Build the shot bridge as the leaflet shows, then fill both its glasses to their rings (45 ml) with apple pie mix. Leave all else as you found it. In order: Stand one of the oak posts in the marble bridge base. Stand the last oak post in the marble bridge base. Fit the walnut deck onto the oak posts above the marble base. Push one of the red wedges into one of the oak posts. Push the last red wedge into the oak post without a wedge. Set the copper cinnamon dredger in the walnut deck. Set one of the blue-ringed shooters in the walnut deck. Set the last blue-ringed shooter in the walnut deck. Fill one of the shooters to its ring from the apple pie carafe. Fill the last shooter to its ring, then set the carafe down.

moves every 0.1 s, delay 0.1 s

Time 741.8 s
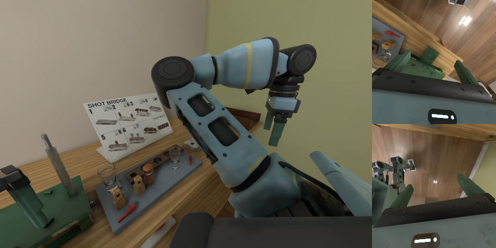C522 R567549339501600500541500591110e493507330 L440550263500600500459500409110e420512191 E434523

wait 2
L500501500
R500501500e499497500 Le499497499
Re499495500 Le499495499
Re498493500 Le499493499
Re498493500 Le499494499
R499500501e498491499 Le499492498
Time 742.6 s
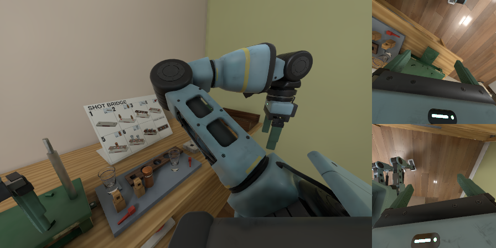C522 R566553339501600500541500591110e491509330 L440554264500600500459500409110e419514191 E434523

Re498491500 Le499492498
Re498489500 L500501500e499490499
R500501500e499488500 Le499489499
Re499488500 Le499489499
Re499488500 Le499490499
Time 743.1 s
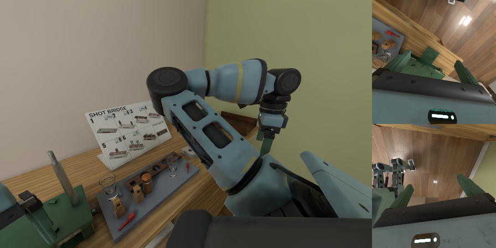C522 R564563341501600500541500591110e488513331 L437564265500600500459500409110e416518192 E434523

R499500500e499488500 Le499489499
Re499487500 Le499488499
Re500485499 Le500488499
Re500485499 L500500500e500489499
R499500501e500486500 Le500489500
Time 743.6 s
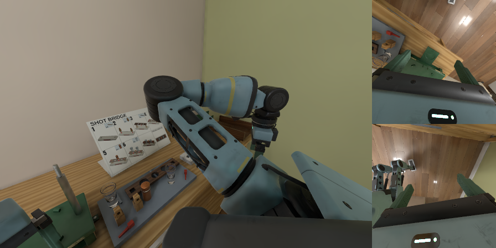C522 R561574342501600499542500591110e485517332 L434575266500600500459500409110e413524193 E434523

Re501487500 Le501489500
Re501488499 L500500500e501490500
Re501490499 Le501492500
R500499500e501492499 L500499500e501493500
Re501493499 Le501494500
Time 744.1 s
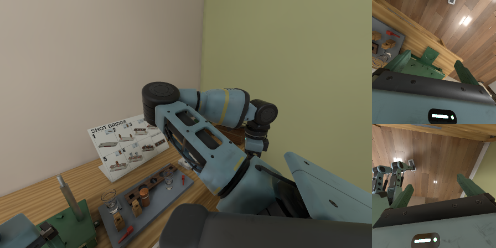C522 R558585343501600499541500591110e482520333 L431586267500600500459500409110e410528194 E434523

L500498500
R500499500
hold
L500499500
hold
hold
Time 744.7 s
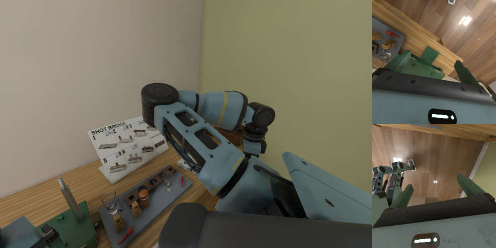C522 R558587343501600499542500591110e482521333 L431588268500600500459500409110e410529194 E434523

hold
B500499499
B500496498
B501494497
B501491497
B501489495
B502486494
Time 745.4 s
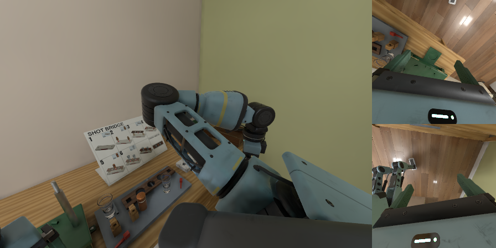C522 R558587343501600499542500591110e482521333 L431588268500600500459500409110e410529194 E434523

B502484493
B502482492
B502480491
B502478490
B503476489
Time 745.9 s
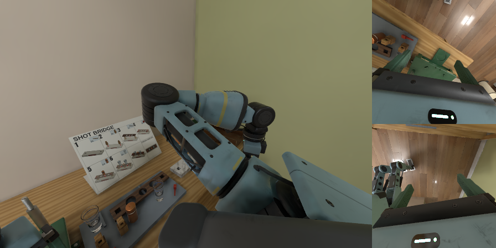C522 R558587344501600499542500591110e482521333 L431588268500600500459500409110e410529194 E434523

B503474488
B503472488
B503470487
B503469486
B503467485
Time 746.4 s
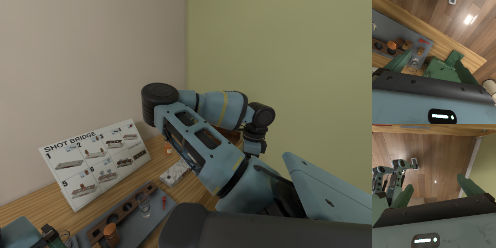C522 R558587343501600499542500591110e482521333 L431587268500600500459500409110e410529194 E434523

B504465485
B504464484
B504463483
B504463483
B504462483
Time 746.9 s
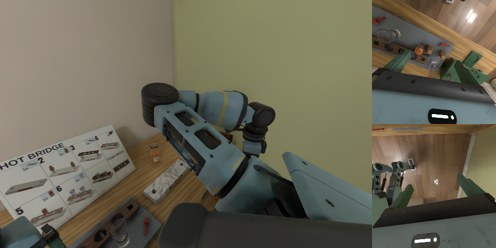C522 R558587343501600499542500591110e481521331 L431587268500600500459500409110e410529191 E434523

B504461483
B504461482
B504461482
B504460482
B504460483
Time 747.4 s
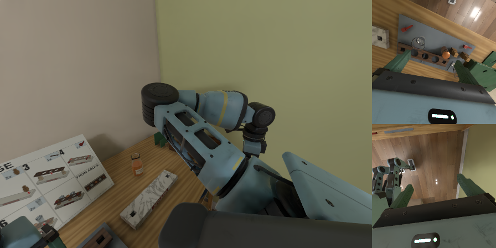C522 R558587343501600499542500591110e480521331 L431587268500600500459500409110e410529191 E434523

B504460482
B504460482
B504460482
B504462483
B504463483
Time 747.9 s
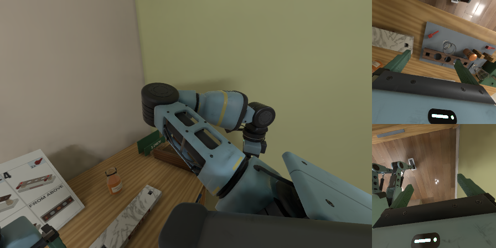C522 R557587343501600499542500591110e482521333 L431587268500600500459500409110e410529194 E434523

B504463484
B503463484
B503465484
B504467485
B504468486
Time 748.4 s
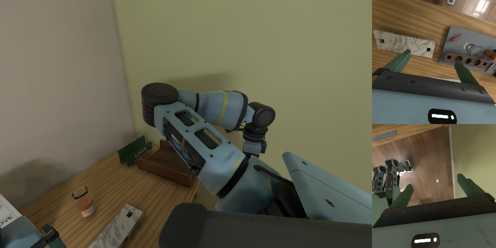C522 R557587343501600499542500591110e481521333 L431587268500600500459500409110e410529194 E434523

B503469487
B503471487
B503473487
B503475488
B502477490
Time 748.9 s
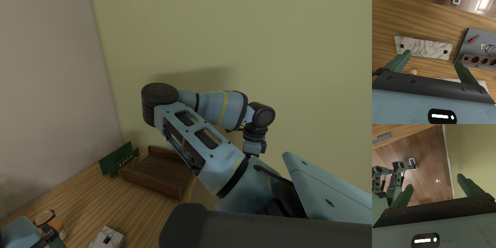C522 R557587343501600499542500591110e482521333 L431587268500600500459500409110e410529194 E434523

B502479491
B502481492
B502483492
B502485493
B501487494
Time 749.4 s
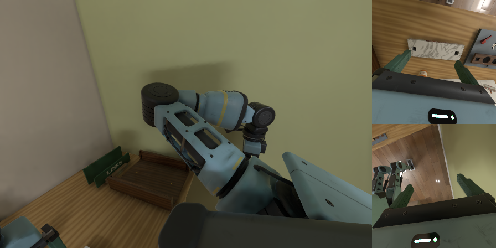C522 R558587343501600499542500591110e481521332 L431587268500600500459500409110e410529193 E434523

B501490496
B501493497
B501495498
hold
hold
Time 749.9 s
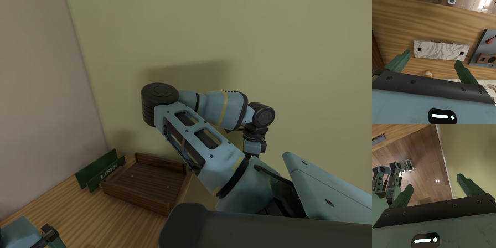C522 R558587343501600499542500591110e482521333 L431587268500600500459500409110e410529194 E434523

hold
hold
hold
hold
E507502
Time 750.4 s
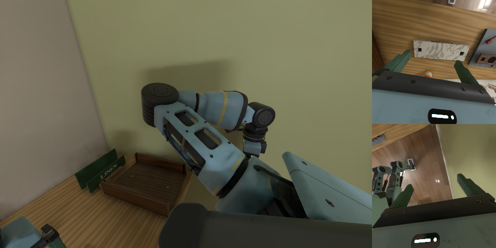C522 R558587343501600499542500591110e482521333 L431587268500600500459500409110e410529194 E434523

E526506
E554512
E585518
E613524
E636529
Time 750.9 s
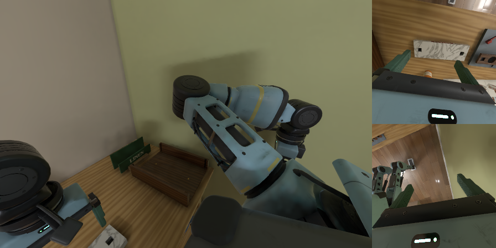C526 R591585320501600499568500574110e516519334 L447586287500600500433500426110e404528223 E452527

E652533
E661535
E660535
E652533
E636529
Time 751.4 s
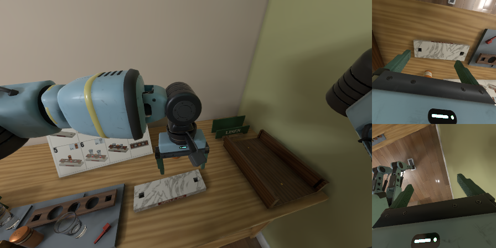C537 R629581221500600499600500498110e590515286 L510582307500600500400500501110e434523297 E501537

E613524
E584518
E552511
hold
hold
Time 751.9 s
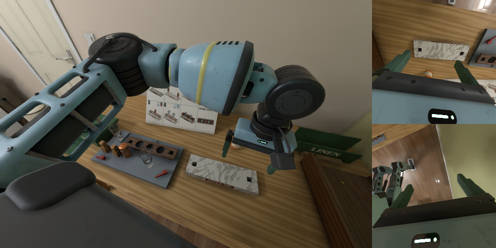C542 R614579167499600499590500456110e606513243 L542580296500600500410500544110e469521319 E526542

hold
hold
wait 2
L493500503
L483501506500500500460
L469501511500499500460
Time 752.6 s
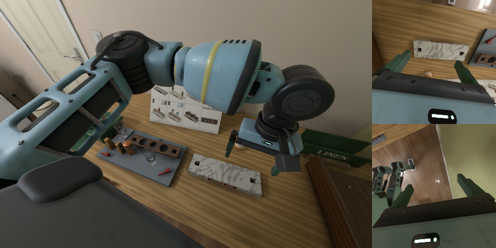C542 R613579165499600499589500454110e606513241 L541580296500600500411500545109e467521321 E527543

L457500515500499500460
L450499518500499500460e449497512
L448499519500499500463
L448498519500499501500
L447498519500499501500
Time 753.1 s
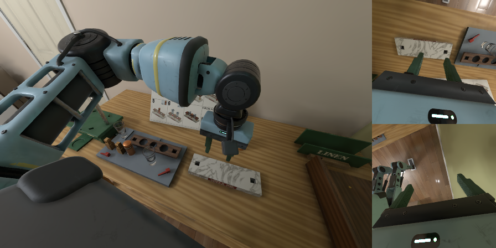C542 R613579165499600499589500454110e606513241 L516580305501600500410501544037e440522327 E527543

L448499518500499501500
L447500519500498501500e443506494
L447501519e443508490
L447502518e444511486
L448503518500499501500e446512482
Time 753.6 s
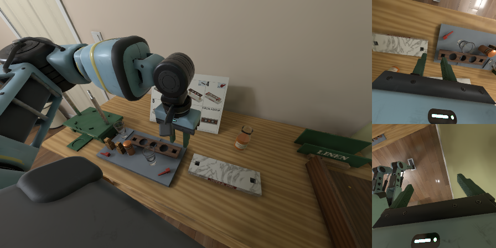C542 R613579165499600499589500454110e607513241 L488580315501600500409500542036e408527323 E527543

L447505519e449514478
L447505518500498500500e450517474
L448505518e454515471
L448507518500499501500
L448508519500499501500
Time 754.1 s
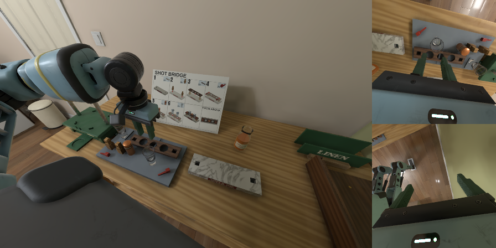C542 R613579165499600499589500454110e606513241 L462582323501600500408501540036e386533312 E527543

L448509518
L448509518500499501500
L448511518500498501500
L449512518
L450515518
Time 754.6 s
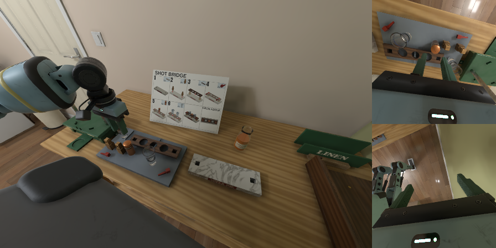C542 R613579165499600499589500454110e606513241 L431588334500600500407500538036e366544291 E527543

L452519517500499500500
L460526514500498500500
L470531510e495507487
L484526506e498506493
L494518502e500504497
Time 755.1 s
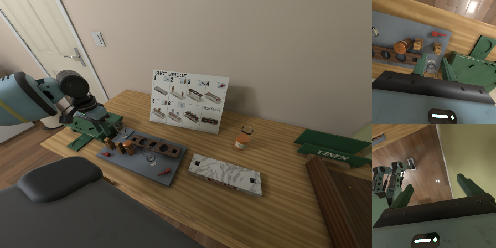C542 R613579165499600499589500454110e606513241 L410599341500600499407501536036e362547282 E527543

L500508501
hold
hold
hold
L501505499
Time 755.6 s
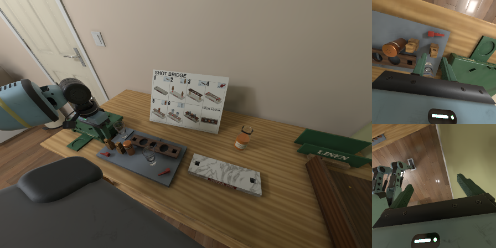C542 R613579165499600499589500454110e606513241 L409604342500600500407500536036e362548282 E527543

L501511499
L501515500
L501517500
L500517500
L500515500
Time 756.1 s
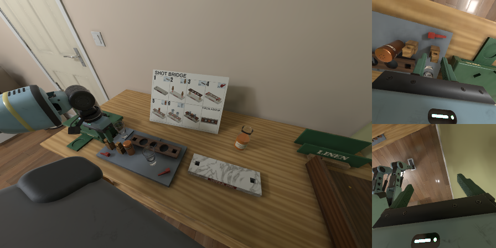C542 R613579165499600499589500454110e606513241 L409612342500600500407500536036e362548282 E527543

L500510500
L500506500
hold
hold
L500500500500500500464
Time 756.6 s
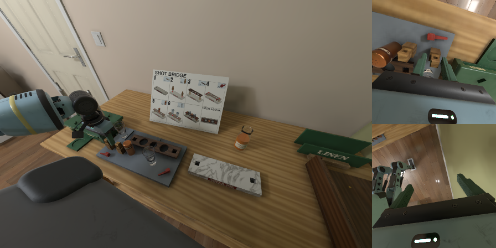C542 R613579165499600499589500454110e606513241 L409615342500600500407500536036e362548283 E527543

hold
hold
hold
hold
hold
L500495500
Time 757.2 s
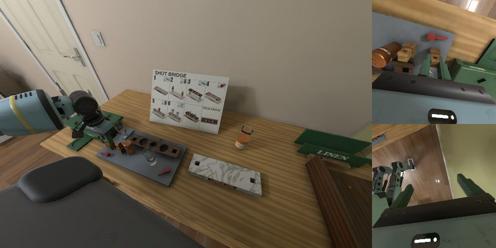C542 R613579165499600499589500454110e606513241 L409615342500600500407500536017e362548283 E527543

L500489500
L500479500
L502471500
L508462499
L516458498
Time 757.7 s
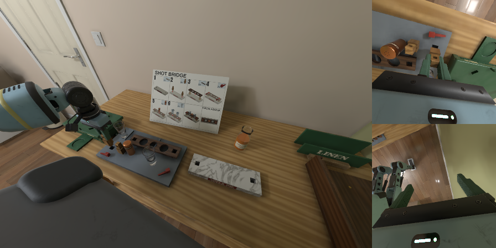C542 R613579165499600499589500454110e606513241 L410602342500600500407500536017e362547282 E527543

L528461498
L538468497
L545478496
L550485495
L552491493500500500500e524486532
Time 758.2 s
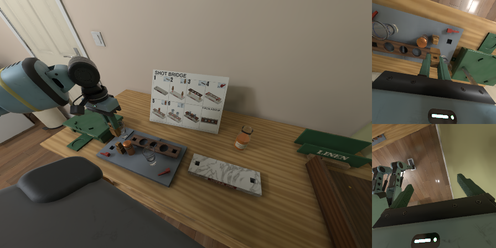C542 R613579165499600499589500454110e606513241 L431587340500600500407500536017e370542296 E527543

Re499497499 L553494493e527484531
L553497492e530485531
L551498491500499500500e533488530
L552498490e535487528
L552501489e539488527
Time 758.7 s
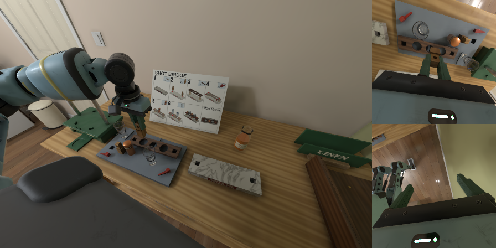C542 R613579165499600499589500454110e606512241 L457585336499600500406499535017e383536310 E527543

L552502489e541490525
L552503488500500499500e543493523
L551504487e545494520
Re501503500 L551505486e547494518
L550507486500499500500e547494514
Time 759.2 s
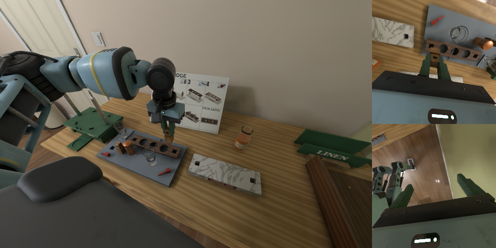C542 R613579165499600499589500454110e606512241 L485587329499600500406500535017e407531323 E527543

L551507486
L551506485
L550508484500500499500
L550508485
L549508485e550501498
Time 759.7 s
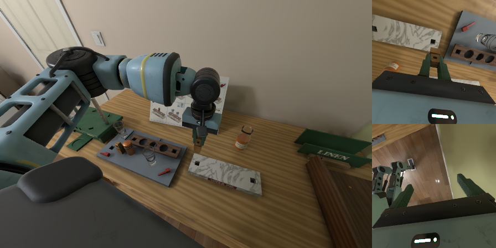C542 R613578165499600499589500454110e606513241 L516591320499600500406499534017e440530329 E527543

L549509483e551500494
L550509482
L549511482500499499500
L548512482
L547512482
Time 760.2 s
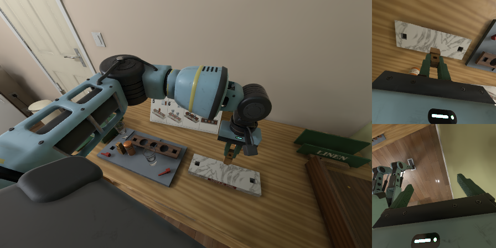C542 R613580165499600499589500454110e606513241 L543597311500600499406500533017e468534324 E527543

L546512481e546507479
L543514482
L537514484
L523513490
L510511496
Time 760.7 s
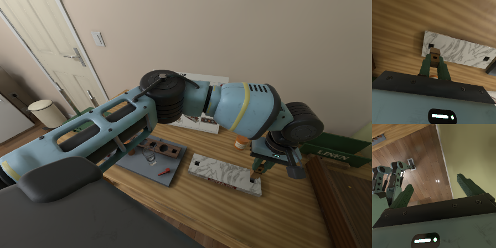C542 R613579165499600499589500454110e606513241 L563604302500600500406500533017e488539312 E527543

L503506500
hold
hold
hold
L500503500
L500507501
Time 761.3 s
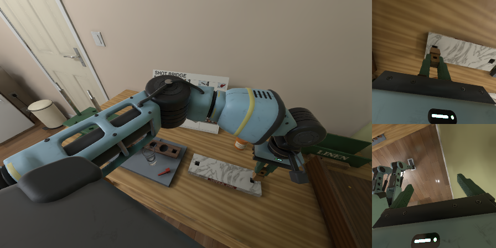C542 R613579165499600499589500454110e606513241 L564606302500600500406500533017e489540312 E527543

L500509501
L500510500
L500511500
L500510500
L500509500
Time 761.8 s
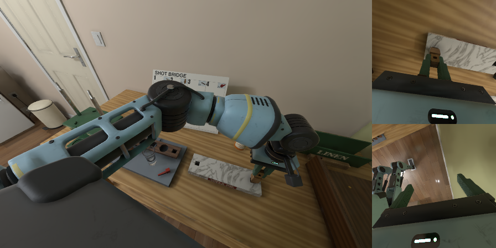C542 R613579165499600499589500454110e606513241 L564611302500600500406500533017e489544312 E527543

L500509500
L500506500
L500504500
hold
hold
L500504500500500500519
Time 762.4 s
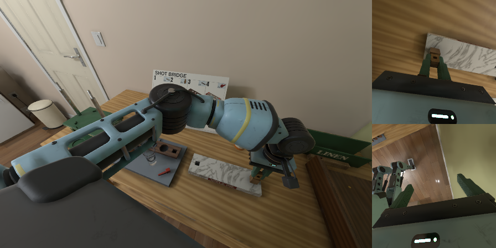C542 R613579165499600499589500454110e606513241 L564613302500600500406500533017e490545312 E527543

hold
hold
hold
L500498500
L500494500
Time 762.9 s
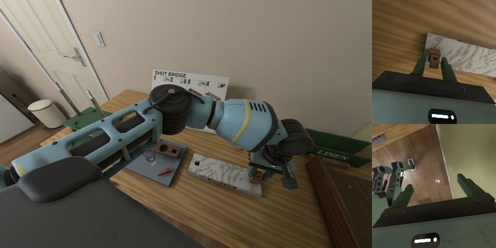C542 R613579165499600499589500454110e606513241 L564614302500600499406500533036e489545312 E527543

L500489500e500490500
L500480500500501500500
L497471501500503500500
L486467504500508501500
L474467507500512501500
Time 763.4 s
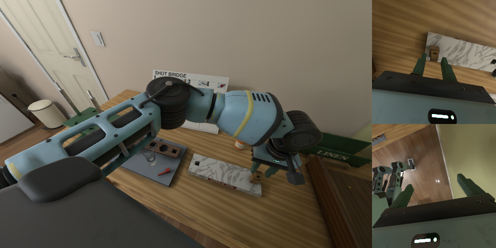C542 R613579165499600499589500454110e606513241 L563604303500600500407500536036e486538314 E527543

L461474510500514500500e463480521
L452483512500515500500
L448489513500516500500
L447492513499516501500
L447494513499516501500
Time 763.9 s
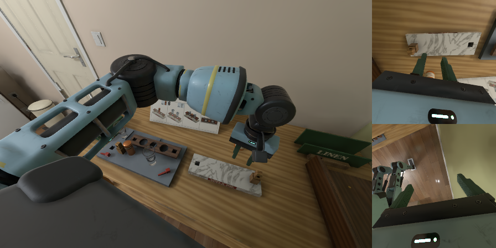C542 R613579165499600499589500454110e606513241 L540593308501600500421500561036e462532325 E527543

L447495513500516501500e449496511
L447496513500516501500e448495507
L447496513499516501500
L447497514499516501500
L447499514500516500500
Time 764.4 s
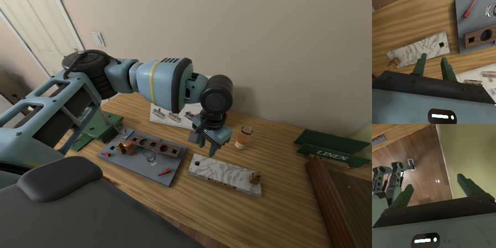C542 R613580165499600499589500454110e606513241 L511591315500600500442500582036e433532329 E527543

L446499513500516500500
L446499513500516501500e446503489
L447499513500516501500e447502484
L447500513500516501500
L448501513500516501500
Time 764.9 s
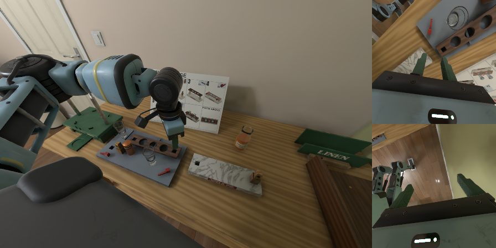C542 R613578165499600499589500454110e606513241 L481589322500600500470500595036e402534321 E527543

L447503513499516501500
L447502513499516500500
L447503513500516500500
L447504513500516500500
L447505513500516501500
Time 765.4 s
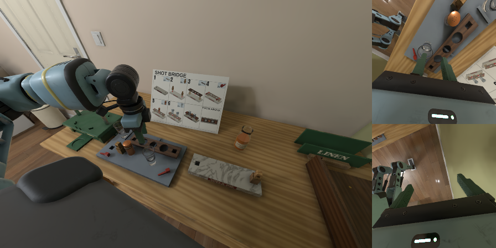C542 R613578165499600499589500454110e606513241 L456590328501600500497500600036e382539308 E527543

L447508513500516501500
L450512512500516500500
L457521510500515500500
L468528508501513501500
L482525505501509501500
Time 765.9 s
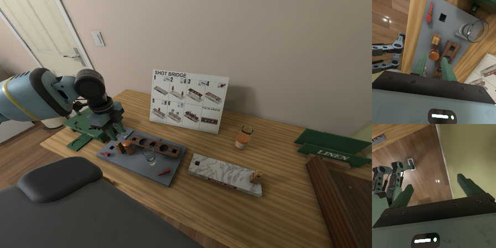C542 R613578165499600499589500454110e606513241 L427598335500600499528500596036e365545289 E527543

L494516501500505500500
L499507500500502500500
L500502500
hold
hold
L501505500500501500500
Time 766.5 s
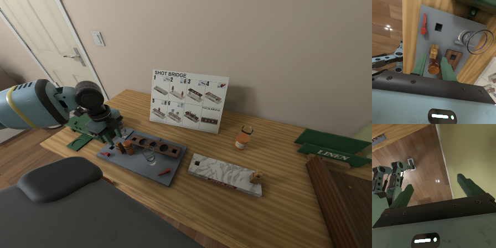C542 R613578165499600499589500454110e606513241 L424604336500600500535500594036e364545288 E527543

L501511499
L500515499500501500500
L500517500
L500516500
L500513500
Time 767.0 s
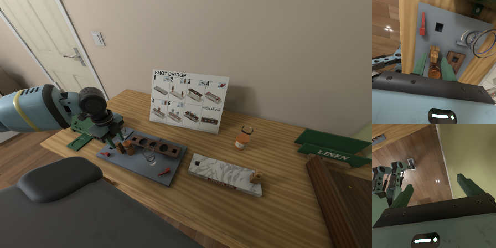C542 R613578165499600499589500454110e606513241 L424611336500600500536500593036e365546288 E527543

L501510500
L501506500
hold
hold
L500500500500500500464
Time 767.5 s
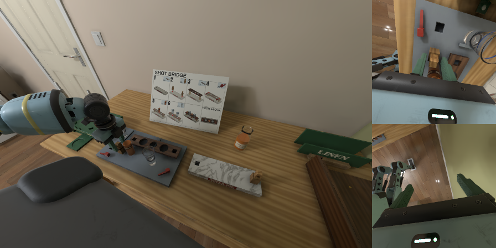C542 R613578165499600499589500454110e606513241 L424615336500600500536500593036e365546289 E527543

hold
hold
hold
hold
hold
L500496500
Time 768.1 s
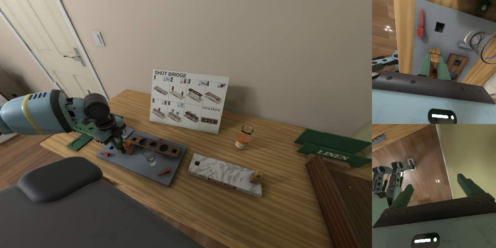C542 R613578165499600499589500454110e606513241 L424615336500600500536500593017e365546289 E527543

L500490500
L500480500
L500471500
L502461500
L504455500
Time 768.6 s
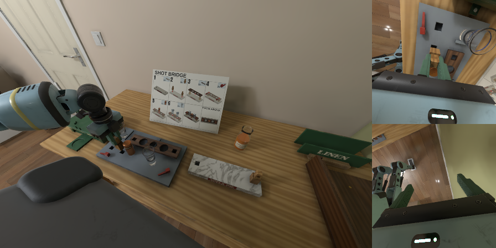C542 R613578165499600499589500454110e606513241 L424602336500600500536500593017e365545288 E527543

L509452501
L516455502
L529469504e518490527
Re499497500 L542484505500499500500e525486533
L549498504e529487534
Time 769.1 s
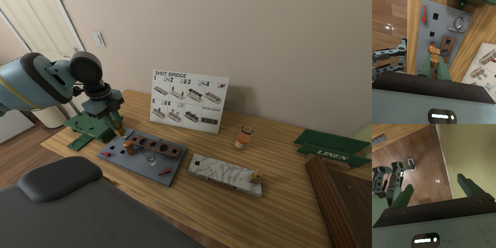C542 R613579165500600499589500454110e606513241 L435584337500600500536500593017e369543295 E527543

L550506502500499500500e531491533
L551512499e534493532
L550515497500499500500e535494529
L550517496
L549518494500499499500
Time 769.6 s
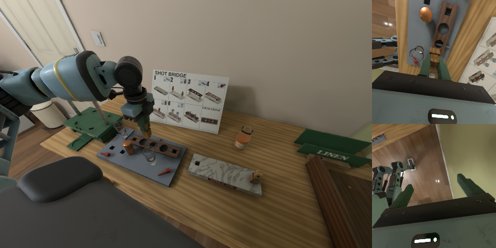C542 R613579165499600499589500454110e606513241 L462588337499600500534501594017e387537313 E527543

L548517491
L548515488e540500520
L548514486501499499500e544500518
L547512484e544501515
L546511481e544502512
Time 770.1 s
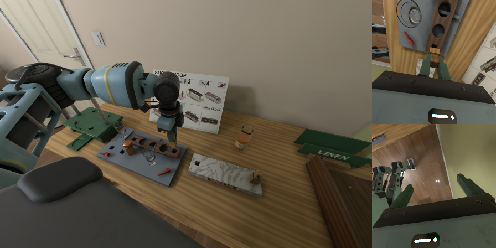C542 R613578165499600499589500454110e606512241 L488597331500600500533500594017e409537325 E527543

Re501502500 L545511479e546502510
L542513480
L536513482
L523510489
L509510495
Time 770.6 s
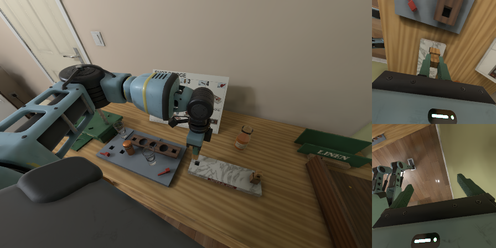C542 R613578165499600499589500454110e606513241 L510604321500600500533500594017e435540330 E527543

L503505499
hold
L500500500
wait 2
L500503499
L500506498
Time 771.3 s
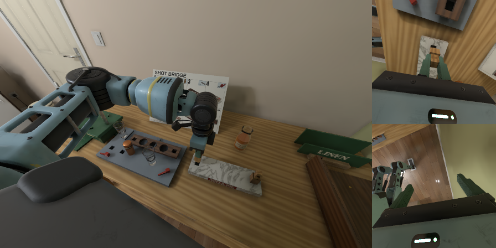C542 R613578165499600499589500454110e606513241 L511605320500600500533500594017e436541330 E527543

L500509498
L500510499
L500510500
L500510500
L500509500
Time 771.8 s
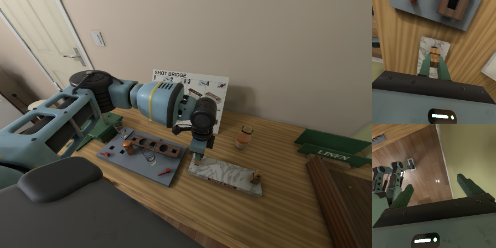C542 R613578165499600499589500454110e606513241 L511610320500600500533500594017e437544330 E527543

L500509500
L500506500
L500503500
L500503500
hold
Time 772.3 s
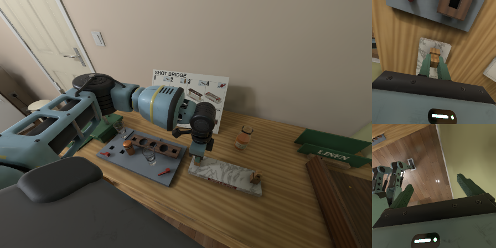C542 R613579165499600499589500454110e606513241 L511613320500600500533500594017e437545330 E527543

hold
L500503500500500500518
hold
hold
hold
L500497500e500496500
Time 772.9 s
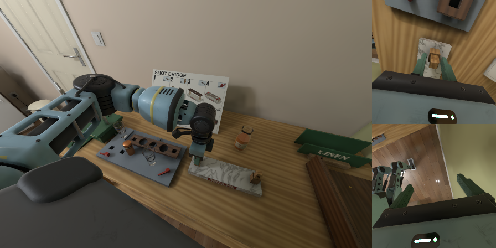C542 R613578165499600499589500454110e606513241 L511613320500600500533500594035e437545330 E527543

L500493500e500493500
L500486500e498490500
L498477501
L489475506500500500540
L475480515
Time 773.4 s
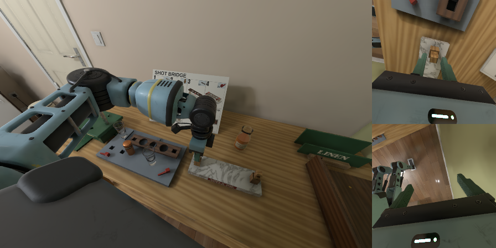C542 R613579165499600499589500454110e606513241 L509605321500600501533499594035e434540330 E527543

L463488522499501500500
L459493527499501499500
L457497530e455498490
L458501532499501499500
L458503532
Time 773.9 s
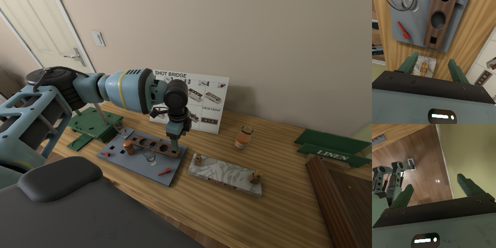C542 R613579165499600499589500454110e606513241 L490601334502600500534500594075e416540327 E527543

L457507530
L456509524500501499500
L453514516499501499500
L454517507
L459520498500500500500
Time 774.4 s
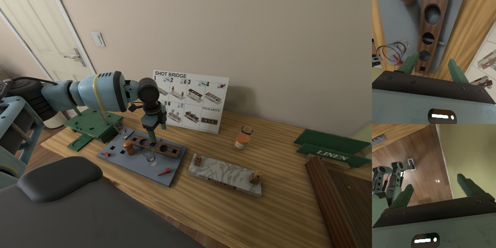C542 R613579165499600499589500454110e606513241 L466607346504600498535501594075e396544319 E527543

L470520495500501499500
L485516496
L495510499e499500499
hold
hold
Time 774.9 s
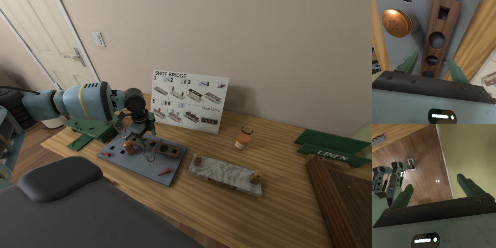C542 R613579165499600499589500454110e606513241 L455615345504600498536501593075e385546312 E527543

hold
hold
L501507499
L502513498501500499500
L501516498502500499500
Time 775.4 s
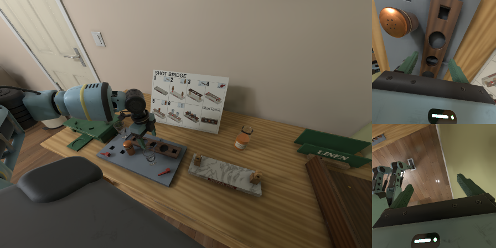C542 R613579165499600499589500454110e606513241 L455617344504600498536501593075e386546312 E527543

L501514499
L501511500
L500507501
L500503500
hold
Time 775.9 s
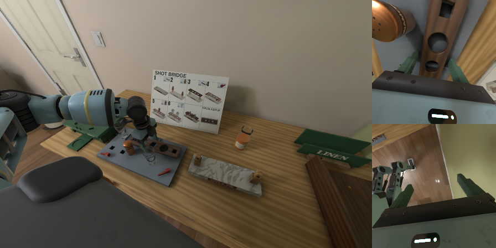C542 R613579165499600499589500454110e606513241 L456622344505600499536499593075e386548312 E527543

L500500500500500500460
L500500500500500500460
L500500500500500500460
L500500500500500499490
L500500500500500500490
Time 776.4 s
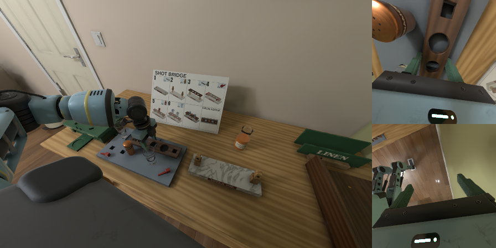C542 R613579165499600499589500454110e606513241 L456622344506600499536498593057e386548312 E527543

L500500500500500500490
hold
hold
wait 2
L500495500
L501489500
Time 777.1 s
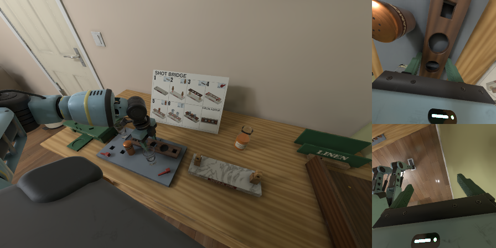C542 R613579165499600499589500454110e606513241 L456622344506600499536499593057e386548312 E527543

L505478500
L511470502
L525467504e517487513
L538470505500500501500
L547474502500499501500
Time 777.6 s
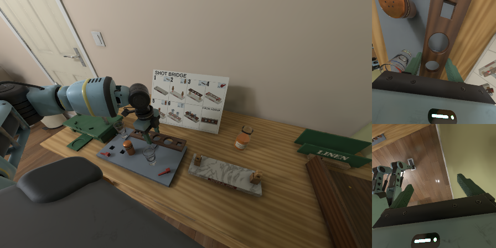C542 R613578165499600499589500454110e606513241 L464608345506600500536498593057e389544315 E527543

L549479496500499501500
L548484486
L546488476e537490514
L542491468500499501500
L539493463
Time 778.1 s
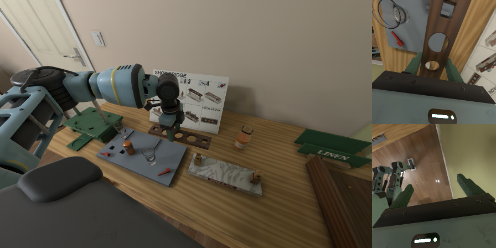C542 R613579165499600499589500454110e606513241 L491599336503600500535499594057e414538327 E527543

L536496460
L535497459500500500500
L535498458500500501500e541494505
L535497458e545492502
L534497458500499501500e545494500
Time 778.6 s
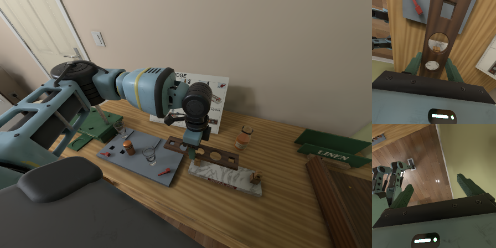C542 R613579165499600499589500454110e606513241 L511597314501600500534499594057e436536330 E527543

L534498459e547496497
L532501462e545499495
L529501466500500500500e541500493
L519505477e527504495
L509507490e513503497
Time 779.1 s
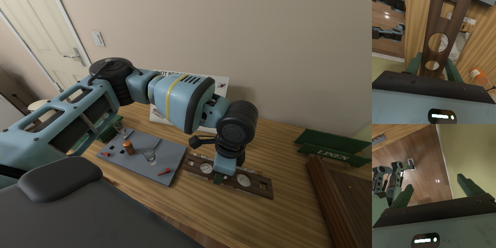C542 R613579165499600499589500454110e606513241 L526597296500600501533499594057e455535328 E527543

L502507497
hold
hold
hold
L501500504
L503501510
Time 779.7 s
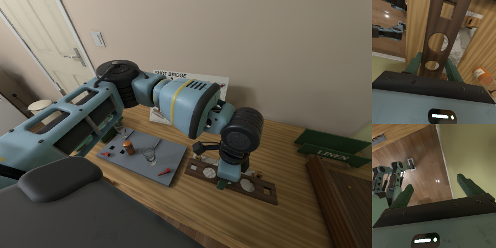C542 R613579165499600499589500454110e606513241 L527599294500600500533500594057e458536327 E527543

L505502518
L508504524500499501500
L509505527
L510505527
L508506523
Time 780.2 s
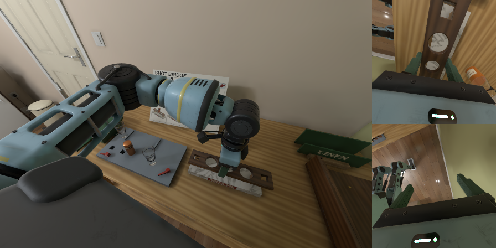C542 R613579165499600499589500454110e606513241 L531602307499600500533500595057e458539327 E527543

L506508517500500500500
L503510509
L501512503e501503500
L500513500
L500512500
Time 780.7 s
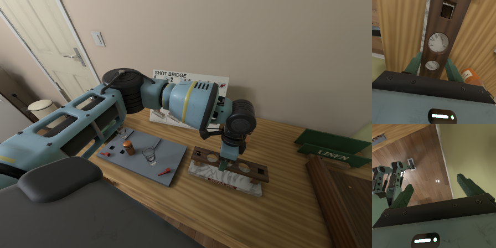C542 R613579165499600499589500454110e606513241 L533607312499600500533500595057e459541327 E527543

L500512500
L500512500
L500511500
L500509500
L500506500
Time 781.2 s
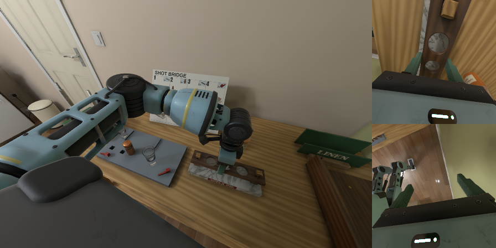C542 R613579165499600499589500454110e606513241 L533613312499600500533500595057e460545327 E527543

L500504500
hold
hold
L500504500499500500519
hold
hold
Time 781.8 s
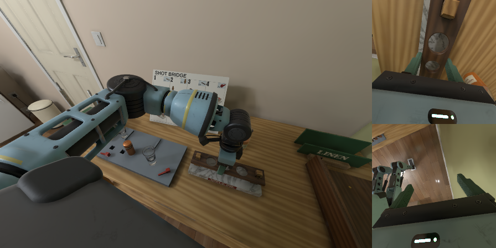C542 R613579165499600499589500454110e606513241 L533613312499600500533500595058e460545327 E527543

hold
L500499499
L500495499
L499489500500499500500
L497479499500496500500
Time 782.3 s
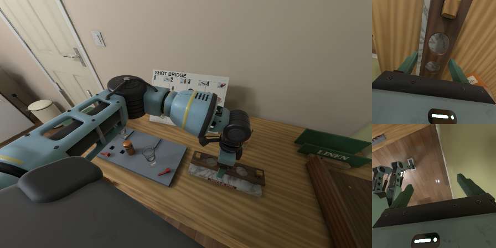C542 R613579165499600499589500454110e606513241 L533613312499600500532501595076e459545327 E527543

L492473497500493500460e491483502
L477480491500488500460e480484504
L462491484500484500460
L456501480500482500500
L455507479500481500500
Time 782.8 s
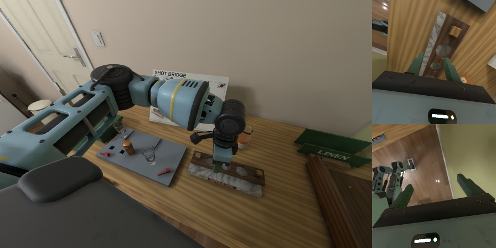C542 R613578165499600499589500454110e606513241 L521604307500600500512500599036e447539329 E527543

L453510489500481501500
L452510503500482501500e453502500
L451510513500482500500e447502496
L452509517500482500500e444504493
L456511518500483500500e451506489
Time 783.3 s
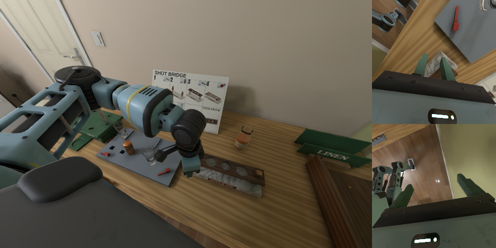C542 R613579165499600499589500454110e606513241 L498609305500600500480500598032e426540329 E527543

L462512516500485501500
L476512511500491501500
L489513504
L498507501
L500502500
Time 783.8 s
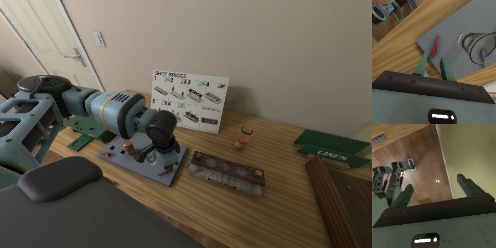C542 R613579165499600499589500454110e606513241 L482615312500600500460500592032e408544325 E527543

hold
hold
L501506500500501500500
L501513499500502500500
L500516498
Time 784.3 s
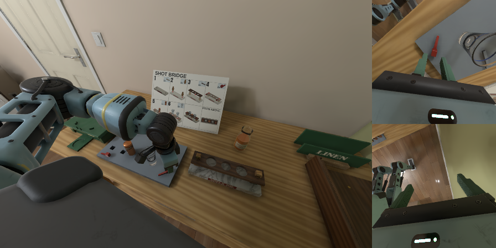C542 R613579165499600499589500454110e606513241 L482618312500600500461500592032e408545325 E527543

L500516499
L500512500
L500507501
L500503500
hold
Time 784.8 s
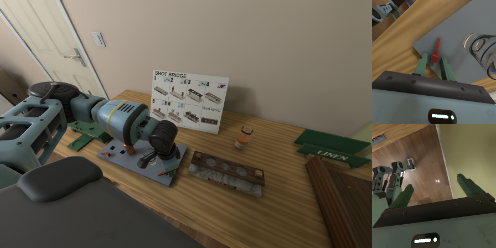C542 R613579165499600499589500454110e606513241 L482624312499600500461500592032e409549325 E527543

hold
L500500500500500500468
hold
hold
hold
hold
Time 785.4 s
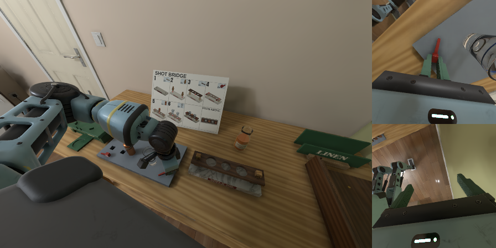C542 R613579165499600499589500454110e606513241 L482624312499600500462500592013e409549325 E527543

hold
L500495500
L500489500500501500500
L501482500500506500500
L503477499500512500500e500486501
L506476498500516500500e505484502
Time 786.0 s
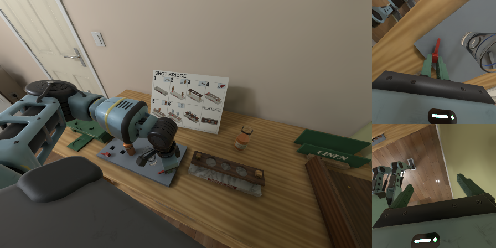C542 R613579165499600499589500454110e606513241 L482618312500600500467500595013e409545325 E527543

L510478496500518500500
L516480495500519500500
L520484493499519500500
L522488492499519500500
L523491492500519500500
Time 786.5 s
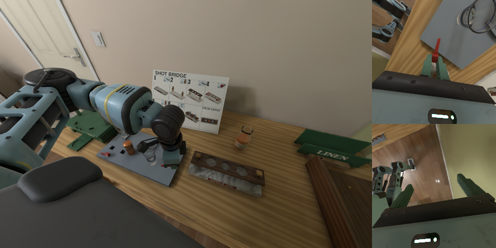C542 R613579165499600499589500454110e606513241 L488608309500600500498500600013e415540327 E527543

L523492492500519500500
L524492492500519500500
L524493492500518500500e527493503
L524493492500518499500e528493501
L524493492500519499500
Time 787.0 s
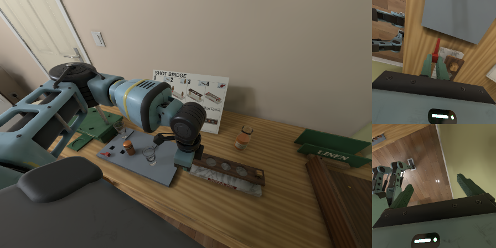C542 R613579165499600499589500454110e606513241 L503603304500600500537500593013e433536330 E527543

L524494491500519500500
L524494491500519500500
L525494491500519500500
L524495492500518500500
L524495492500519499500
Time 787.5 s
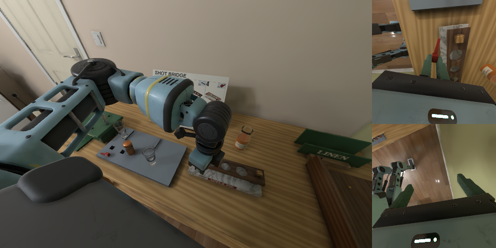C542 R613579165499600499589500454110e606513241 L514599300500600500565500576013e445536329 E527543

L524495491500519499500e526497495
L525495491500519500500e527495494
L525496492500519500500
L524496492500519500500
L524497491500518499500
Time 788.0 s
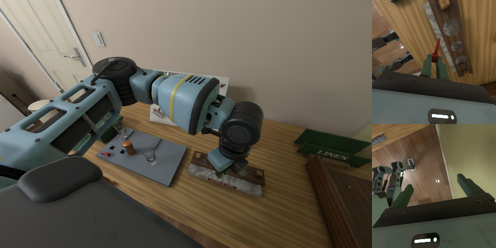C542 R613579165499600499589500454110e606513241 L529597295500600500589500545013e461535326 E527543

L525497491500518499500
L525497491500519500500
L525497492500519500500
L524498492500519500500
L524500492500519499500e522500489
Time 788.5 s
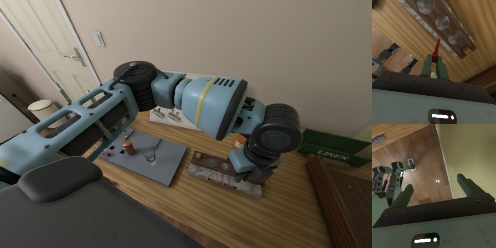C542 R613579165499600499589500454110e606513241 L543595291500600500599500511013e474536321 E527543

L523506492500518499500e521502489
L521511493500518500500
L514517495500518500500
L508520497500517499500
L504517499500512499500
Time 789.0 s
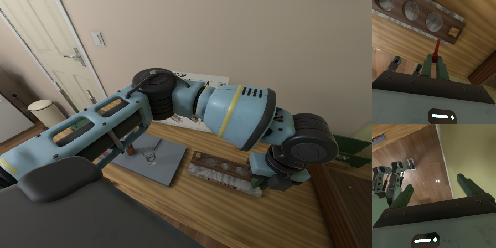C542 R613579165499600499589500454110e606513241 L553601287500600500597500476013e483540316 E527543

L501512500500507500500
L500506500
hold
hold
L503503499
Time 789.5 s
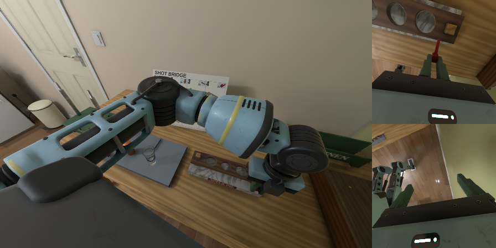C542 R613578165499600499589500454110e606513241 L554605287500600500594500467013e484542316 E527543

L506506498
L509510497501500500500
L511511497
L510508501
L506504505
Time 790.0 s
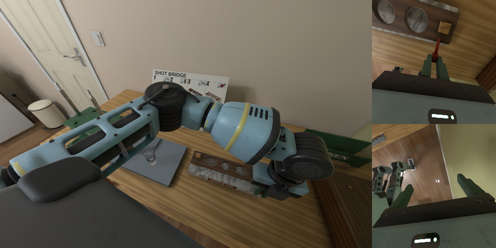C542 R613579165499600499589500454110e606513241 L558609286500600501594501467013e488545313 E527543

L504502507
L503501508
L503500508
L503500508
L503500508
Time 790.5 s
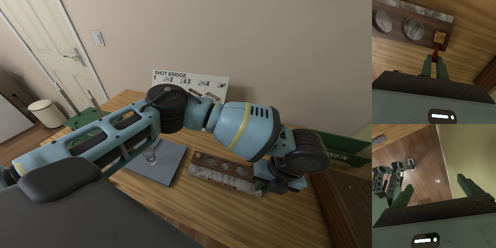C542 R613579165499600499589500454110e606513241 L560610290500600501594500467013e488546313 E527543

L503500509e499497500
L503500509
L503500508
L503501508
L503501508
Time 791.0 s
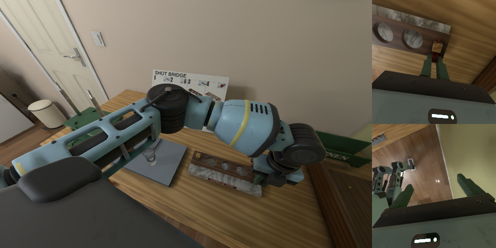C542 R613579165499600499589500454110e606513241 L562610295500600501594500467013e488545313 E527543

L502501506
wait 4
L500501500
hold
hold
L500501500500500500519
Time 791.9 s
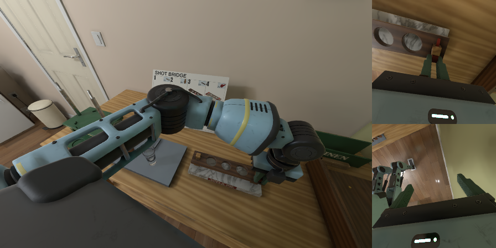C542 R613579165499600499589500454110e606513241 L562610296500600501594500467013e488546313 E527543

hold
hold
hold
hold
L500495499
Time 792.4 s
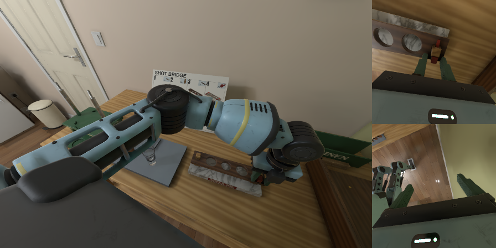C542 R613579165499600499589500454110e606513241 L562610296500600501594500467032e488546312 E527543

L499489500
L497479500500497500500
L492472500500494500500
L478472502500491500500e479479513
L462478504500488500500
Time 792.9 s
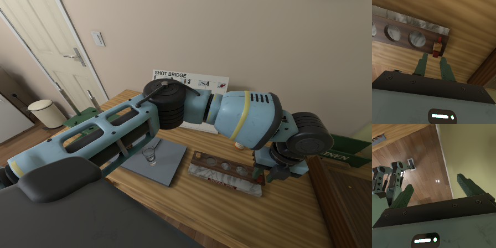C542 R613579165499600499589500454110e606513241 L560600296500600501596500473032e484539316 E527543

L452486506500486500500
L448494506499485501500
L447499507499485501500
L447501508500485501500e451496516
L447501509500485500500e450494512
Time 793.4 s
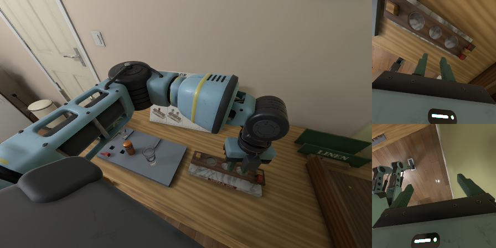C542 R613579165499600499589500454110e606513241 L536595299500600501600500497032e464536325 E527543

L447500511499485500500
L446500513499485501500
L447501515500485501500
L448500516500485501500e443501498
L448500517500485501500e444499493
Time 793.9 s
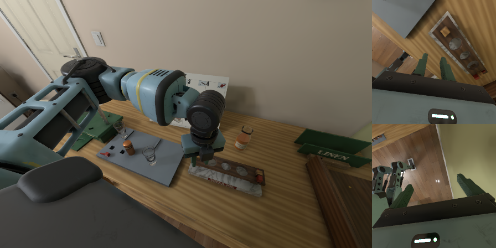C542 R613579165499600499589500454110e606513241 L504595306500600501596499527032e428535329 E527543

L449499518500486501500e443502489
L449499520500485501500e443504485
L450500519499485500500e446506480
L450500518500485500500e447506476
L449500518500486501500e450505472
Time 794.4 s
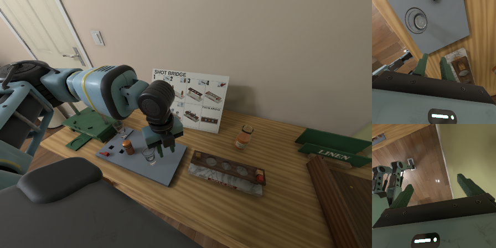C542 R613577165499600499589500454110e606512241 L476594315501600500585499553032e397536319 E527543

L448502517500486501500e453508469
L449503515500485500500e455509465
L448505513500485500500
L448505513500485501500
L448506512500485501500
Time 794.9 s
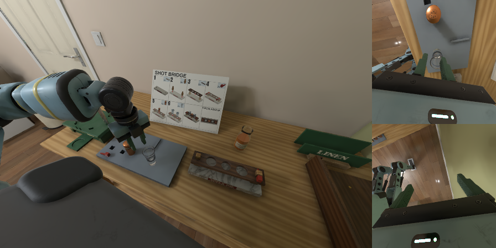C542 R613579165499600499589500454110e606513241 L448596324500600500567500575032e373543300 E527543

L448507510500486500500
L448509508500486500500
L449514507500485501500
L452519507500485501500e486507467
L462528506500486501500e489506475
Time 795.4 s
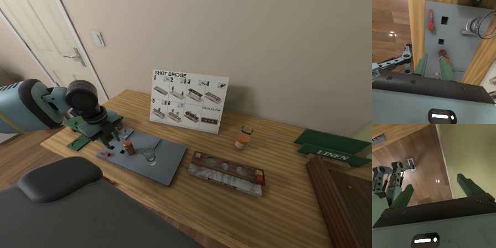C542 R613579165499600499589500454110e606513241 L423601329500600500546500589032e362546283 E527543

Re500500500 L473532504501488500500e494505484
L486526502501492500500
L495517500500495500500
L500509499
hold
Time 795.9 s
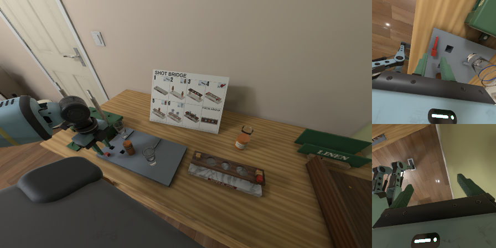C542 R613578165499600499589500454110e606513241 L410615330500600500528500596032e359548275 E527543

hold
hold
L501506500
L502512499
L502516499
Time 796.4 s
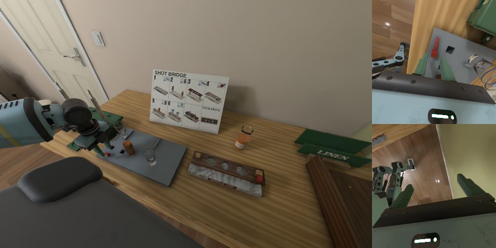C542 R613578165499600499589500454110e606513241 L411618330500600500528500596032e359548276 E527543

L500516499
L500512500
L500507500
hold
hold
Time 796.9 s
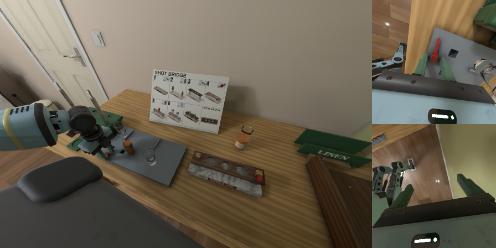C542 R613578165499600499589500454110e606513241 L411623330500600499528500596032e359547277 E527543

L500500500501501500468
hold
hold
hold
hold
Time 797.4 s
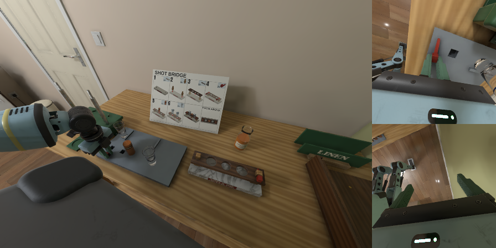C542 R613578165499600499589500454110e606513241 L411623330500600500529500596013e359547277 E527543

hold
L500495500
L500489500
L501479500500504500500
L503470499499510500500
L509464497499514500500e501501501
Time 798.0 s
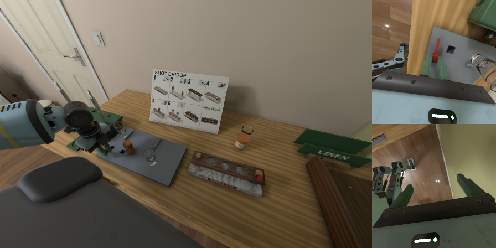C542 R613578165499600499589500454110e606513241 L411614330500600500535500594013e359547275 E527543

L516463496500517500500e503501506
L526469493500518500500e505498513
L534478491499518500500e510496522
L539486490499518501500
L541490489500518500500
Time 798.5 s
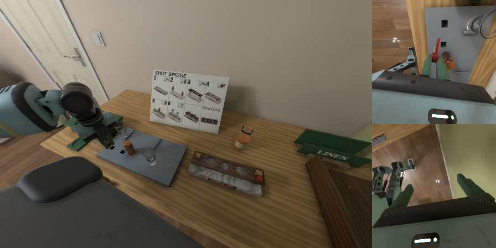C542 R613579165499600499589500454110e606513241 L426600326500600500564500577013e363546284 E527543

L542492488500518500500
L541493489500517499500
L542494489500518499500
L543494489500518500500
L542495489499518500500e531488535
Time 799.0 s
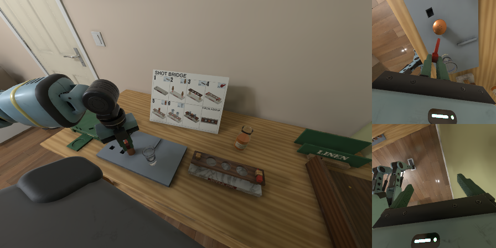C542 R613579165499600499589500454110e606513241 L447596320500600500584500554013e372543298 E527543

L542495488499518500500
L542495488500518499500
L542497488500518499500
L542498489500517500500
L543499489500517500500e545493525
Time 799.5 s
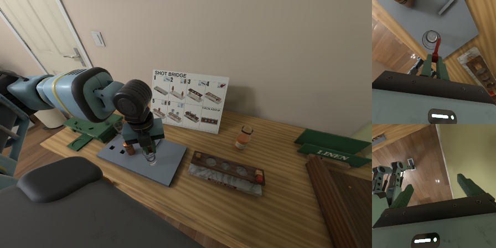C542 R613579165499600499589500454110e606513241 L472594313499600500598501519013e396537319 E527543

L543499489500518499500e546491520
L542500488500518499500
L541503488500518499500
L540509488499518500500
L533517491500517500500
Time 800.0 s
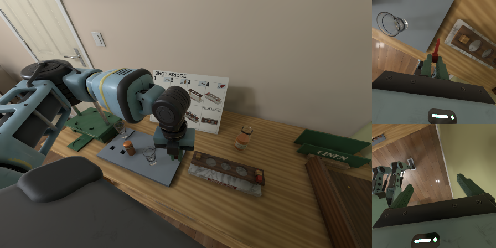C542 R613579165499600499589500454110e606513241 L495596307499600500599501485013e422536328 E527543

L522525494500515499500
L510523497500511499500e513508502
L503515499500506500500e506505501
L501506500e500503501
L500502500
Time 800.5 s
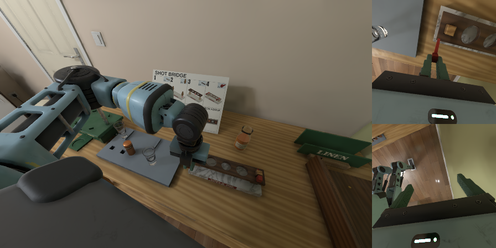C542 R613579165499600499589500454110e606513241 L501605305500600500595500468013e430540330 E527543

hold
hold
L502503499
L506506498
L510510497501501499500
L512512497
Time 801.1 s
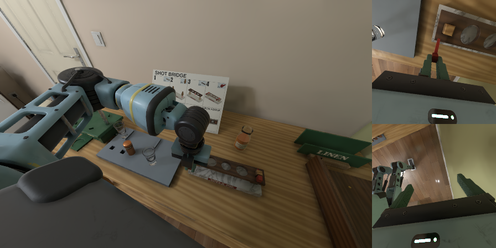C542 R613579165499600499589500454110e606513241 L503607305500600500595500468013e431541330 E527543

L509509500
L505503505
L503501507
L503500508
L503500508
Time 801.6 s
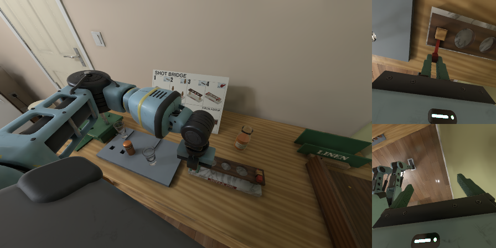C542 R613579165499600499589500454110e606513241 L507610306500600501595500467013e435543330 E527543

L503500508
L503501508
L503501509
L503500509
L503501509
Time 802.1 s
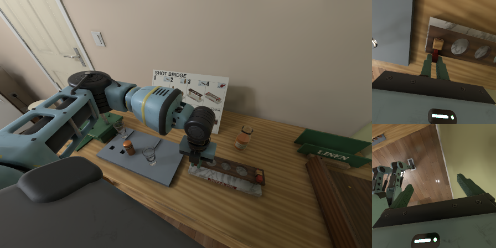C542 R613579165499600499589500454110e606513241 L508610311500600501594500467013e435543330 E527543

L503501509
L502501508
L502501506
L501501504
hold
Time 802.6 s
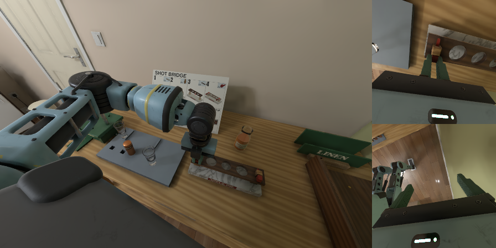C542 R613579165499600499589500454110e606513241 L510610315500600500594500467013e436544330 E527543

hold
L500502500
hold
L499502499
hold
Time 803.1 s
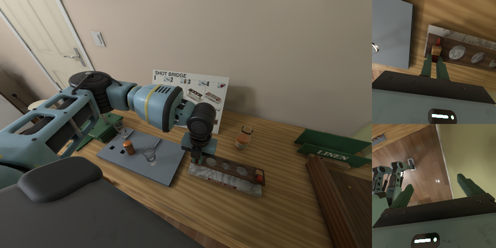C542 R613579165499600499589500454110e606513241 L509610314500600501594500467013e435544330 E527543

L500502500
hold
L500502501500500500519
hold
hold
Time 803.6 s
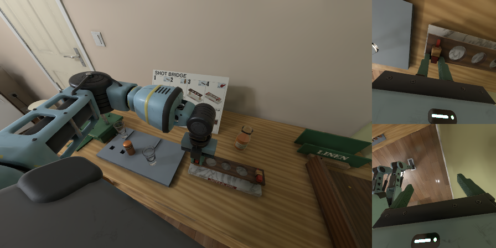C542 R613579165499600499589500454110e606513241 L509610314500600501594500467030e435544330 E527543

hold
L500498499
L500494500
L500489500e499490500
L498478500
L494469501500498501520
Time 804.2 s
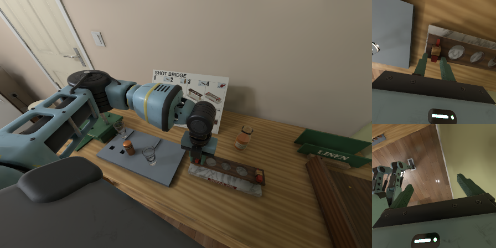C542 R613579165499600499589500454110e606513241 L509607314500600501594500467032e435540330 E527543

L480467505500497500500
L465471509500497500500
L454479513500496500500
L450488515499496500500e446495487
L447493515499496501500
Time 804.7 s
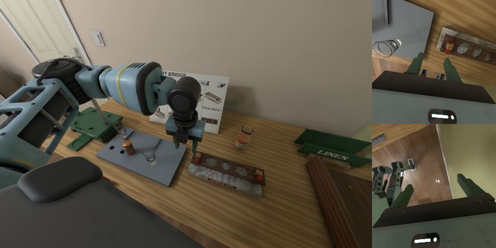C542 R613579165499600499589500454110e606513241 L493592319501600501596500473052e413535326 E527543

L447495515500496501500
L447496515500496501500
L446497515500496501500
L446499515500496500500
L447500515499496500500
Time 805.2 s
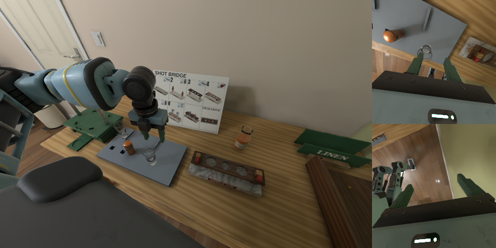C542 R613579165499600499589500454110e606513241 L464590327500600501598500480052e386539312 E527543

L446502515499496501500
L448506514500496501500
L458518512500496500500
L470528509500497500500
L484526505500498501500
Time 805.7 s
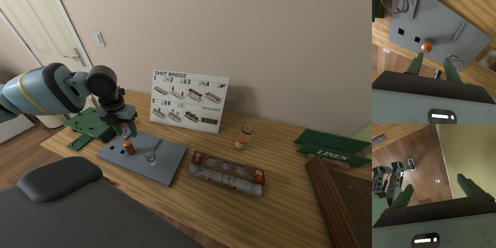C542 R613579165499600499589500454110e606513241 L439594334500600500599500487052e372543298 E527543

L495518502
L500508500
hold
L500500500
hold
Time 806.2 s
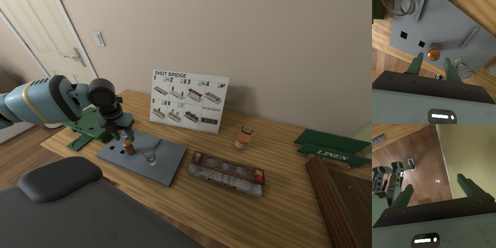C542 R613579165499600499589500454110e606513241 L435602335500600500599500489052e370545296 E527543

L500502500
L501507499
L501514498
L500518498
L500519499
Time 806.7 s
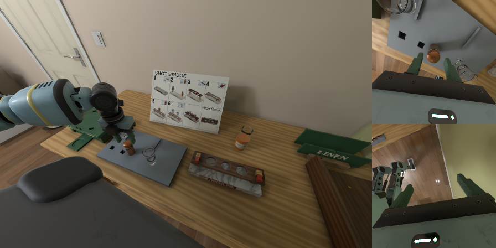C542 R613579165499600499589500454110e606513241 L435607334499600500599500489052e370545296 E527543

L500514500
L500509500
hold
L500501500
L500500500500500500495
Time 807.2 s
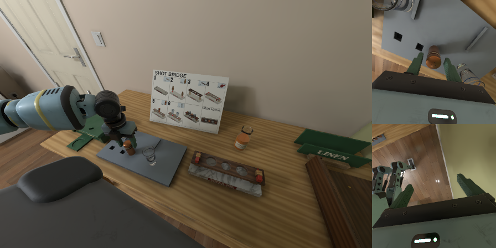C542 R613579165499600499589500454110e606513241 L435611334500600500599500489052e370546296 E527543

hold
L500500500500500500495
hold
L500500500500500500495
hold
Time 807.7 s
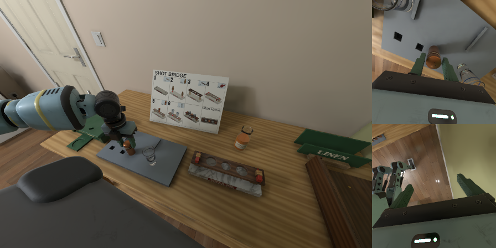C542 R613579165499600499589500454110e606513241 L435612334500600500599500489037e370546296 E527543

L500500500500500500495
hold
L500500500500500500495
hold
L500500500500500500495
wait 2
L500495500
L502489501
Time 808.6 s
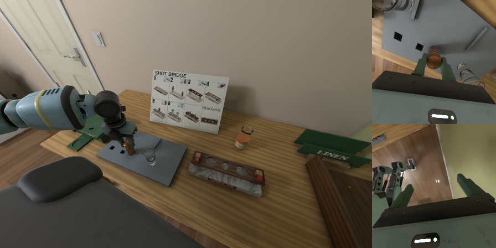C542 R613579165499600499589500454110e606513241 L435611334499600500599501489033e370546296 E527543

L510483503
L521480506e513494518
L535481509500499500500e523489528
L546483511
L551485509
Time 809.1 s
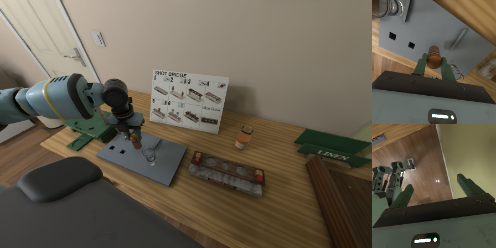C542 R613579165499600499589500454110e606513241 L449601338500600500599500490033e380542307 E527543

L553486504
L552486498
L551485493
L551485489500499499500e542488521
L550486485e544487518
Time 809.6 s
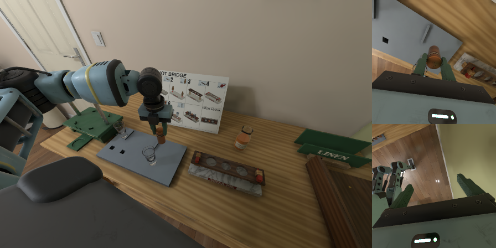C542 R613579165499600499589500454110e606513241 L475594337500600500599500490033e398538320 E527543

L549486481e544488515
L548487478
L548489477500499500500
L548492477
L549494477e549492504
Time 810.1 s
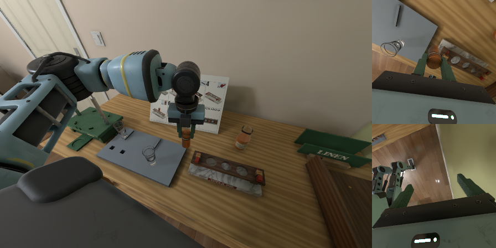C542 R613579165499600499589500454110e606513241 L504587325499600500600501492033e428532329 E527543

L549497478e549494501
L549501479e549498498
L549505479500499499500e550501495
L547509481e548501492
L540514483
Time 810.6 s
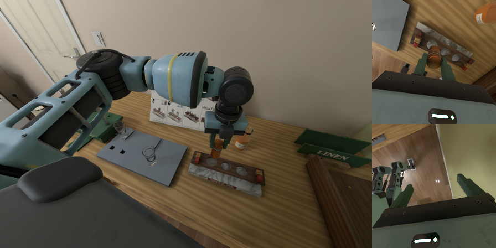C542 R613579165499600499589500454110e606513241 L531589314500600499600500492033e456531327 E527543

L525512490
L511511495
L503506499
hold
hold
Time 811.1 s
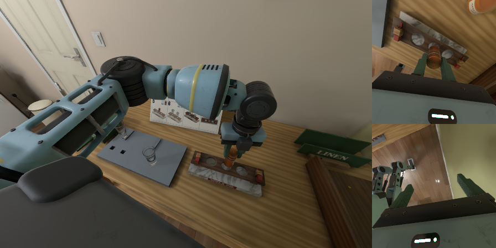C542 R613579165499600499589500454110e606513241 L538593311500600500600500492033e463534325 E527543

L499502501
L499505501
L499509501
L499511501
L500513500
L500512500
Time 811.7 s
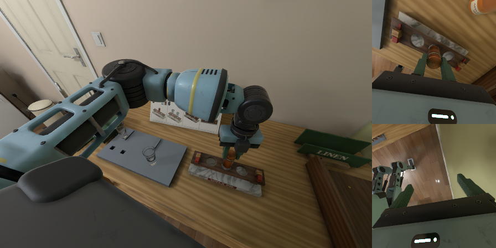C542 R613579165499600499589500454110e606513241 L538597311500600500600500492033e463536326 E527543

L500512500
L500512500500499500500
L500513500
L500512500
L500512500
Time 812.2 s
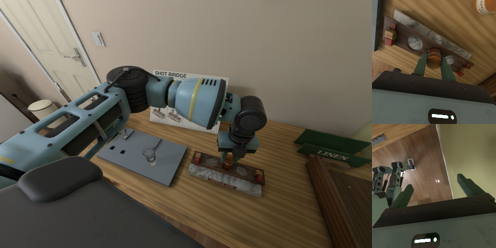C542 R613579165499600499589500454110e606513241 L538604311500600500600500493033e463540326 E527543

L500511500e501503500
L500510500e501502500
L500508500
L500506500
L500503500
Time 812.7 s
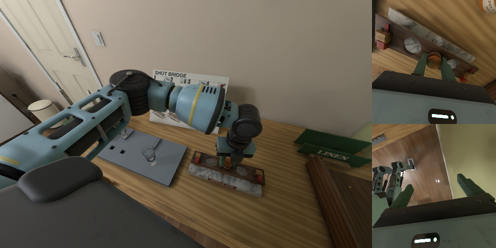C542 R613579165499600499589500454110e606513241 L538609311500600500600500493033e464542326 E527543

hold
hold
L500503500500500500519
hold
hold
hold
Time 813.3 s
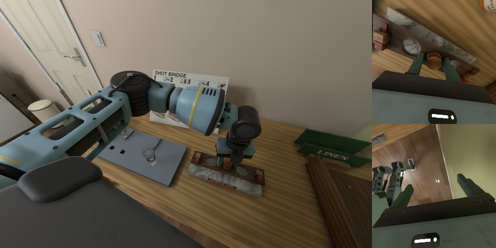C542 R613579165499600499589500454110e606513241 L538610311500600500600500493052e464542326 E527543

L500497500
L500493500
L500486500
L499477500500499500500
L494470501500497500514
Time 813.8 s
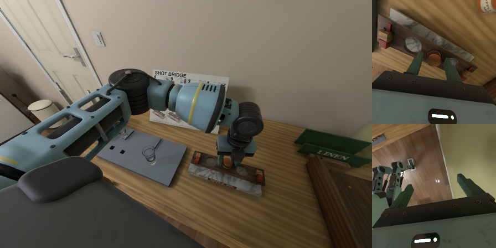C542 R613579165499600499589500454110e606513241 L538606311500600500600500493052e464541326 E527543

L484466502500495500500e483479503
L472469505500493500500e472480505
L460479507500493501500e462485506
L453487507500493501500
L451491507500492500500
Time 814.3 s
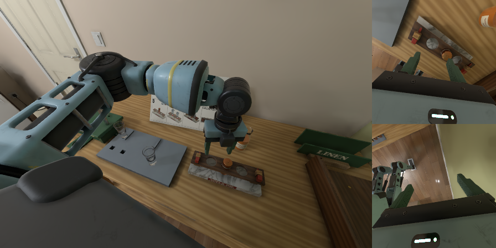C542 R613579165499600499589500454110e606513241 L524591313500600500600500504066e451532328 E527543

L450493508500492500500
L450494508500492500500
L450496507499492501500e449498495
L449497507499492501500e449499490
L449498508500492501500e448503487
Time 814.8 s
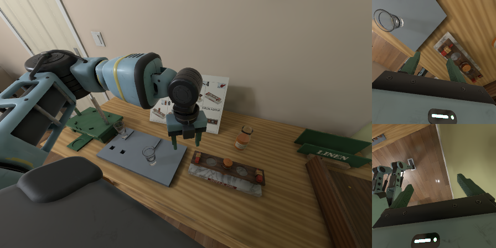C542 R613579165499600499589500454110e606513241 L496588317500600500598500520066e423531328 E527543

L450499508500492501500e449507484
L450501508500492501500e450507480
L450504507500493500500e451509476
L457512506500493500500
L469524504500493501500
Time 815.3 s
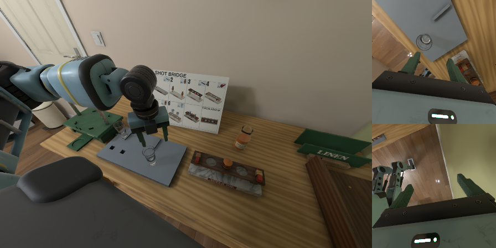C542 R613579165499600499589500454110e606513241 L467590321501600500594499535066e390536315 E527543

L482527503500495501500
L493521502500497501500
L499511500
L500504500500499500500
hold
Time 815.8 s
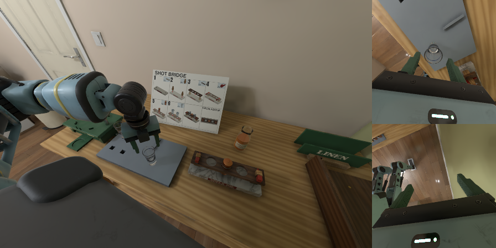C542 R613579165499600499589500454110e606513241 L462599322500600500592500540066e386540313 E527543

hold
hold
L501507499
L501514499
L500518499
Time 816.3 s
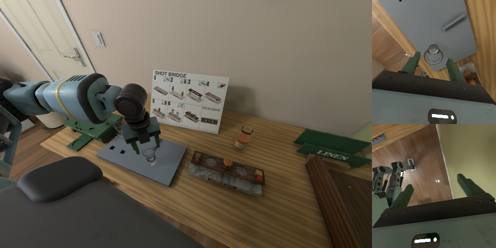C542 R613579165499600499589500454110e606513241 L462601322500600500591500540066e386540313 E527543

L500518500
L500514500
L500508500
L500503500
L500501500
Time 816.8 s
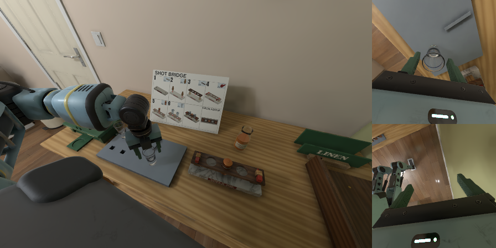C542 R613579165499600499589500454110e606513241 L462608322500600500591500540066e387543313 E527543

L500500500500500500496
L500500500
L500500500500500500496
hold
L500500500500500500496
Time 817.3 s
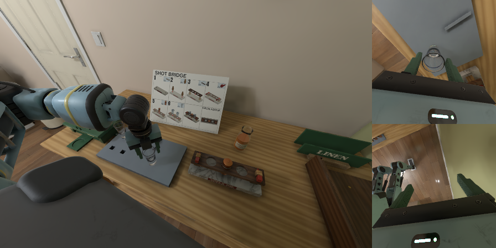C542 R613579165499600499589500454110e606513241 L462608322500600500591500540058e387543313 E527543

hold
L500500500500500500496
hold
L500500500500500500496
hold
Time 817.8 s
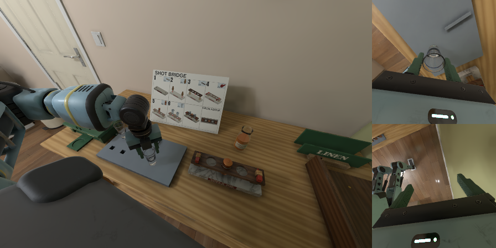C542 R613579165499600499589500454110e606513241 L462608322500600500591500540049e387543313 E527543

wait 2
L500495500500500500496
L501488500
L504476499e501489501
L509467498e506485504
L524466496e522483514
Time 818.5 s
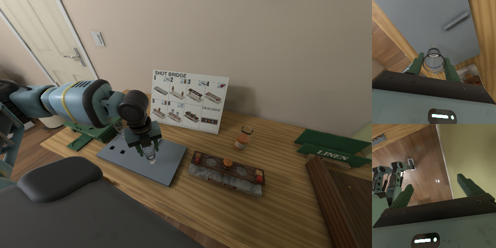C542 R613579165499600499589500454110e606513241 L463603321500600500591500541049e387541313 E527543

L539470494e535482522
L548476492500499500500e547483524
L552482491e552485522
L553486490e555486518
L553488490e553488514
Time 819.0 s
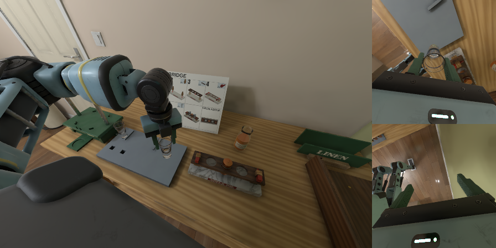C542 R613579165499600499589500454110e606513241 L486588318499600500591500541049e413531325 E527543

L554489491500499499500e555488509
L554490491
L554491490
L554491490
L553494490500499500500e553495494
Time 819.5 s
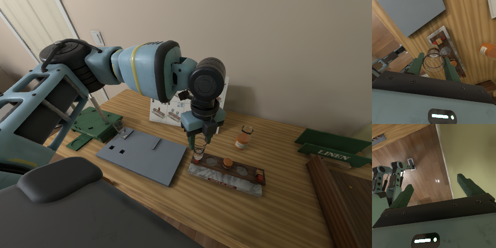C542 R613578165499600499589500454110e606513241 L513581313500600500591500542049e438525328 E527543

L554495491e553495490
L554496491e553496486
L553501491
L544514492
L533525495501499499500
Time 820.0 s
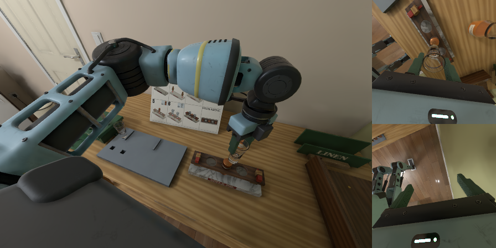C542 R613579165499600499589500454110e606513241 L545581307499600499590501543049e472527320 E527543

L518525498
L505517500
L499508501
L499503501
hold
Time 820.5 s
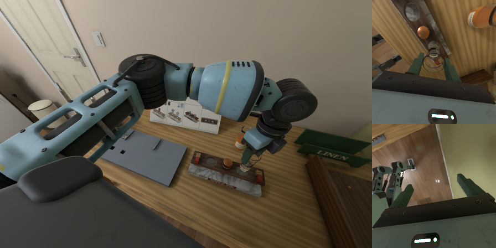C542 R613579165499600499589500454110e606513241 L552590306500600500590500544049e477531319 E527543

hold
L500502500
L499505500
L499509500
L499511500500500499500e499501501
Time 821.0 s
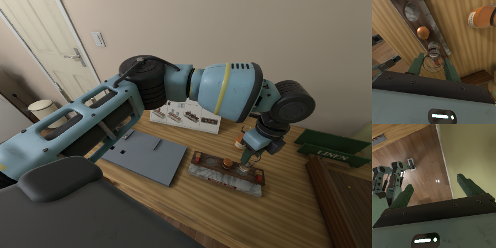C542 R613579165499600499589500454110e606513241 L552592306500600500590500544049e476533319 E527543

L499511500e500502501
L500511501
L500512500
L500512500
L500513500
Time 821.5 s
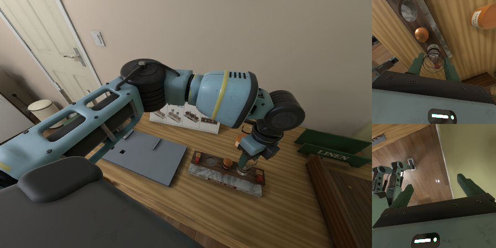C542 R613579165499600499589500454110e606513241 L551598306501600500590499544049e476535320 E527543

L500512500
L500511500
L500511500
L500510500
L500508500
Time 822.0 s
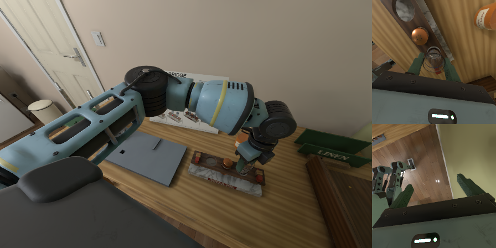C542 R613579165499600499589500454110e606513241 L551604306501600500590499544049e477539320 E527543

L500506500
L500503500
hold
hold
L500503500500500500517
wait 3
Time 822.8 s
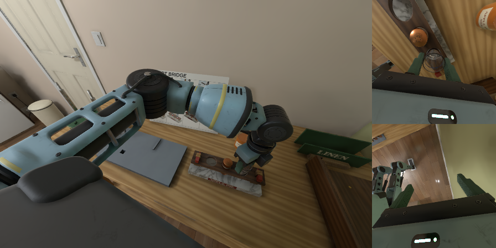C542 R613579165499600499589500454110e606513241 L551606306501600501590499544049e477539320 E527543

hold
hold
hold
hold
L500499500
L500495500
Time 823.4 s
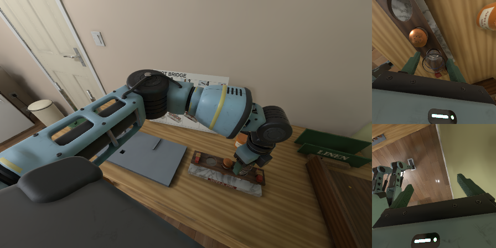C542 R613579165499600499589500454110e606513241 L551607306501600500590499544066e477540320 E527543

L500489500
L498479500500498500500e497485500
L494471502500495500500
L483468507500491500500
L469471513500487501500
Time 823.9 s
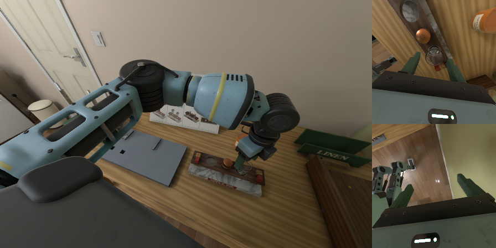C542 R613579165499600499589500454110e606513241 L548595308501600501586499550066e472533321 E527543

L459477518500485500500e460484513
L454486519500485500500e453488513
L451490520499485501500e451493512
L450493520499486501500e450496508
L450494521500485500500e448497505
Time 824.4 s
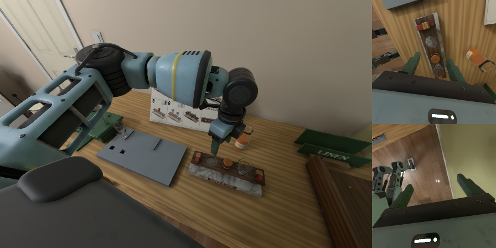C542 R613579165499600499589500454110e606513241 L523587318501600500569499572066e447527328 E527543

L450495521500485501500e450496501
L450495520500485501500
L451496520500485501500
L451496521500485500500
L450498521500485500500e451502489
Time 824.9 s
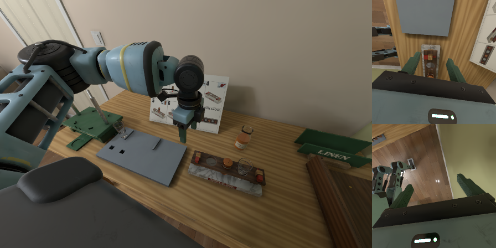C542 R613578165499600499589500454110e606513241 L496584329501600501545499589066e419527326 E527543

L450498520500485501500
L450498520500485501500
L450501520499485501500
L451500521500485500500
L451501521500485500500
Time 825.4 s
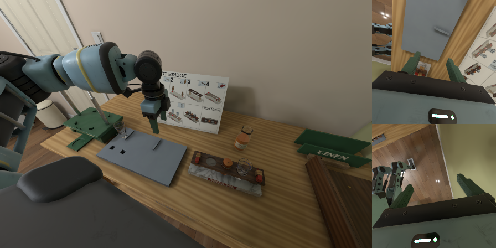C542 R613579165499600499589500454110e606513241 L468584340501600500518499598066e395532317 E527543

L450502520500485501500e468506479
L450502520500485501500
L450502520500485500500
L450504520500485500500
L450506521500485501500
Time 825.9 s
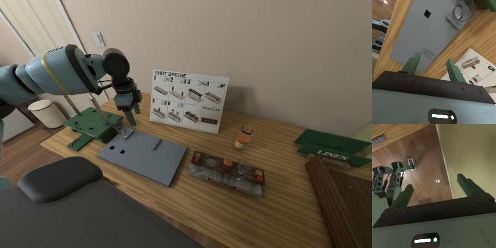C542 R613579165499600499589500454110e606513241 L441585351501600500489500599066e379537306 E527543

L451508520500485501500
L454512519500486500500
L461521516500486500500
L470528512500487501500
L483524507501491501500
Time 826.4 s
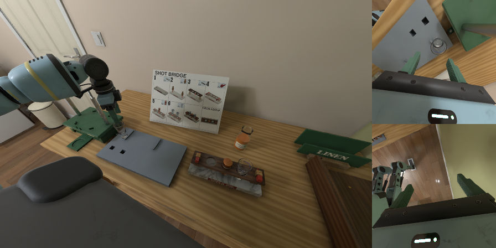C542 R613579165499600499589500454110e606513241 L418594360500600499463501593066e373542299 E527543

L495516502501496500500
L500508500
hold
hold
L501507500
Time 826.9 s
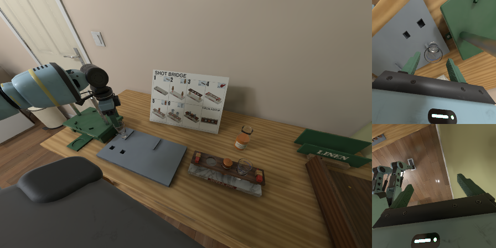C542 R613579165499600499589500454110e606513241 L417599361500600500460500592066e372543299 E527543

L501514500
L501518500
L500518500
L500515500
L500509500
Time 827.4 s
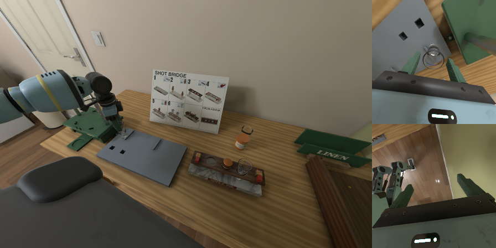C542 R613579165499600499589500454110e606513241 L417607361500600500460500592066e372544299 E527543

L501504500
hold
hold
L500500500500500500496
hold
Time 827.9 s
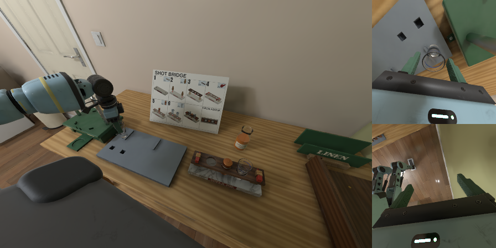C542 R613579165499600499589500454110e606513241 L417608361500600500460500592063e372544299 E527543

L500500500500500500496
hold
L500500500500500500496
hold
L500500500500500500496
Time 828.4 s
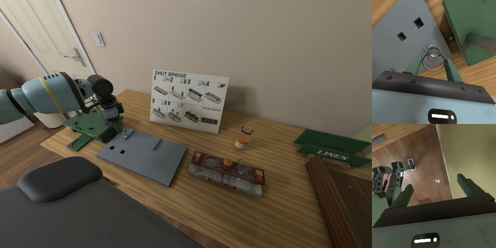C542 R613579165499600499589500454110e606513241 L417608361500600500460500592055e372544299 E527543

hold
L500500500500500500496
hold
L500500500500500500496
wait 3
L500495500
L500488499500499500500
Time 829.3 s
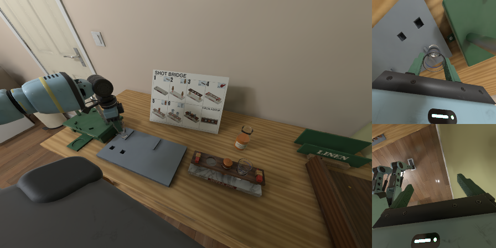C542 R613579165499600499589500454110e606513241 L417608361500600500460500592048e372544299 E527543

L504477498500494500500
L509468496500488500500
Re500500499 L520467492500484500500e504490505
L530472488500482500500
L537479485500482500500
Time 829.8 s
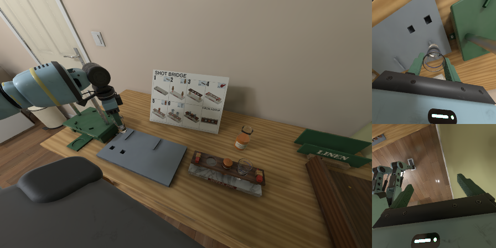C542 R613579165499600499589500454110e606513241 L423594358500600501443500582048e374540301 E527543

L540486483499481500500
L541489483499481500500
L542489483500481500500
L542490483500481500500e519489516
L542491482500481500500e522487517
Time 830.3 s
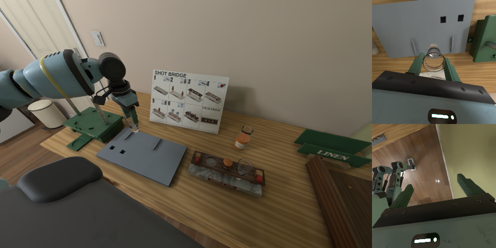C542 R613579165499600499589500454110e606513241 L445587349500600500418500557048e382536309 E527543

L541491482500481500500e524487517
L541492482500481499500e525487516
L542492483500480499500
L543493482500480500500
L543494482500481500500
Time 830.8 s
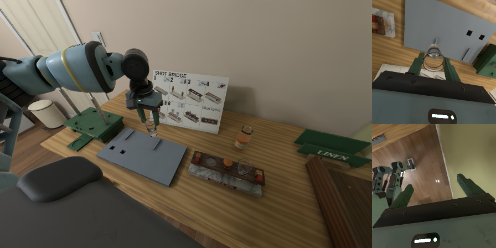C542 R613579165499600499589500454110e606513241 L468583339500600500403500524048e397529318 E527543

L542495482500481499500
L542495482500481499500e537487512
L542496482500481500500e538485510
L543496482500481500500e541488509
L542497482500481499500e541491507
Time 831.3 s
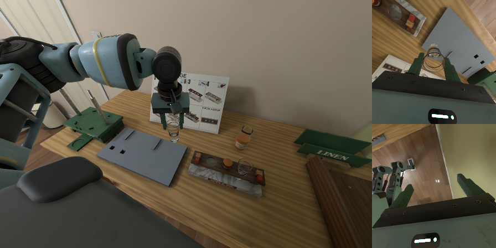C542 R613579165499600499589500454110e606513241 L489580330499600500400499491048e414523324 E527543

L542498482500481499500e541489504
L542499483500481500500
L542501482500481500500
L541505482501481499500
L535515485501482499500
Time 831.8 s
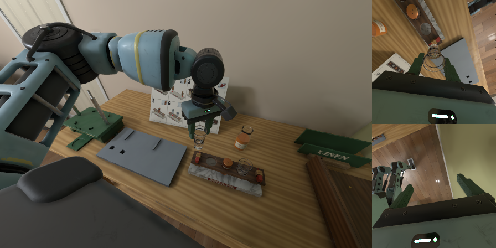C542 R613579165499600499589500454110e606513241 L512579321499600500410499457048e437519326 E527543

L526524489500483500500
L515523494500488500500
L505516498500493499500
L500508500
hold
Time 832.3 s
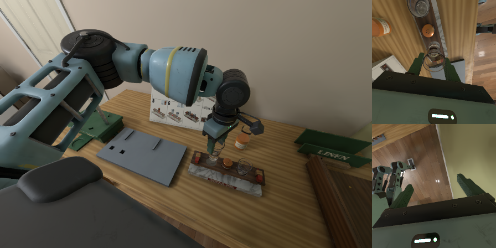C542 R613579165499600499589500454110e606513241 L524590316500600500424500434048e449522326 E527543

hold
hold
L499502500e501497499
L499504500
L499508500499500500500
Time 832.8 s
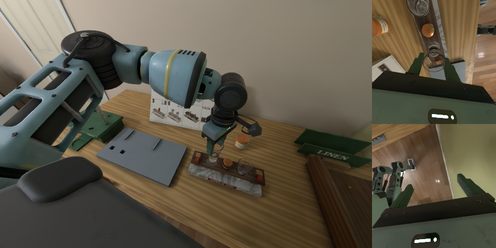C542 R613579165499600499589500454110e606513241 L524591316500600500424500435048e449522326 E527543

L498511500
L499512500499500499500
L500512500
L500512500
L500512500
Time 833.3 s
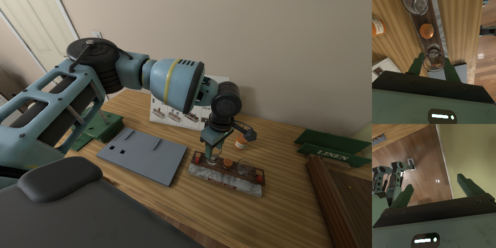C542 R613579165499600499589500454110e606513241 L524597316501600498424500435048e449525327 E527543

L500512500
L500512500
L500512500
L500511500
L500510500
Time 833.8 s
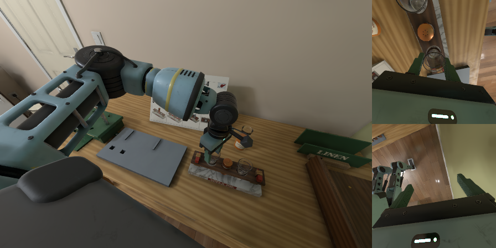C542 R613579165499600499589500454110e606513241 L524604316501600498424500435048e450530328 E527543

L500508500
L500505500
L500503500
hold
hold
L500502500500500500518
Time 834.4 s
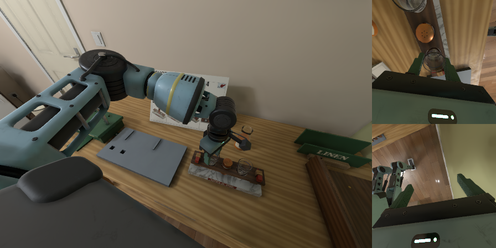C542 R613579165499600499589500454110e606513241 L524606316501600499424500435048e450531328 E527543

hold
L500502500
hold
L500499500
L500495500
L500490500e498492499
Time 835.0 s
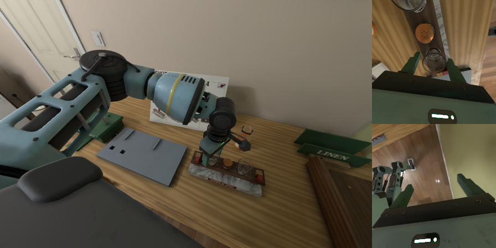C542 R613579165499600499589500454110e606513241 L524607316501600499424500435066e451531328 E527543

L500483501498498498500e494489499
L500477502496496496524
L499479507493493494500
L498485513491491491500
L498491518490490489500
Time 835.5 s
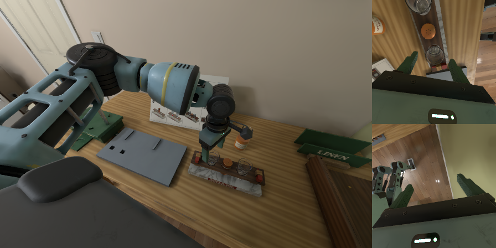C542 R613579165499600499589500454110e606513241 L524598317507600493428500430085e445528328 E527543

L499496520490490489500
L499500521490490489500
L500501521491490488500
L501503522492490487500
L503504522492490487500
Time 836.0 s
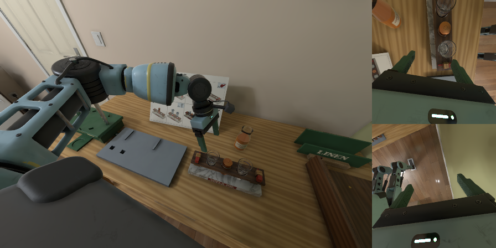C542 R613579165499600499589500454110e606513241 L523595329533592478445500417090e429538329 E527543

L506505521492490487500
L510506520493490486500
L514508517494489486500e493517499
L517510514494489486500
L520510511495490486500
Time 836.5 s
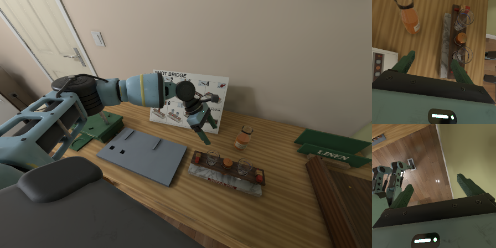C542 R613579165499600499589500454110e606513241 L528599340559577475462500408090e424549329 E527543

L521511509496490486500
L522509508496490485500
L522509508496490485500
L523507508497489485500
L523505507498489485500
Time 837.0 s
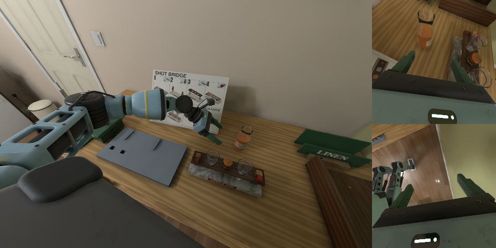C542 R613579165499600499589500454110e606513241 L540604345581556483480500402090e425562327 E527543

L523502506498490486500
L521499506498491487500
L515498505499493490500
L509499503500496494500
L504498502500498497500
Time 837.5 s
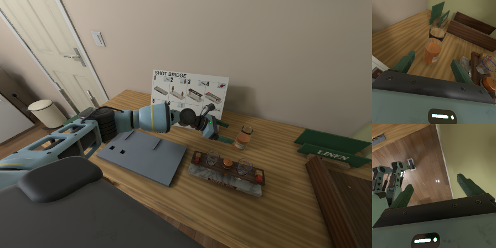C542 R613579165499600499589500454110e606513241 L550605348593536496496500400090e428572325 E527543

L501499501500499499500
hold
hold
L503502499
L507504499
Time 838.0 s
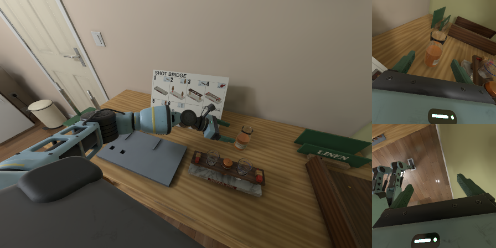C542 R613579165499600499589500454110e606513241 L551604348594534497497500400090e428572325 E527543

L514508499
L519511499
L522513498
L523513498
L522513499
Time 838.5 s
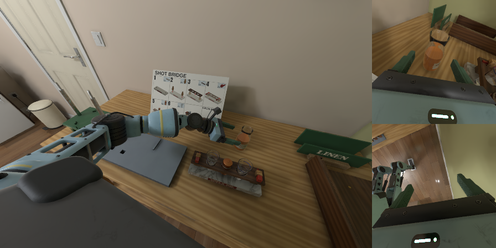C542 R613579165499600499589500454110e606513241 L560610347594534497497500400090e439577324 E527543

L521513500e523508495
L519513499e522507495
L517511499
L512508500
L508504500
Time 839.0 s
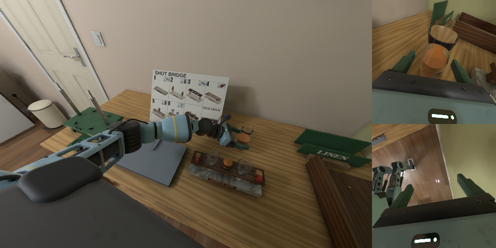C542 R613579165499600499589500454110e606513241 L570616347594534497497500400090e449581321 E527543

L503502500
hold
hold
L500500500500500500460
L500500500500500500460
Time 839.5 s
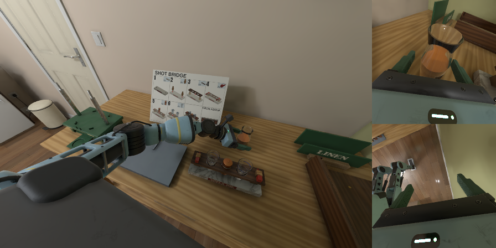C542 R613579165499600499589500454110e606513241 L572617347594534497497500400088e451582320 E527543

L500500500500500500460
L500500500500500500460
L500500500500500500460
L500500500500500500490
L500500500500500500490
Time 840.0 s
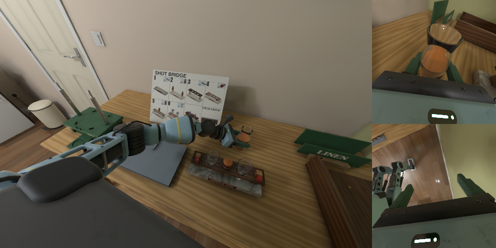C542 R613579165499600499589500454110e606513241 L572617347594534497497500400057e451582320 E527543

L500500500500500500490
hold
hold
hold
hold
L500497500
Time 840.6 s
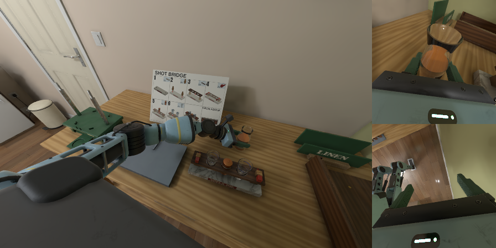C542 R613579165499600499589500454110e606513241 L572617347594534497497500400057e451582320 E527543

L500493500
L500485500
L500480500500501501500
L499480499503506504500
L498485497505512508500
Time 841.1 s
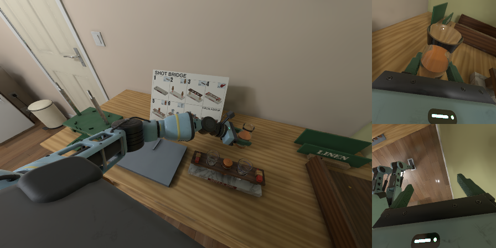C542 R613579165499600499589500454110e606513241 L572612347594535496496500400057e450577322 E527543

L496487494506514509500
L494489491507514509500
L492493488508514509500
L491495487509514509500
L490496486510514508500
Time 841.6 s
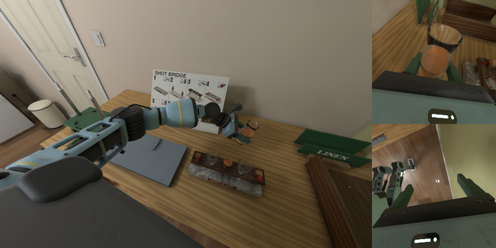C542 R613579165499600499589500454110e606513241 L569605342582553479469511406057e453566326 E527543

L490497486510514507500e502484504
L490498487510514506500e502485503
L490497487510514505500e501487502
L490497487511514505500e500489502
L489498488511514504500e499489502
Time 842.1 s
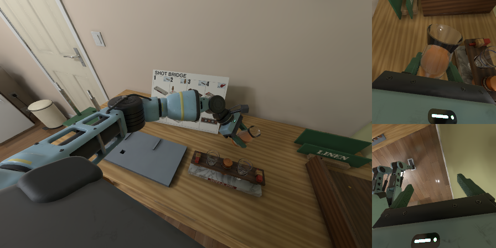C542 R613579165499600499589500454110e606513241 L564604335568567471444523421057e454558327 E527543

L489499487511514503500
L490498488512514502500
L490500487512514502500
L491498488511514500500
L491499488511513500500
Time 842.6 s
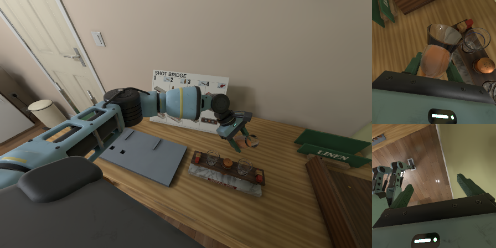C542 R613579165499600499589500454110e606513241 L559604329558576470426534442057e453554328 E527543

L491499489510512499500
L494497492508509499500
L496498496505506499500
hold
L500499499
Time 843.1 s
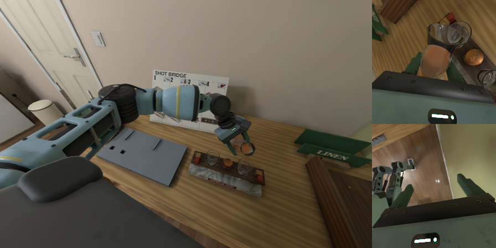C542 R613579165499600499589500454110e606513241 L555604324553580472417542464057e450552329 E527543

hold
hold
L500501502506500500500
L501502503513500500500
L501501503515500499500e500484501
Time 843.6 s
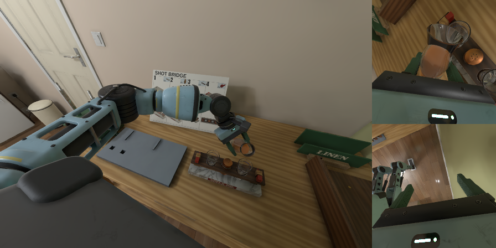C542 R613579165499600499589500454110e606513241 L555604324553582477417545467057e450550329 E527543

L501500503515500499500
L500498504515500500500
L500495504514500500500
L500494503511500499500
L500495501508500499500
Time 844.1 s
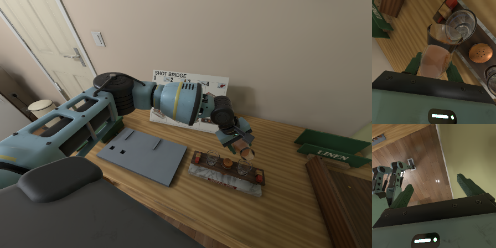C542 R613579165499600499589500454110e606513241 L555603326554584500417553481057e451543329 E527543

L500497501505500500500
hold
L500499500501500500500
L499499500501500500500
L499498500501500500500
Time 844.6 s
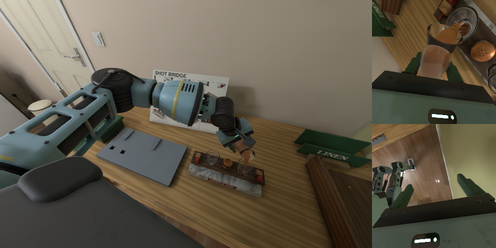C542 R613579165499600499589500454110e606513241 L555602327554584505417554484057e451541329 E527543

L499498500501500500500
L500499500501500500500
L500499501501500500500
L500499500501500500500
L500499500501500500500e500496500
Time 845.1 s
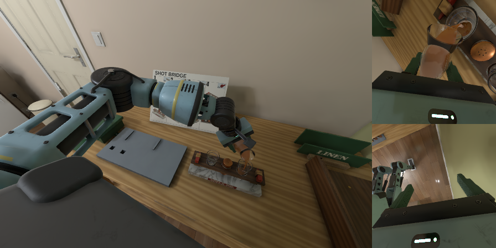C542 R613579165499600499589500454110e606513241 L555602327554584507417555485057e451541329 E527543

L500499500501500500500e500496500
L500498500501500500500e500498500
Le499498500
L500498500501500500500
hold
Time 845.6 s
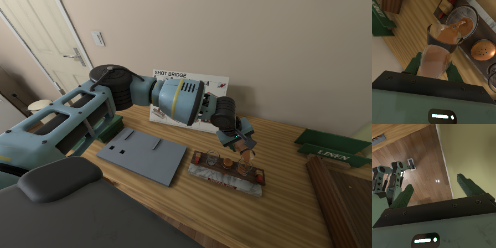C542 R613578165499600499589500454110e606513241 L555601327554584508417555486057e451539329 E527543

L500499500502500500500
hold
hold
L499499500501500500500
L499498500
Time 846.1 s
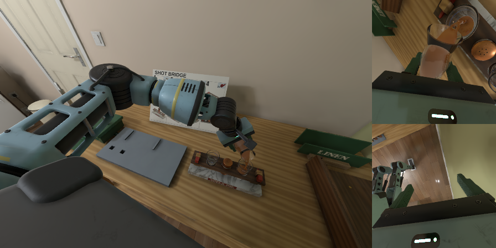C542 R613578165499600499589500454110e606513241 L555601327554584510417555487057e451539329 E527543

hold
L500499500501500500500
L500499500
L500499500501500500500
hold
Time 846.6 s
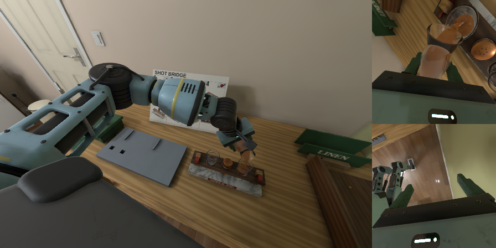C542 R613578165499600499589500454110e606513241 L555601327554583511417555488057e451538329 E527543

L500499500501500500500
hold
L500498500501500500500
hold
L500499499501500500500
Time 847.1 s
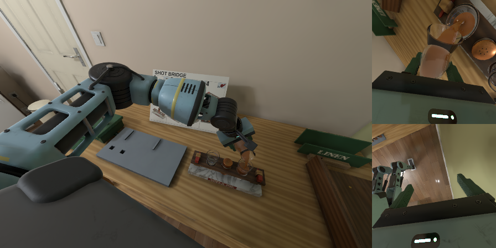C542 R613578165499600499589500454110e606513241 L555600327554583513417555489057e452538328 E527543

hold
hold
L499502500495500500500
L499504499490500500500
L500506498488500500500
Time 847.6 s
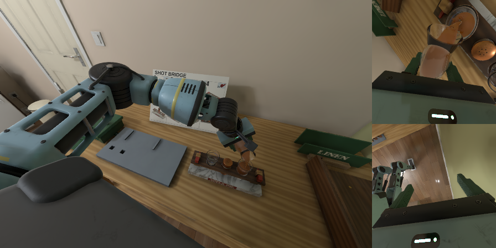C542 R613578165499600499589500454110e606513241 L555601327554584509417555487057e451540329 E527543

L500505498489500500500
L500504498491500500500
L500502499494500500500
hold
hold
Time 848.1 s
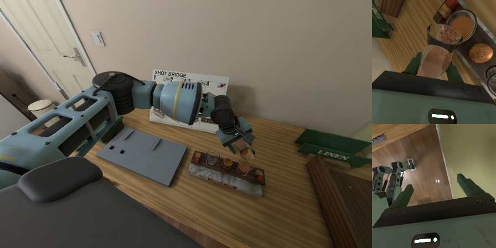C542 R613578165499600499589500454110e606513241 L555604326554584495417551478057e451544329 E527543

hold
hold
hold
hold
hold
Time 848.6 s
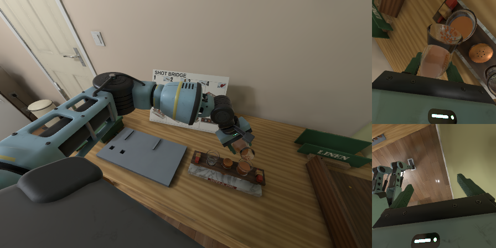C542 R613578165499600499589500454110e606513241 L555604326554584495417551478057e451544329 E527543

hold
hold
hold
hold
hold
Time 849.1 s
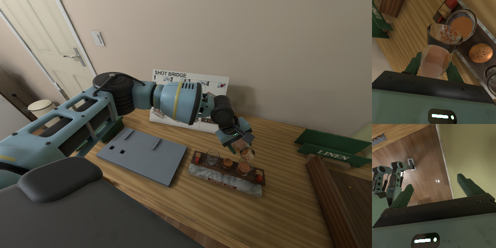C542 R613578165499600499589500454110e606513241 L555604326554584495417551478057e451544329 E527543

L500498500504500500500e502492499
L500496501508500499500e502487499
L500494502509500499500e500489500
L499496501509500500500e500493500
L500494502508500500500e502492499
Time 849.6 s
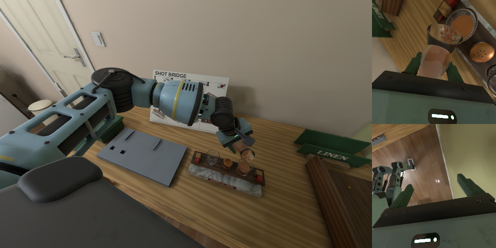C542 R613579165499600499589500454110e606513241 L555603326554584503417554483057e451541329 E527543

L501493501507500500500e501492499
L500498500504500500500e501497500
L499500500502500500500e500498500
Le499499500
L500498500
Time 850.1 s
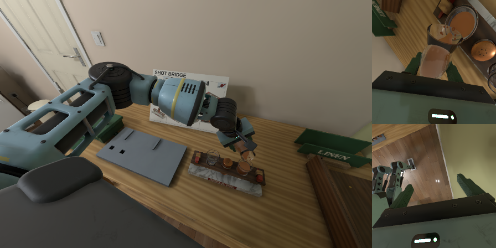C542 R613578165499600499589500454110e606513241 L555601327554583512417555489057e451538328 E527543

L500499500
hold
hold
L500500500
L500502499496500500500
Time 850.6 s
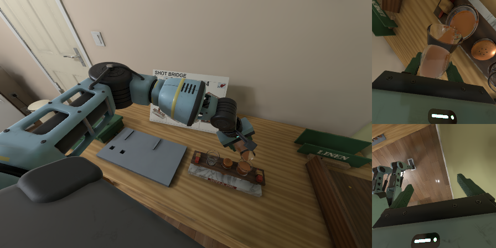C542 R613579165499600499589500454110e606513241 L555601327554583512417555488057e451538328 E527543

L500505498491500500500
L500505498489500500500
L500504499490500500500
L499503499493500500500
L499502499496500500500
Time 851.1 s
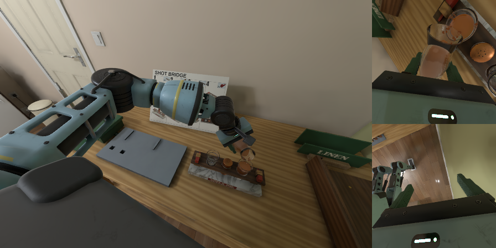C542 R613579165499600499589500454110e606513241 L555603326554584498417552480057e451543329 E527543

L500500499498500500500
hold
hold
hold
hold
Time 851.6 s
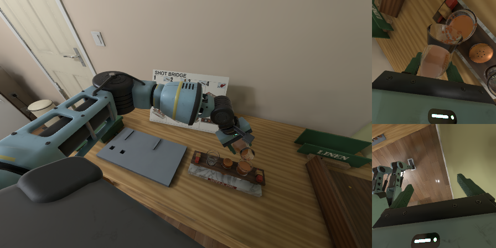C542 R613579165499600499589500454110e606513241 L555604326554584496417552478057e451543329 E527543

hold
hold
hold
hold
L496499501
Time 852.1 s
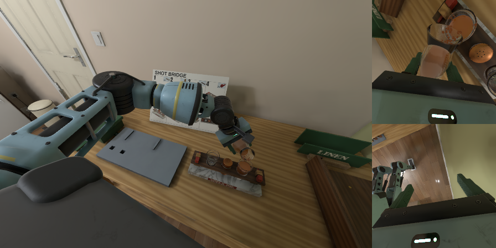C542 R613579165499600499589500454110e606513241 L555604326554584496417552479057e451543329 E527543

L491498503499500500500e492496501
L484497505498500500500
L478496507498500500500
L473497509498500500500
L472497510
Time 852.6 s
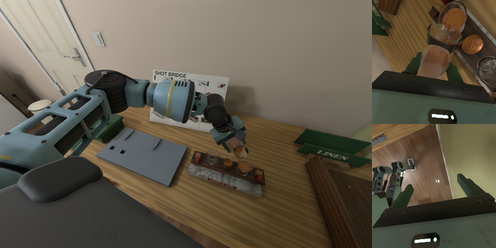C542 R613579165499600499589500454110e606513241 L547603328554584494417551477057e441543330 E527543

L471500510
L471501510e473498499
L472502510502500500500
L476502509
L482502506502500500500
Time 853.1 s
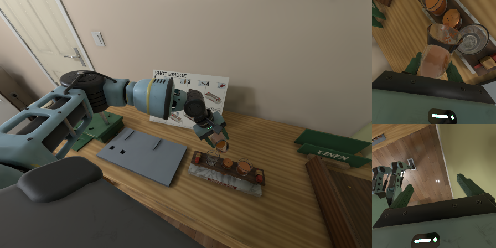C542 R613579165499600499589500454110e606513241 L532603334554584495417552478057e426543329 E527543

L489500504502500501500
L495497503505500500500
L499495503509500500500
L500494502511500500500
L500493501511500500500
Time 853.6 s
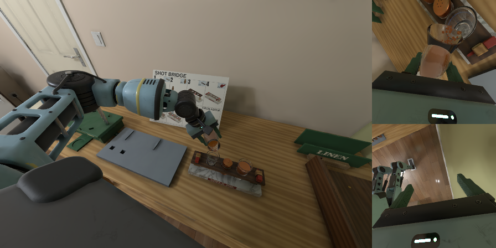C542 R613579165499600499589500454110e606513241 L528603336554584502417553482057e423542329 E527543

L500494501509500499500
L500495501507500499500
L500497501504500500500
L500498500502500500500
L500499500501500500500
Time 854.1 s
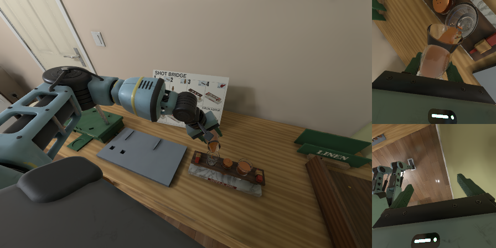C542 R613579165499600499589500454110e606513241 L528600336554583514418556490057e423540329 E527543

L499499500501500500500
Le501497500
L500499500501500500500
L500499499501500500500
L500498500501500500500
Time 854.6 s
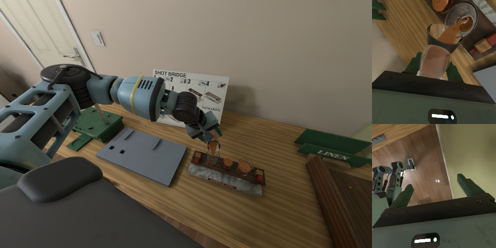C542 R613578165499600499589500454110e606513241 L528600336554582516418556491057e423539329 E527543

L500499500501500500500
L500498500
L500498500501500500500
hold
L500499500501500500500
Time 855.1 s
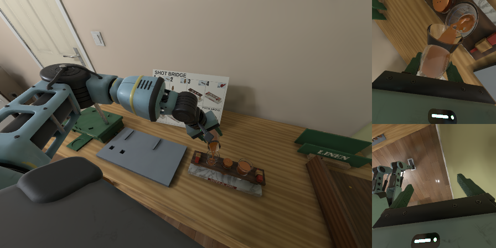C542 R613578165499600499589500454110e606513241 L528599336554582517418556492057e423538329 E527543

hold
L500499500501500500500
L500499500502500500500
hold
hold
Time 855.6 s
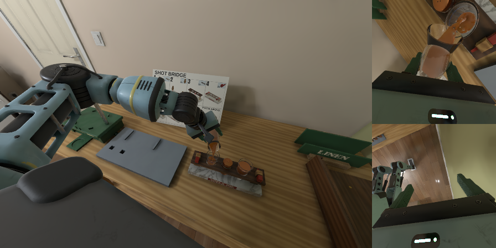C542 R613578165499600499589500454110e606513241 L528599336554582519418556493057e423538329 E527543

L500499500501500500500
L500498500
L500498500501500500500
hold
L500499499501500500500
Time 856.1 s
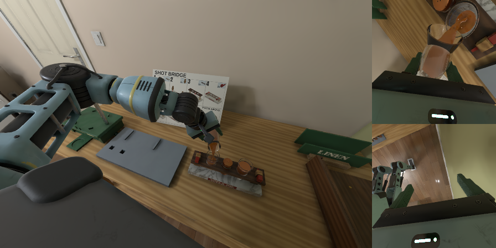C542 R613578165499600499589500454110e606513241 L528599336554582520418556494057e423538329 E527543

hold
L500499500501500500500
L500498500501500499500
L500498500502500499500
hold
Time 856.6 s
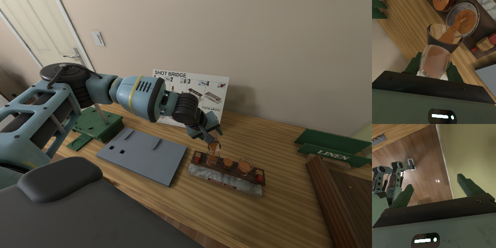C542 R613578165499600499589500454110e606513241 L528598336555581522418557495057e423538328 E527543

L499499500501500500500
L499499500501500500500
L500498500502500500500
hold
hold
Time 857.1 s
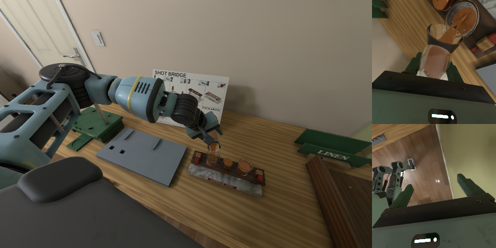C542 R613578165499600499589500454110e606513241 L528598336555580524418557497057e423538328 E527543

hold
L500499500501500500500
L500500500500500500500
L500502499495500500500
L500505499491500500500
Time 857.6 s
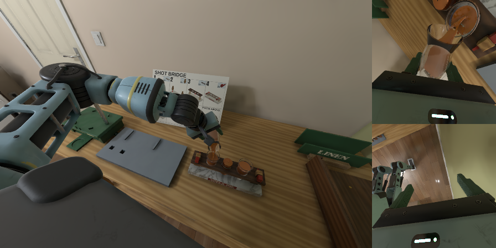C542 R613578165499600499589500454110e606513241 L528598336555580524418557497057e423538329 E527543

L499506500489500500500e501501500
L499506499489500501500e501500500
L500504499491500500500e501502500
L501503499494500500500
L500502499497500500500
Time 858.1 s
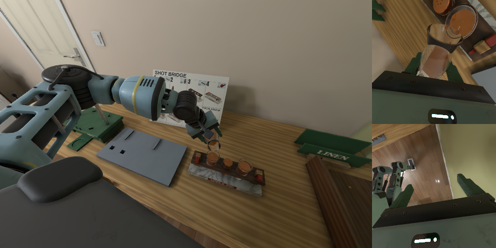C542 R613579165499600499589500454110e606513241 L528601336554583508418555486057e423540329 E527543

hold
L499500500
hold
hold
L500499500
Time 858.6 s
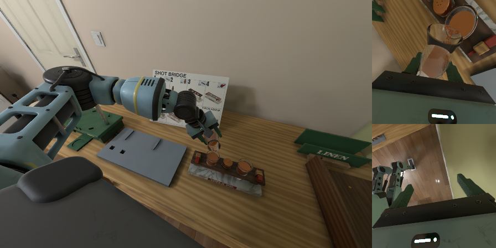C542 R613579165499600499589500454110e606513241 L528602336554584507418555485057e423540329 E527543

hold
hold
hold
hold
hold
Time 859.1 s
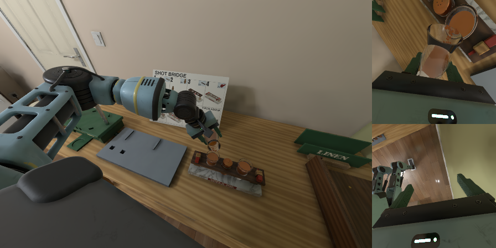C542 R613579165499600499589500454110e606513241 L528602336554584507418555485057e423540329 E527543

hold
hold
L500496500
L500492500499499501500
L500487499495496502500
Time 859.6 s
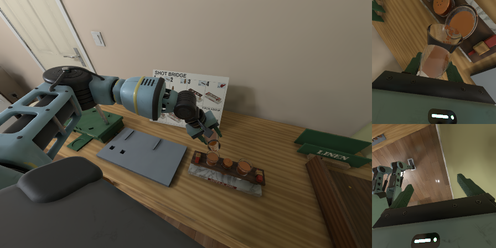C542 R613579165499600499589500454110e606513241 L528601336554584507418555485057e423539329 E527543

L502483499492493502500
L507484502489491502500
L513488503487490502500
L517495503486489501500
L520501503486488500500
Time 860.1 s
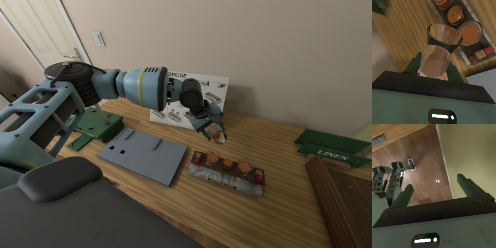C542 R613579165499600499589500454110e606513241 L531594336551586500419547466057e428537329 E527543

L520504504486488499500e521506502
L520505504487489498500e518506501
L520505504487489498500
L521505505487489497500
L520506505487489496500
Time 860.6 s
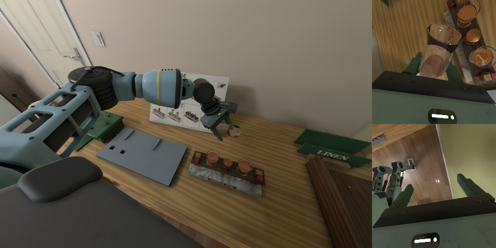C542 R613579165499600499589500454110e606513241 L542596339553584488430536438057e438541330 E527543

L521505504487488495500
L520505504488488494500
L521506505488489493500
L520506506488489492500
L521506505489489492500
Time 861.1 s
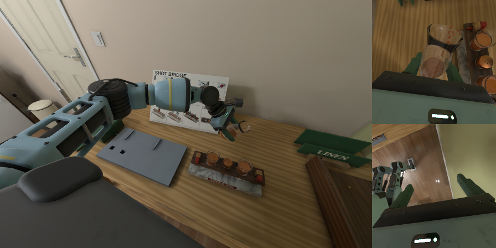C542 R613579165499600499589500454110e606513241 L553600341564574481449523417057e445550330 E527543

L521506506490488491500
L521506505490488491500
L519507506490489490500
L519507506491489489500
L517510505492488489500
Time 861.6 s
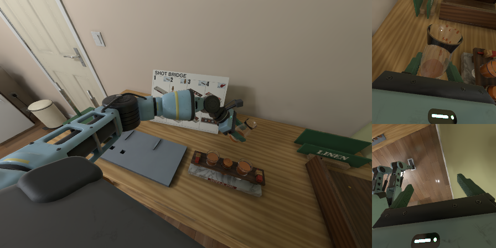C542 R613579165499600499589500454110e606513241 L565603344579558483471512405057e450561328 E527543

L515512505492488488500e503523494
L511515504493489488500
L506517503494490489500
L502516502496492492500
L500514501498496496500
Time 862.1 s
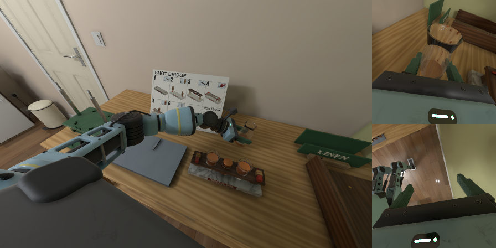C542 R613579165499600499589500454110e606513241 L572611347593537495494501400057e451577322 E527543

L500510500500499498500
L500507500
L500506500500500500500
L500506499
L500504499
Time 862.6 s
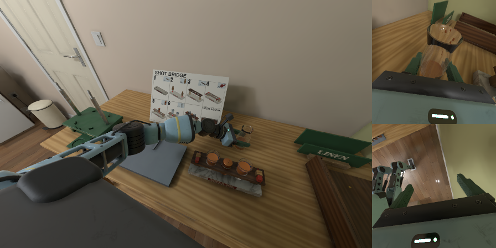C542 R613579165499600499589500454110e606513241 L572616347594534497496500400057e451581320 E527543

hold
hold
L500502500500500500533
hold
hold
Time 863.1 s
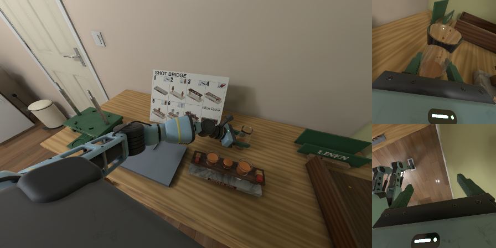C542 R613579165499600499589500454110e606513241 L572617347594534497497500400070e451582320 E527543

hold
hold
hold
L498498500
L494495500
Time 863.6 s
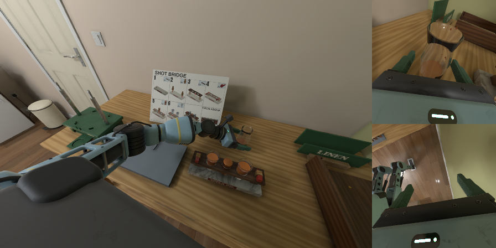C542 R613579165499600499589500454110e606513241 L572617347594534497497500400090e451582320 E527543

L487488501
L479482501
L474476501
L471474501
L472474501
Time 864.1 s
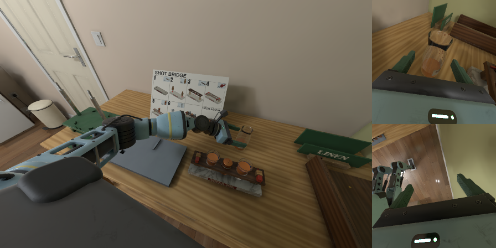C542 R613579165499600499589500454110e606513241 L562608347594534497497500400090e437574325 E527543

L473476501
L477480501
L484486500
L492492500
hold
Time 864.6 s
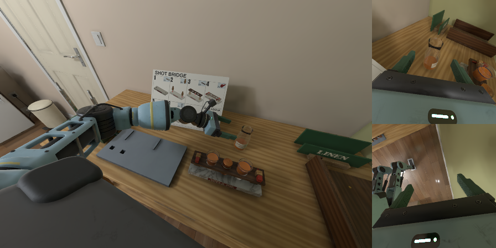C542 R613579165499600499589500454110e606513241 L550598348594534497497500400090e427567326 E527543

hold
hold
hold
hold
hold
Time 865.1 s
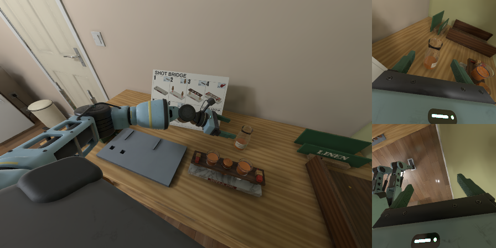C542 R613579165499600499589500454110e606513241 L550597348594534497497500400090e426567326 E527543

hold
hold
hold
hold
hold
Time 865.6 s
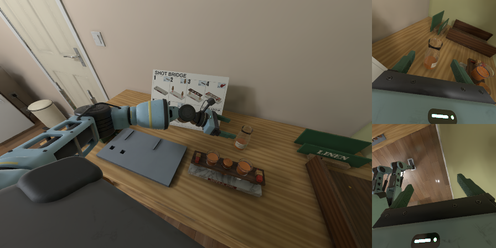C542 R613579165499600499589500454110e606513241 L550597348594534497497500400090e426567326 E527543

hold
hold
hold
hold
hold
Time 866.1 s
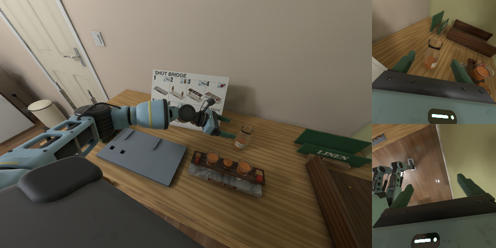C542 R613579165499600499589500454110e606513241 L550597348594534497497500400090e426567326 E527543

done
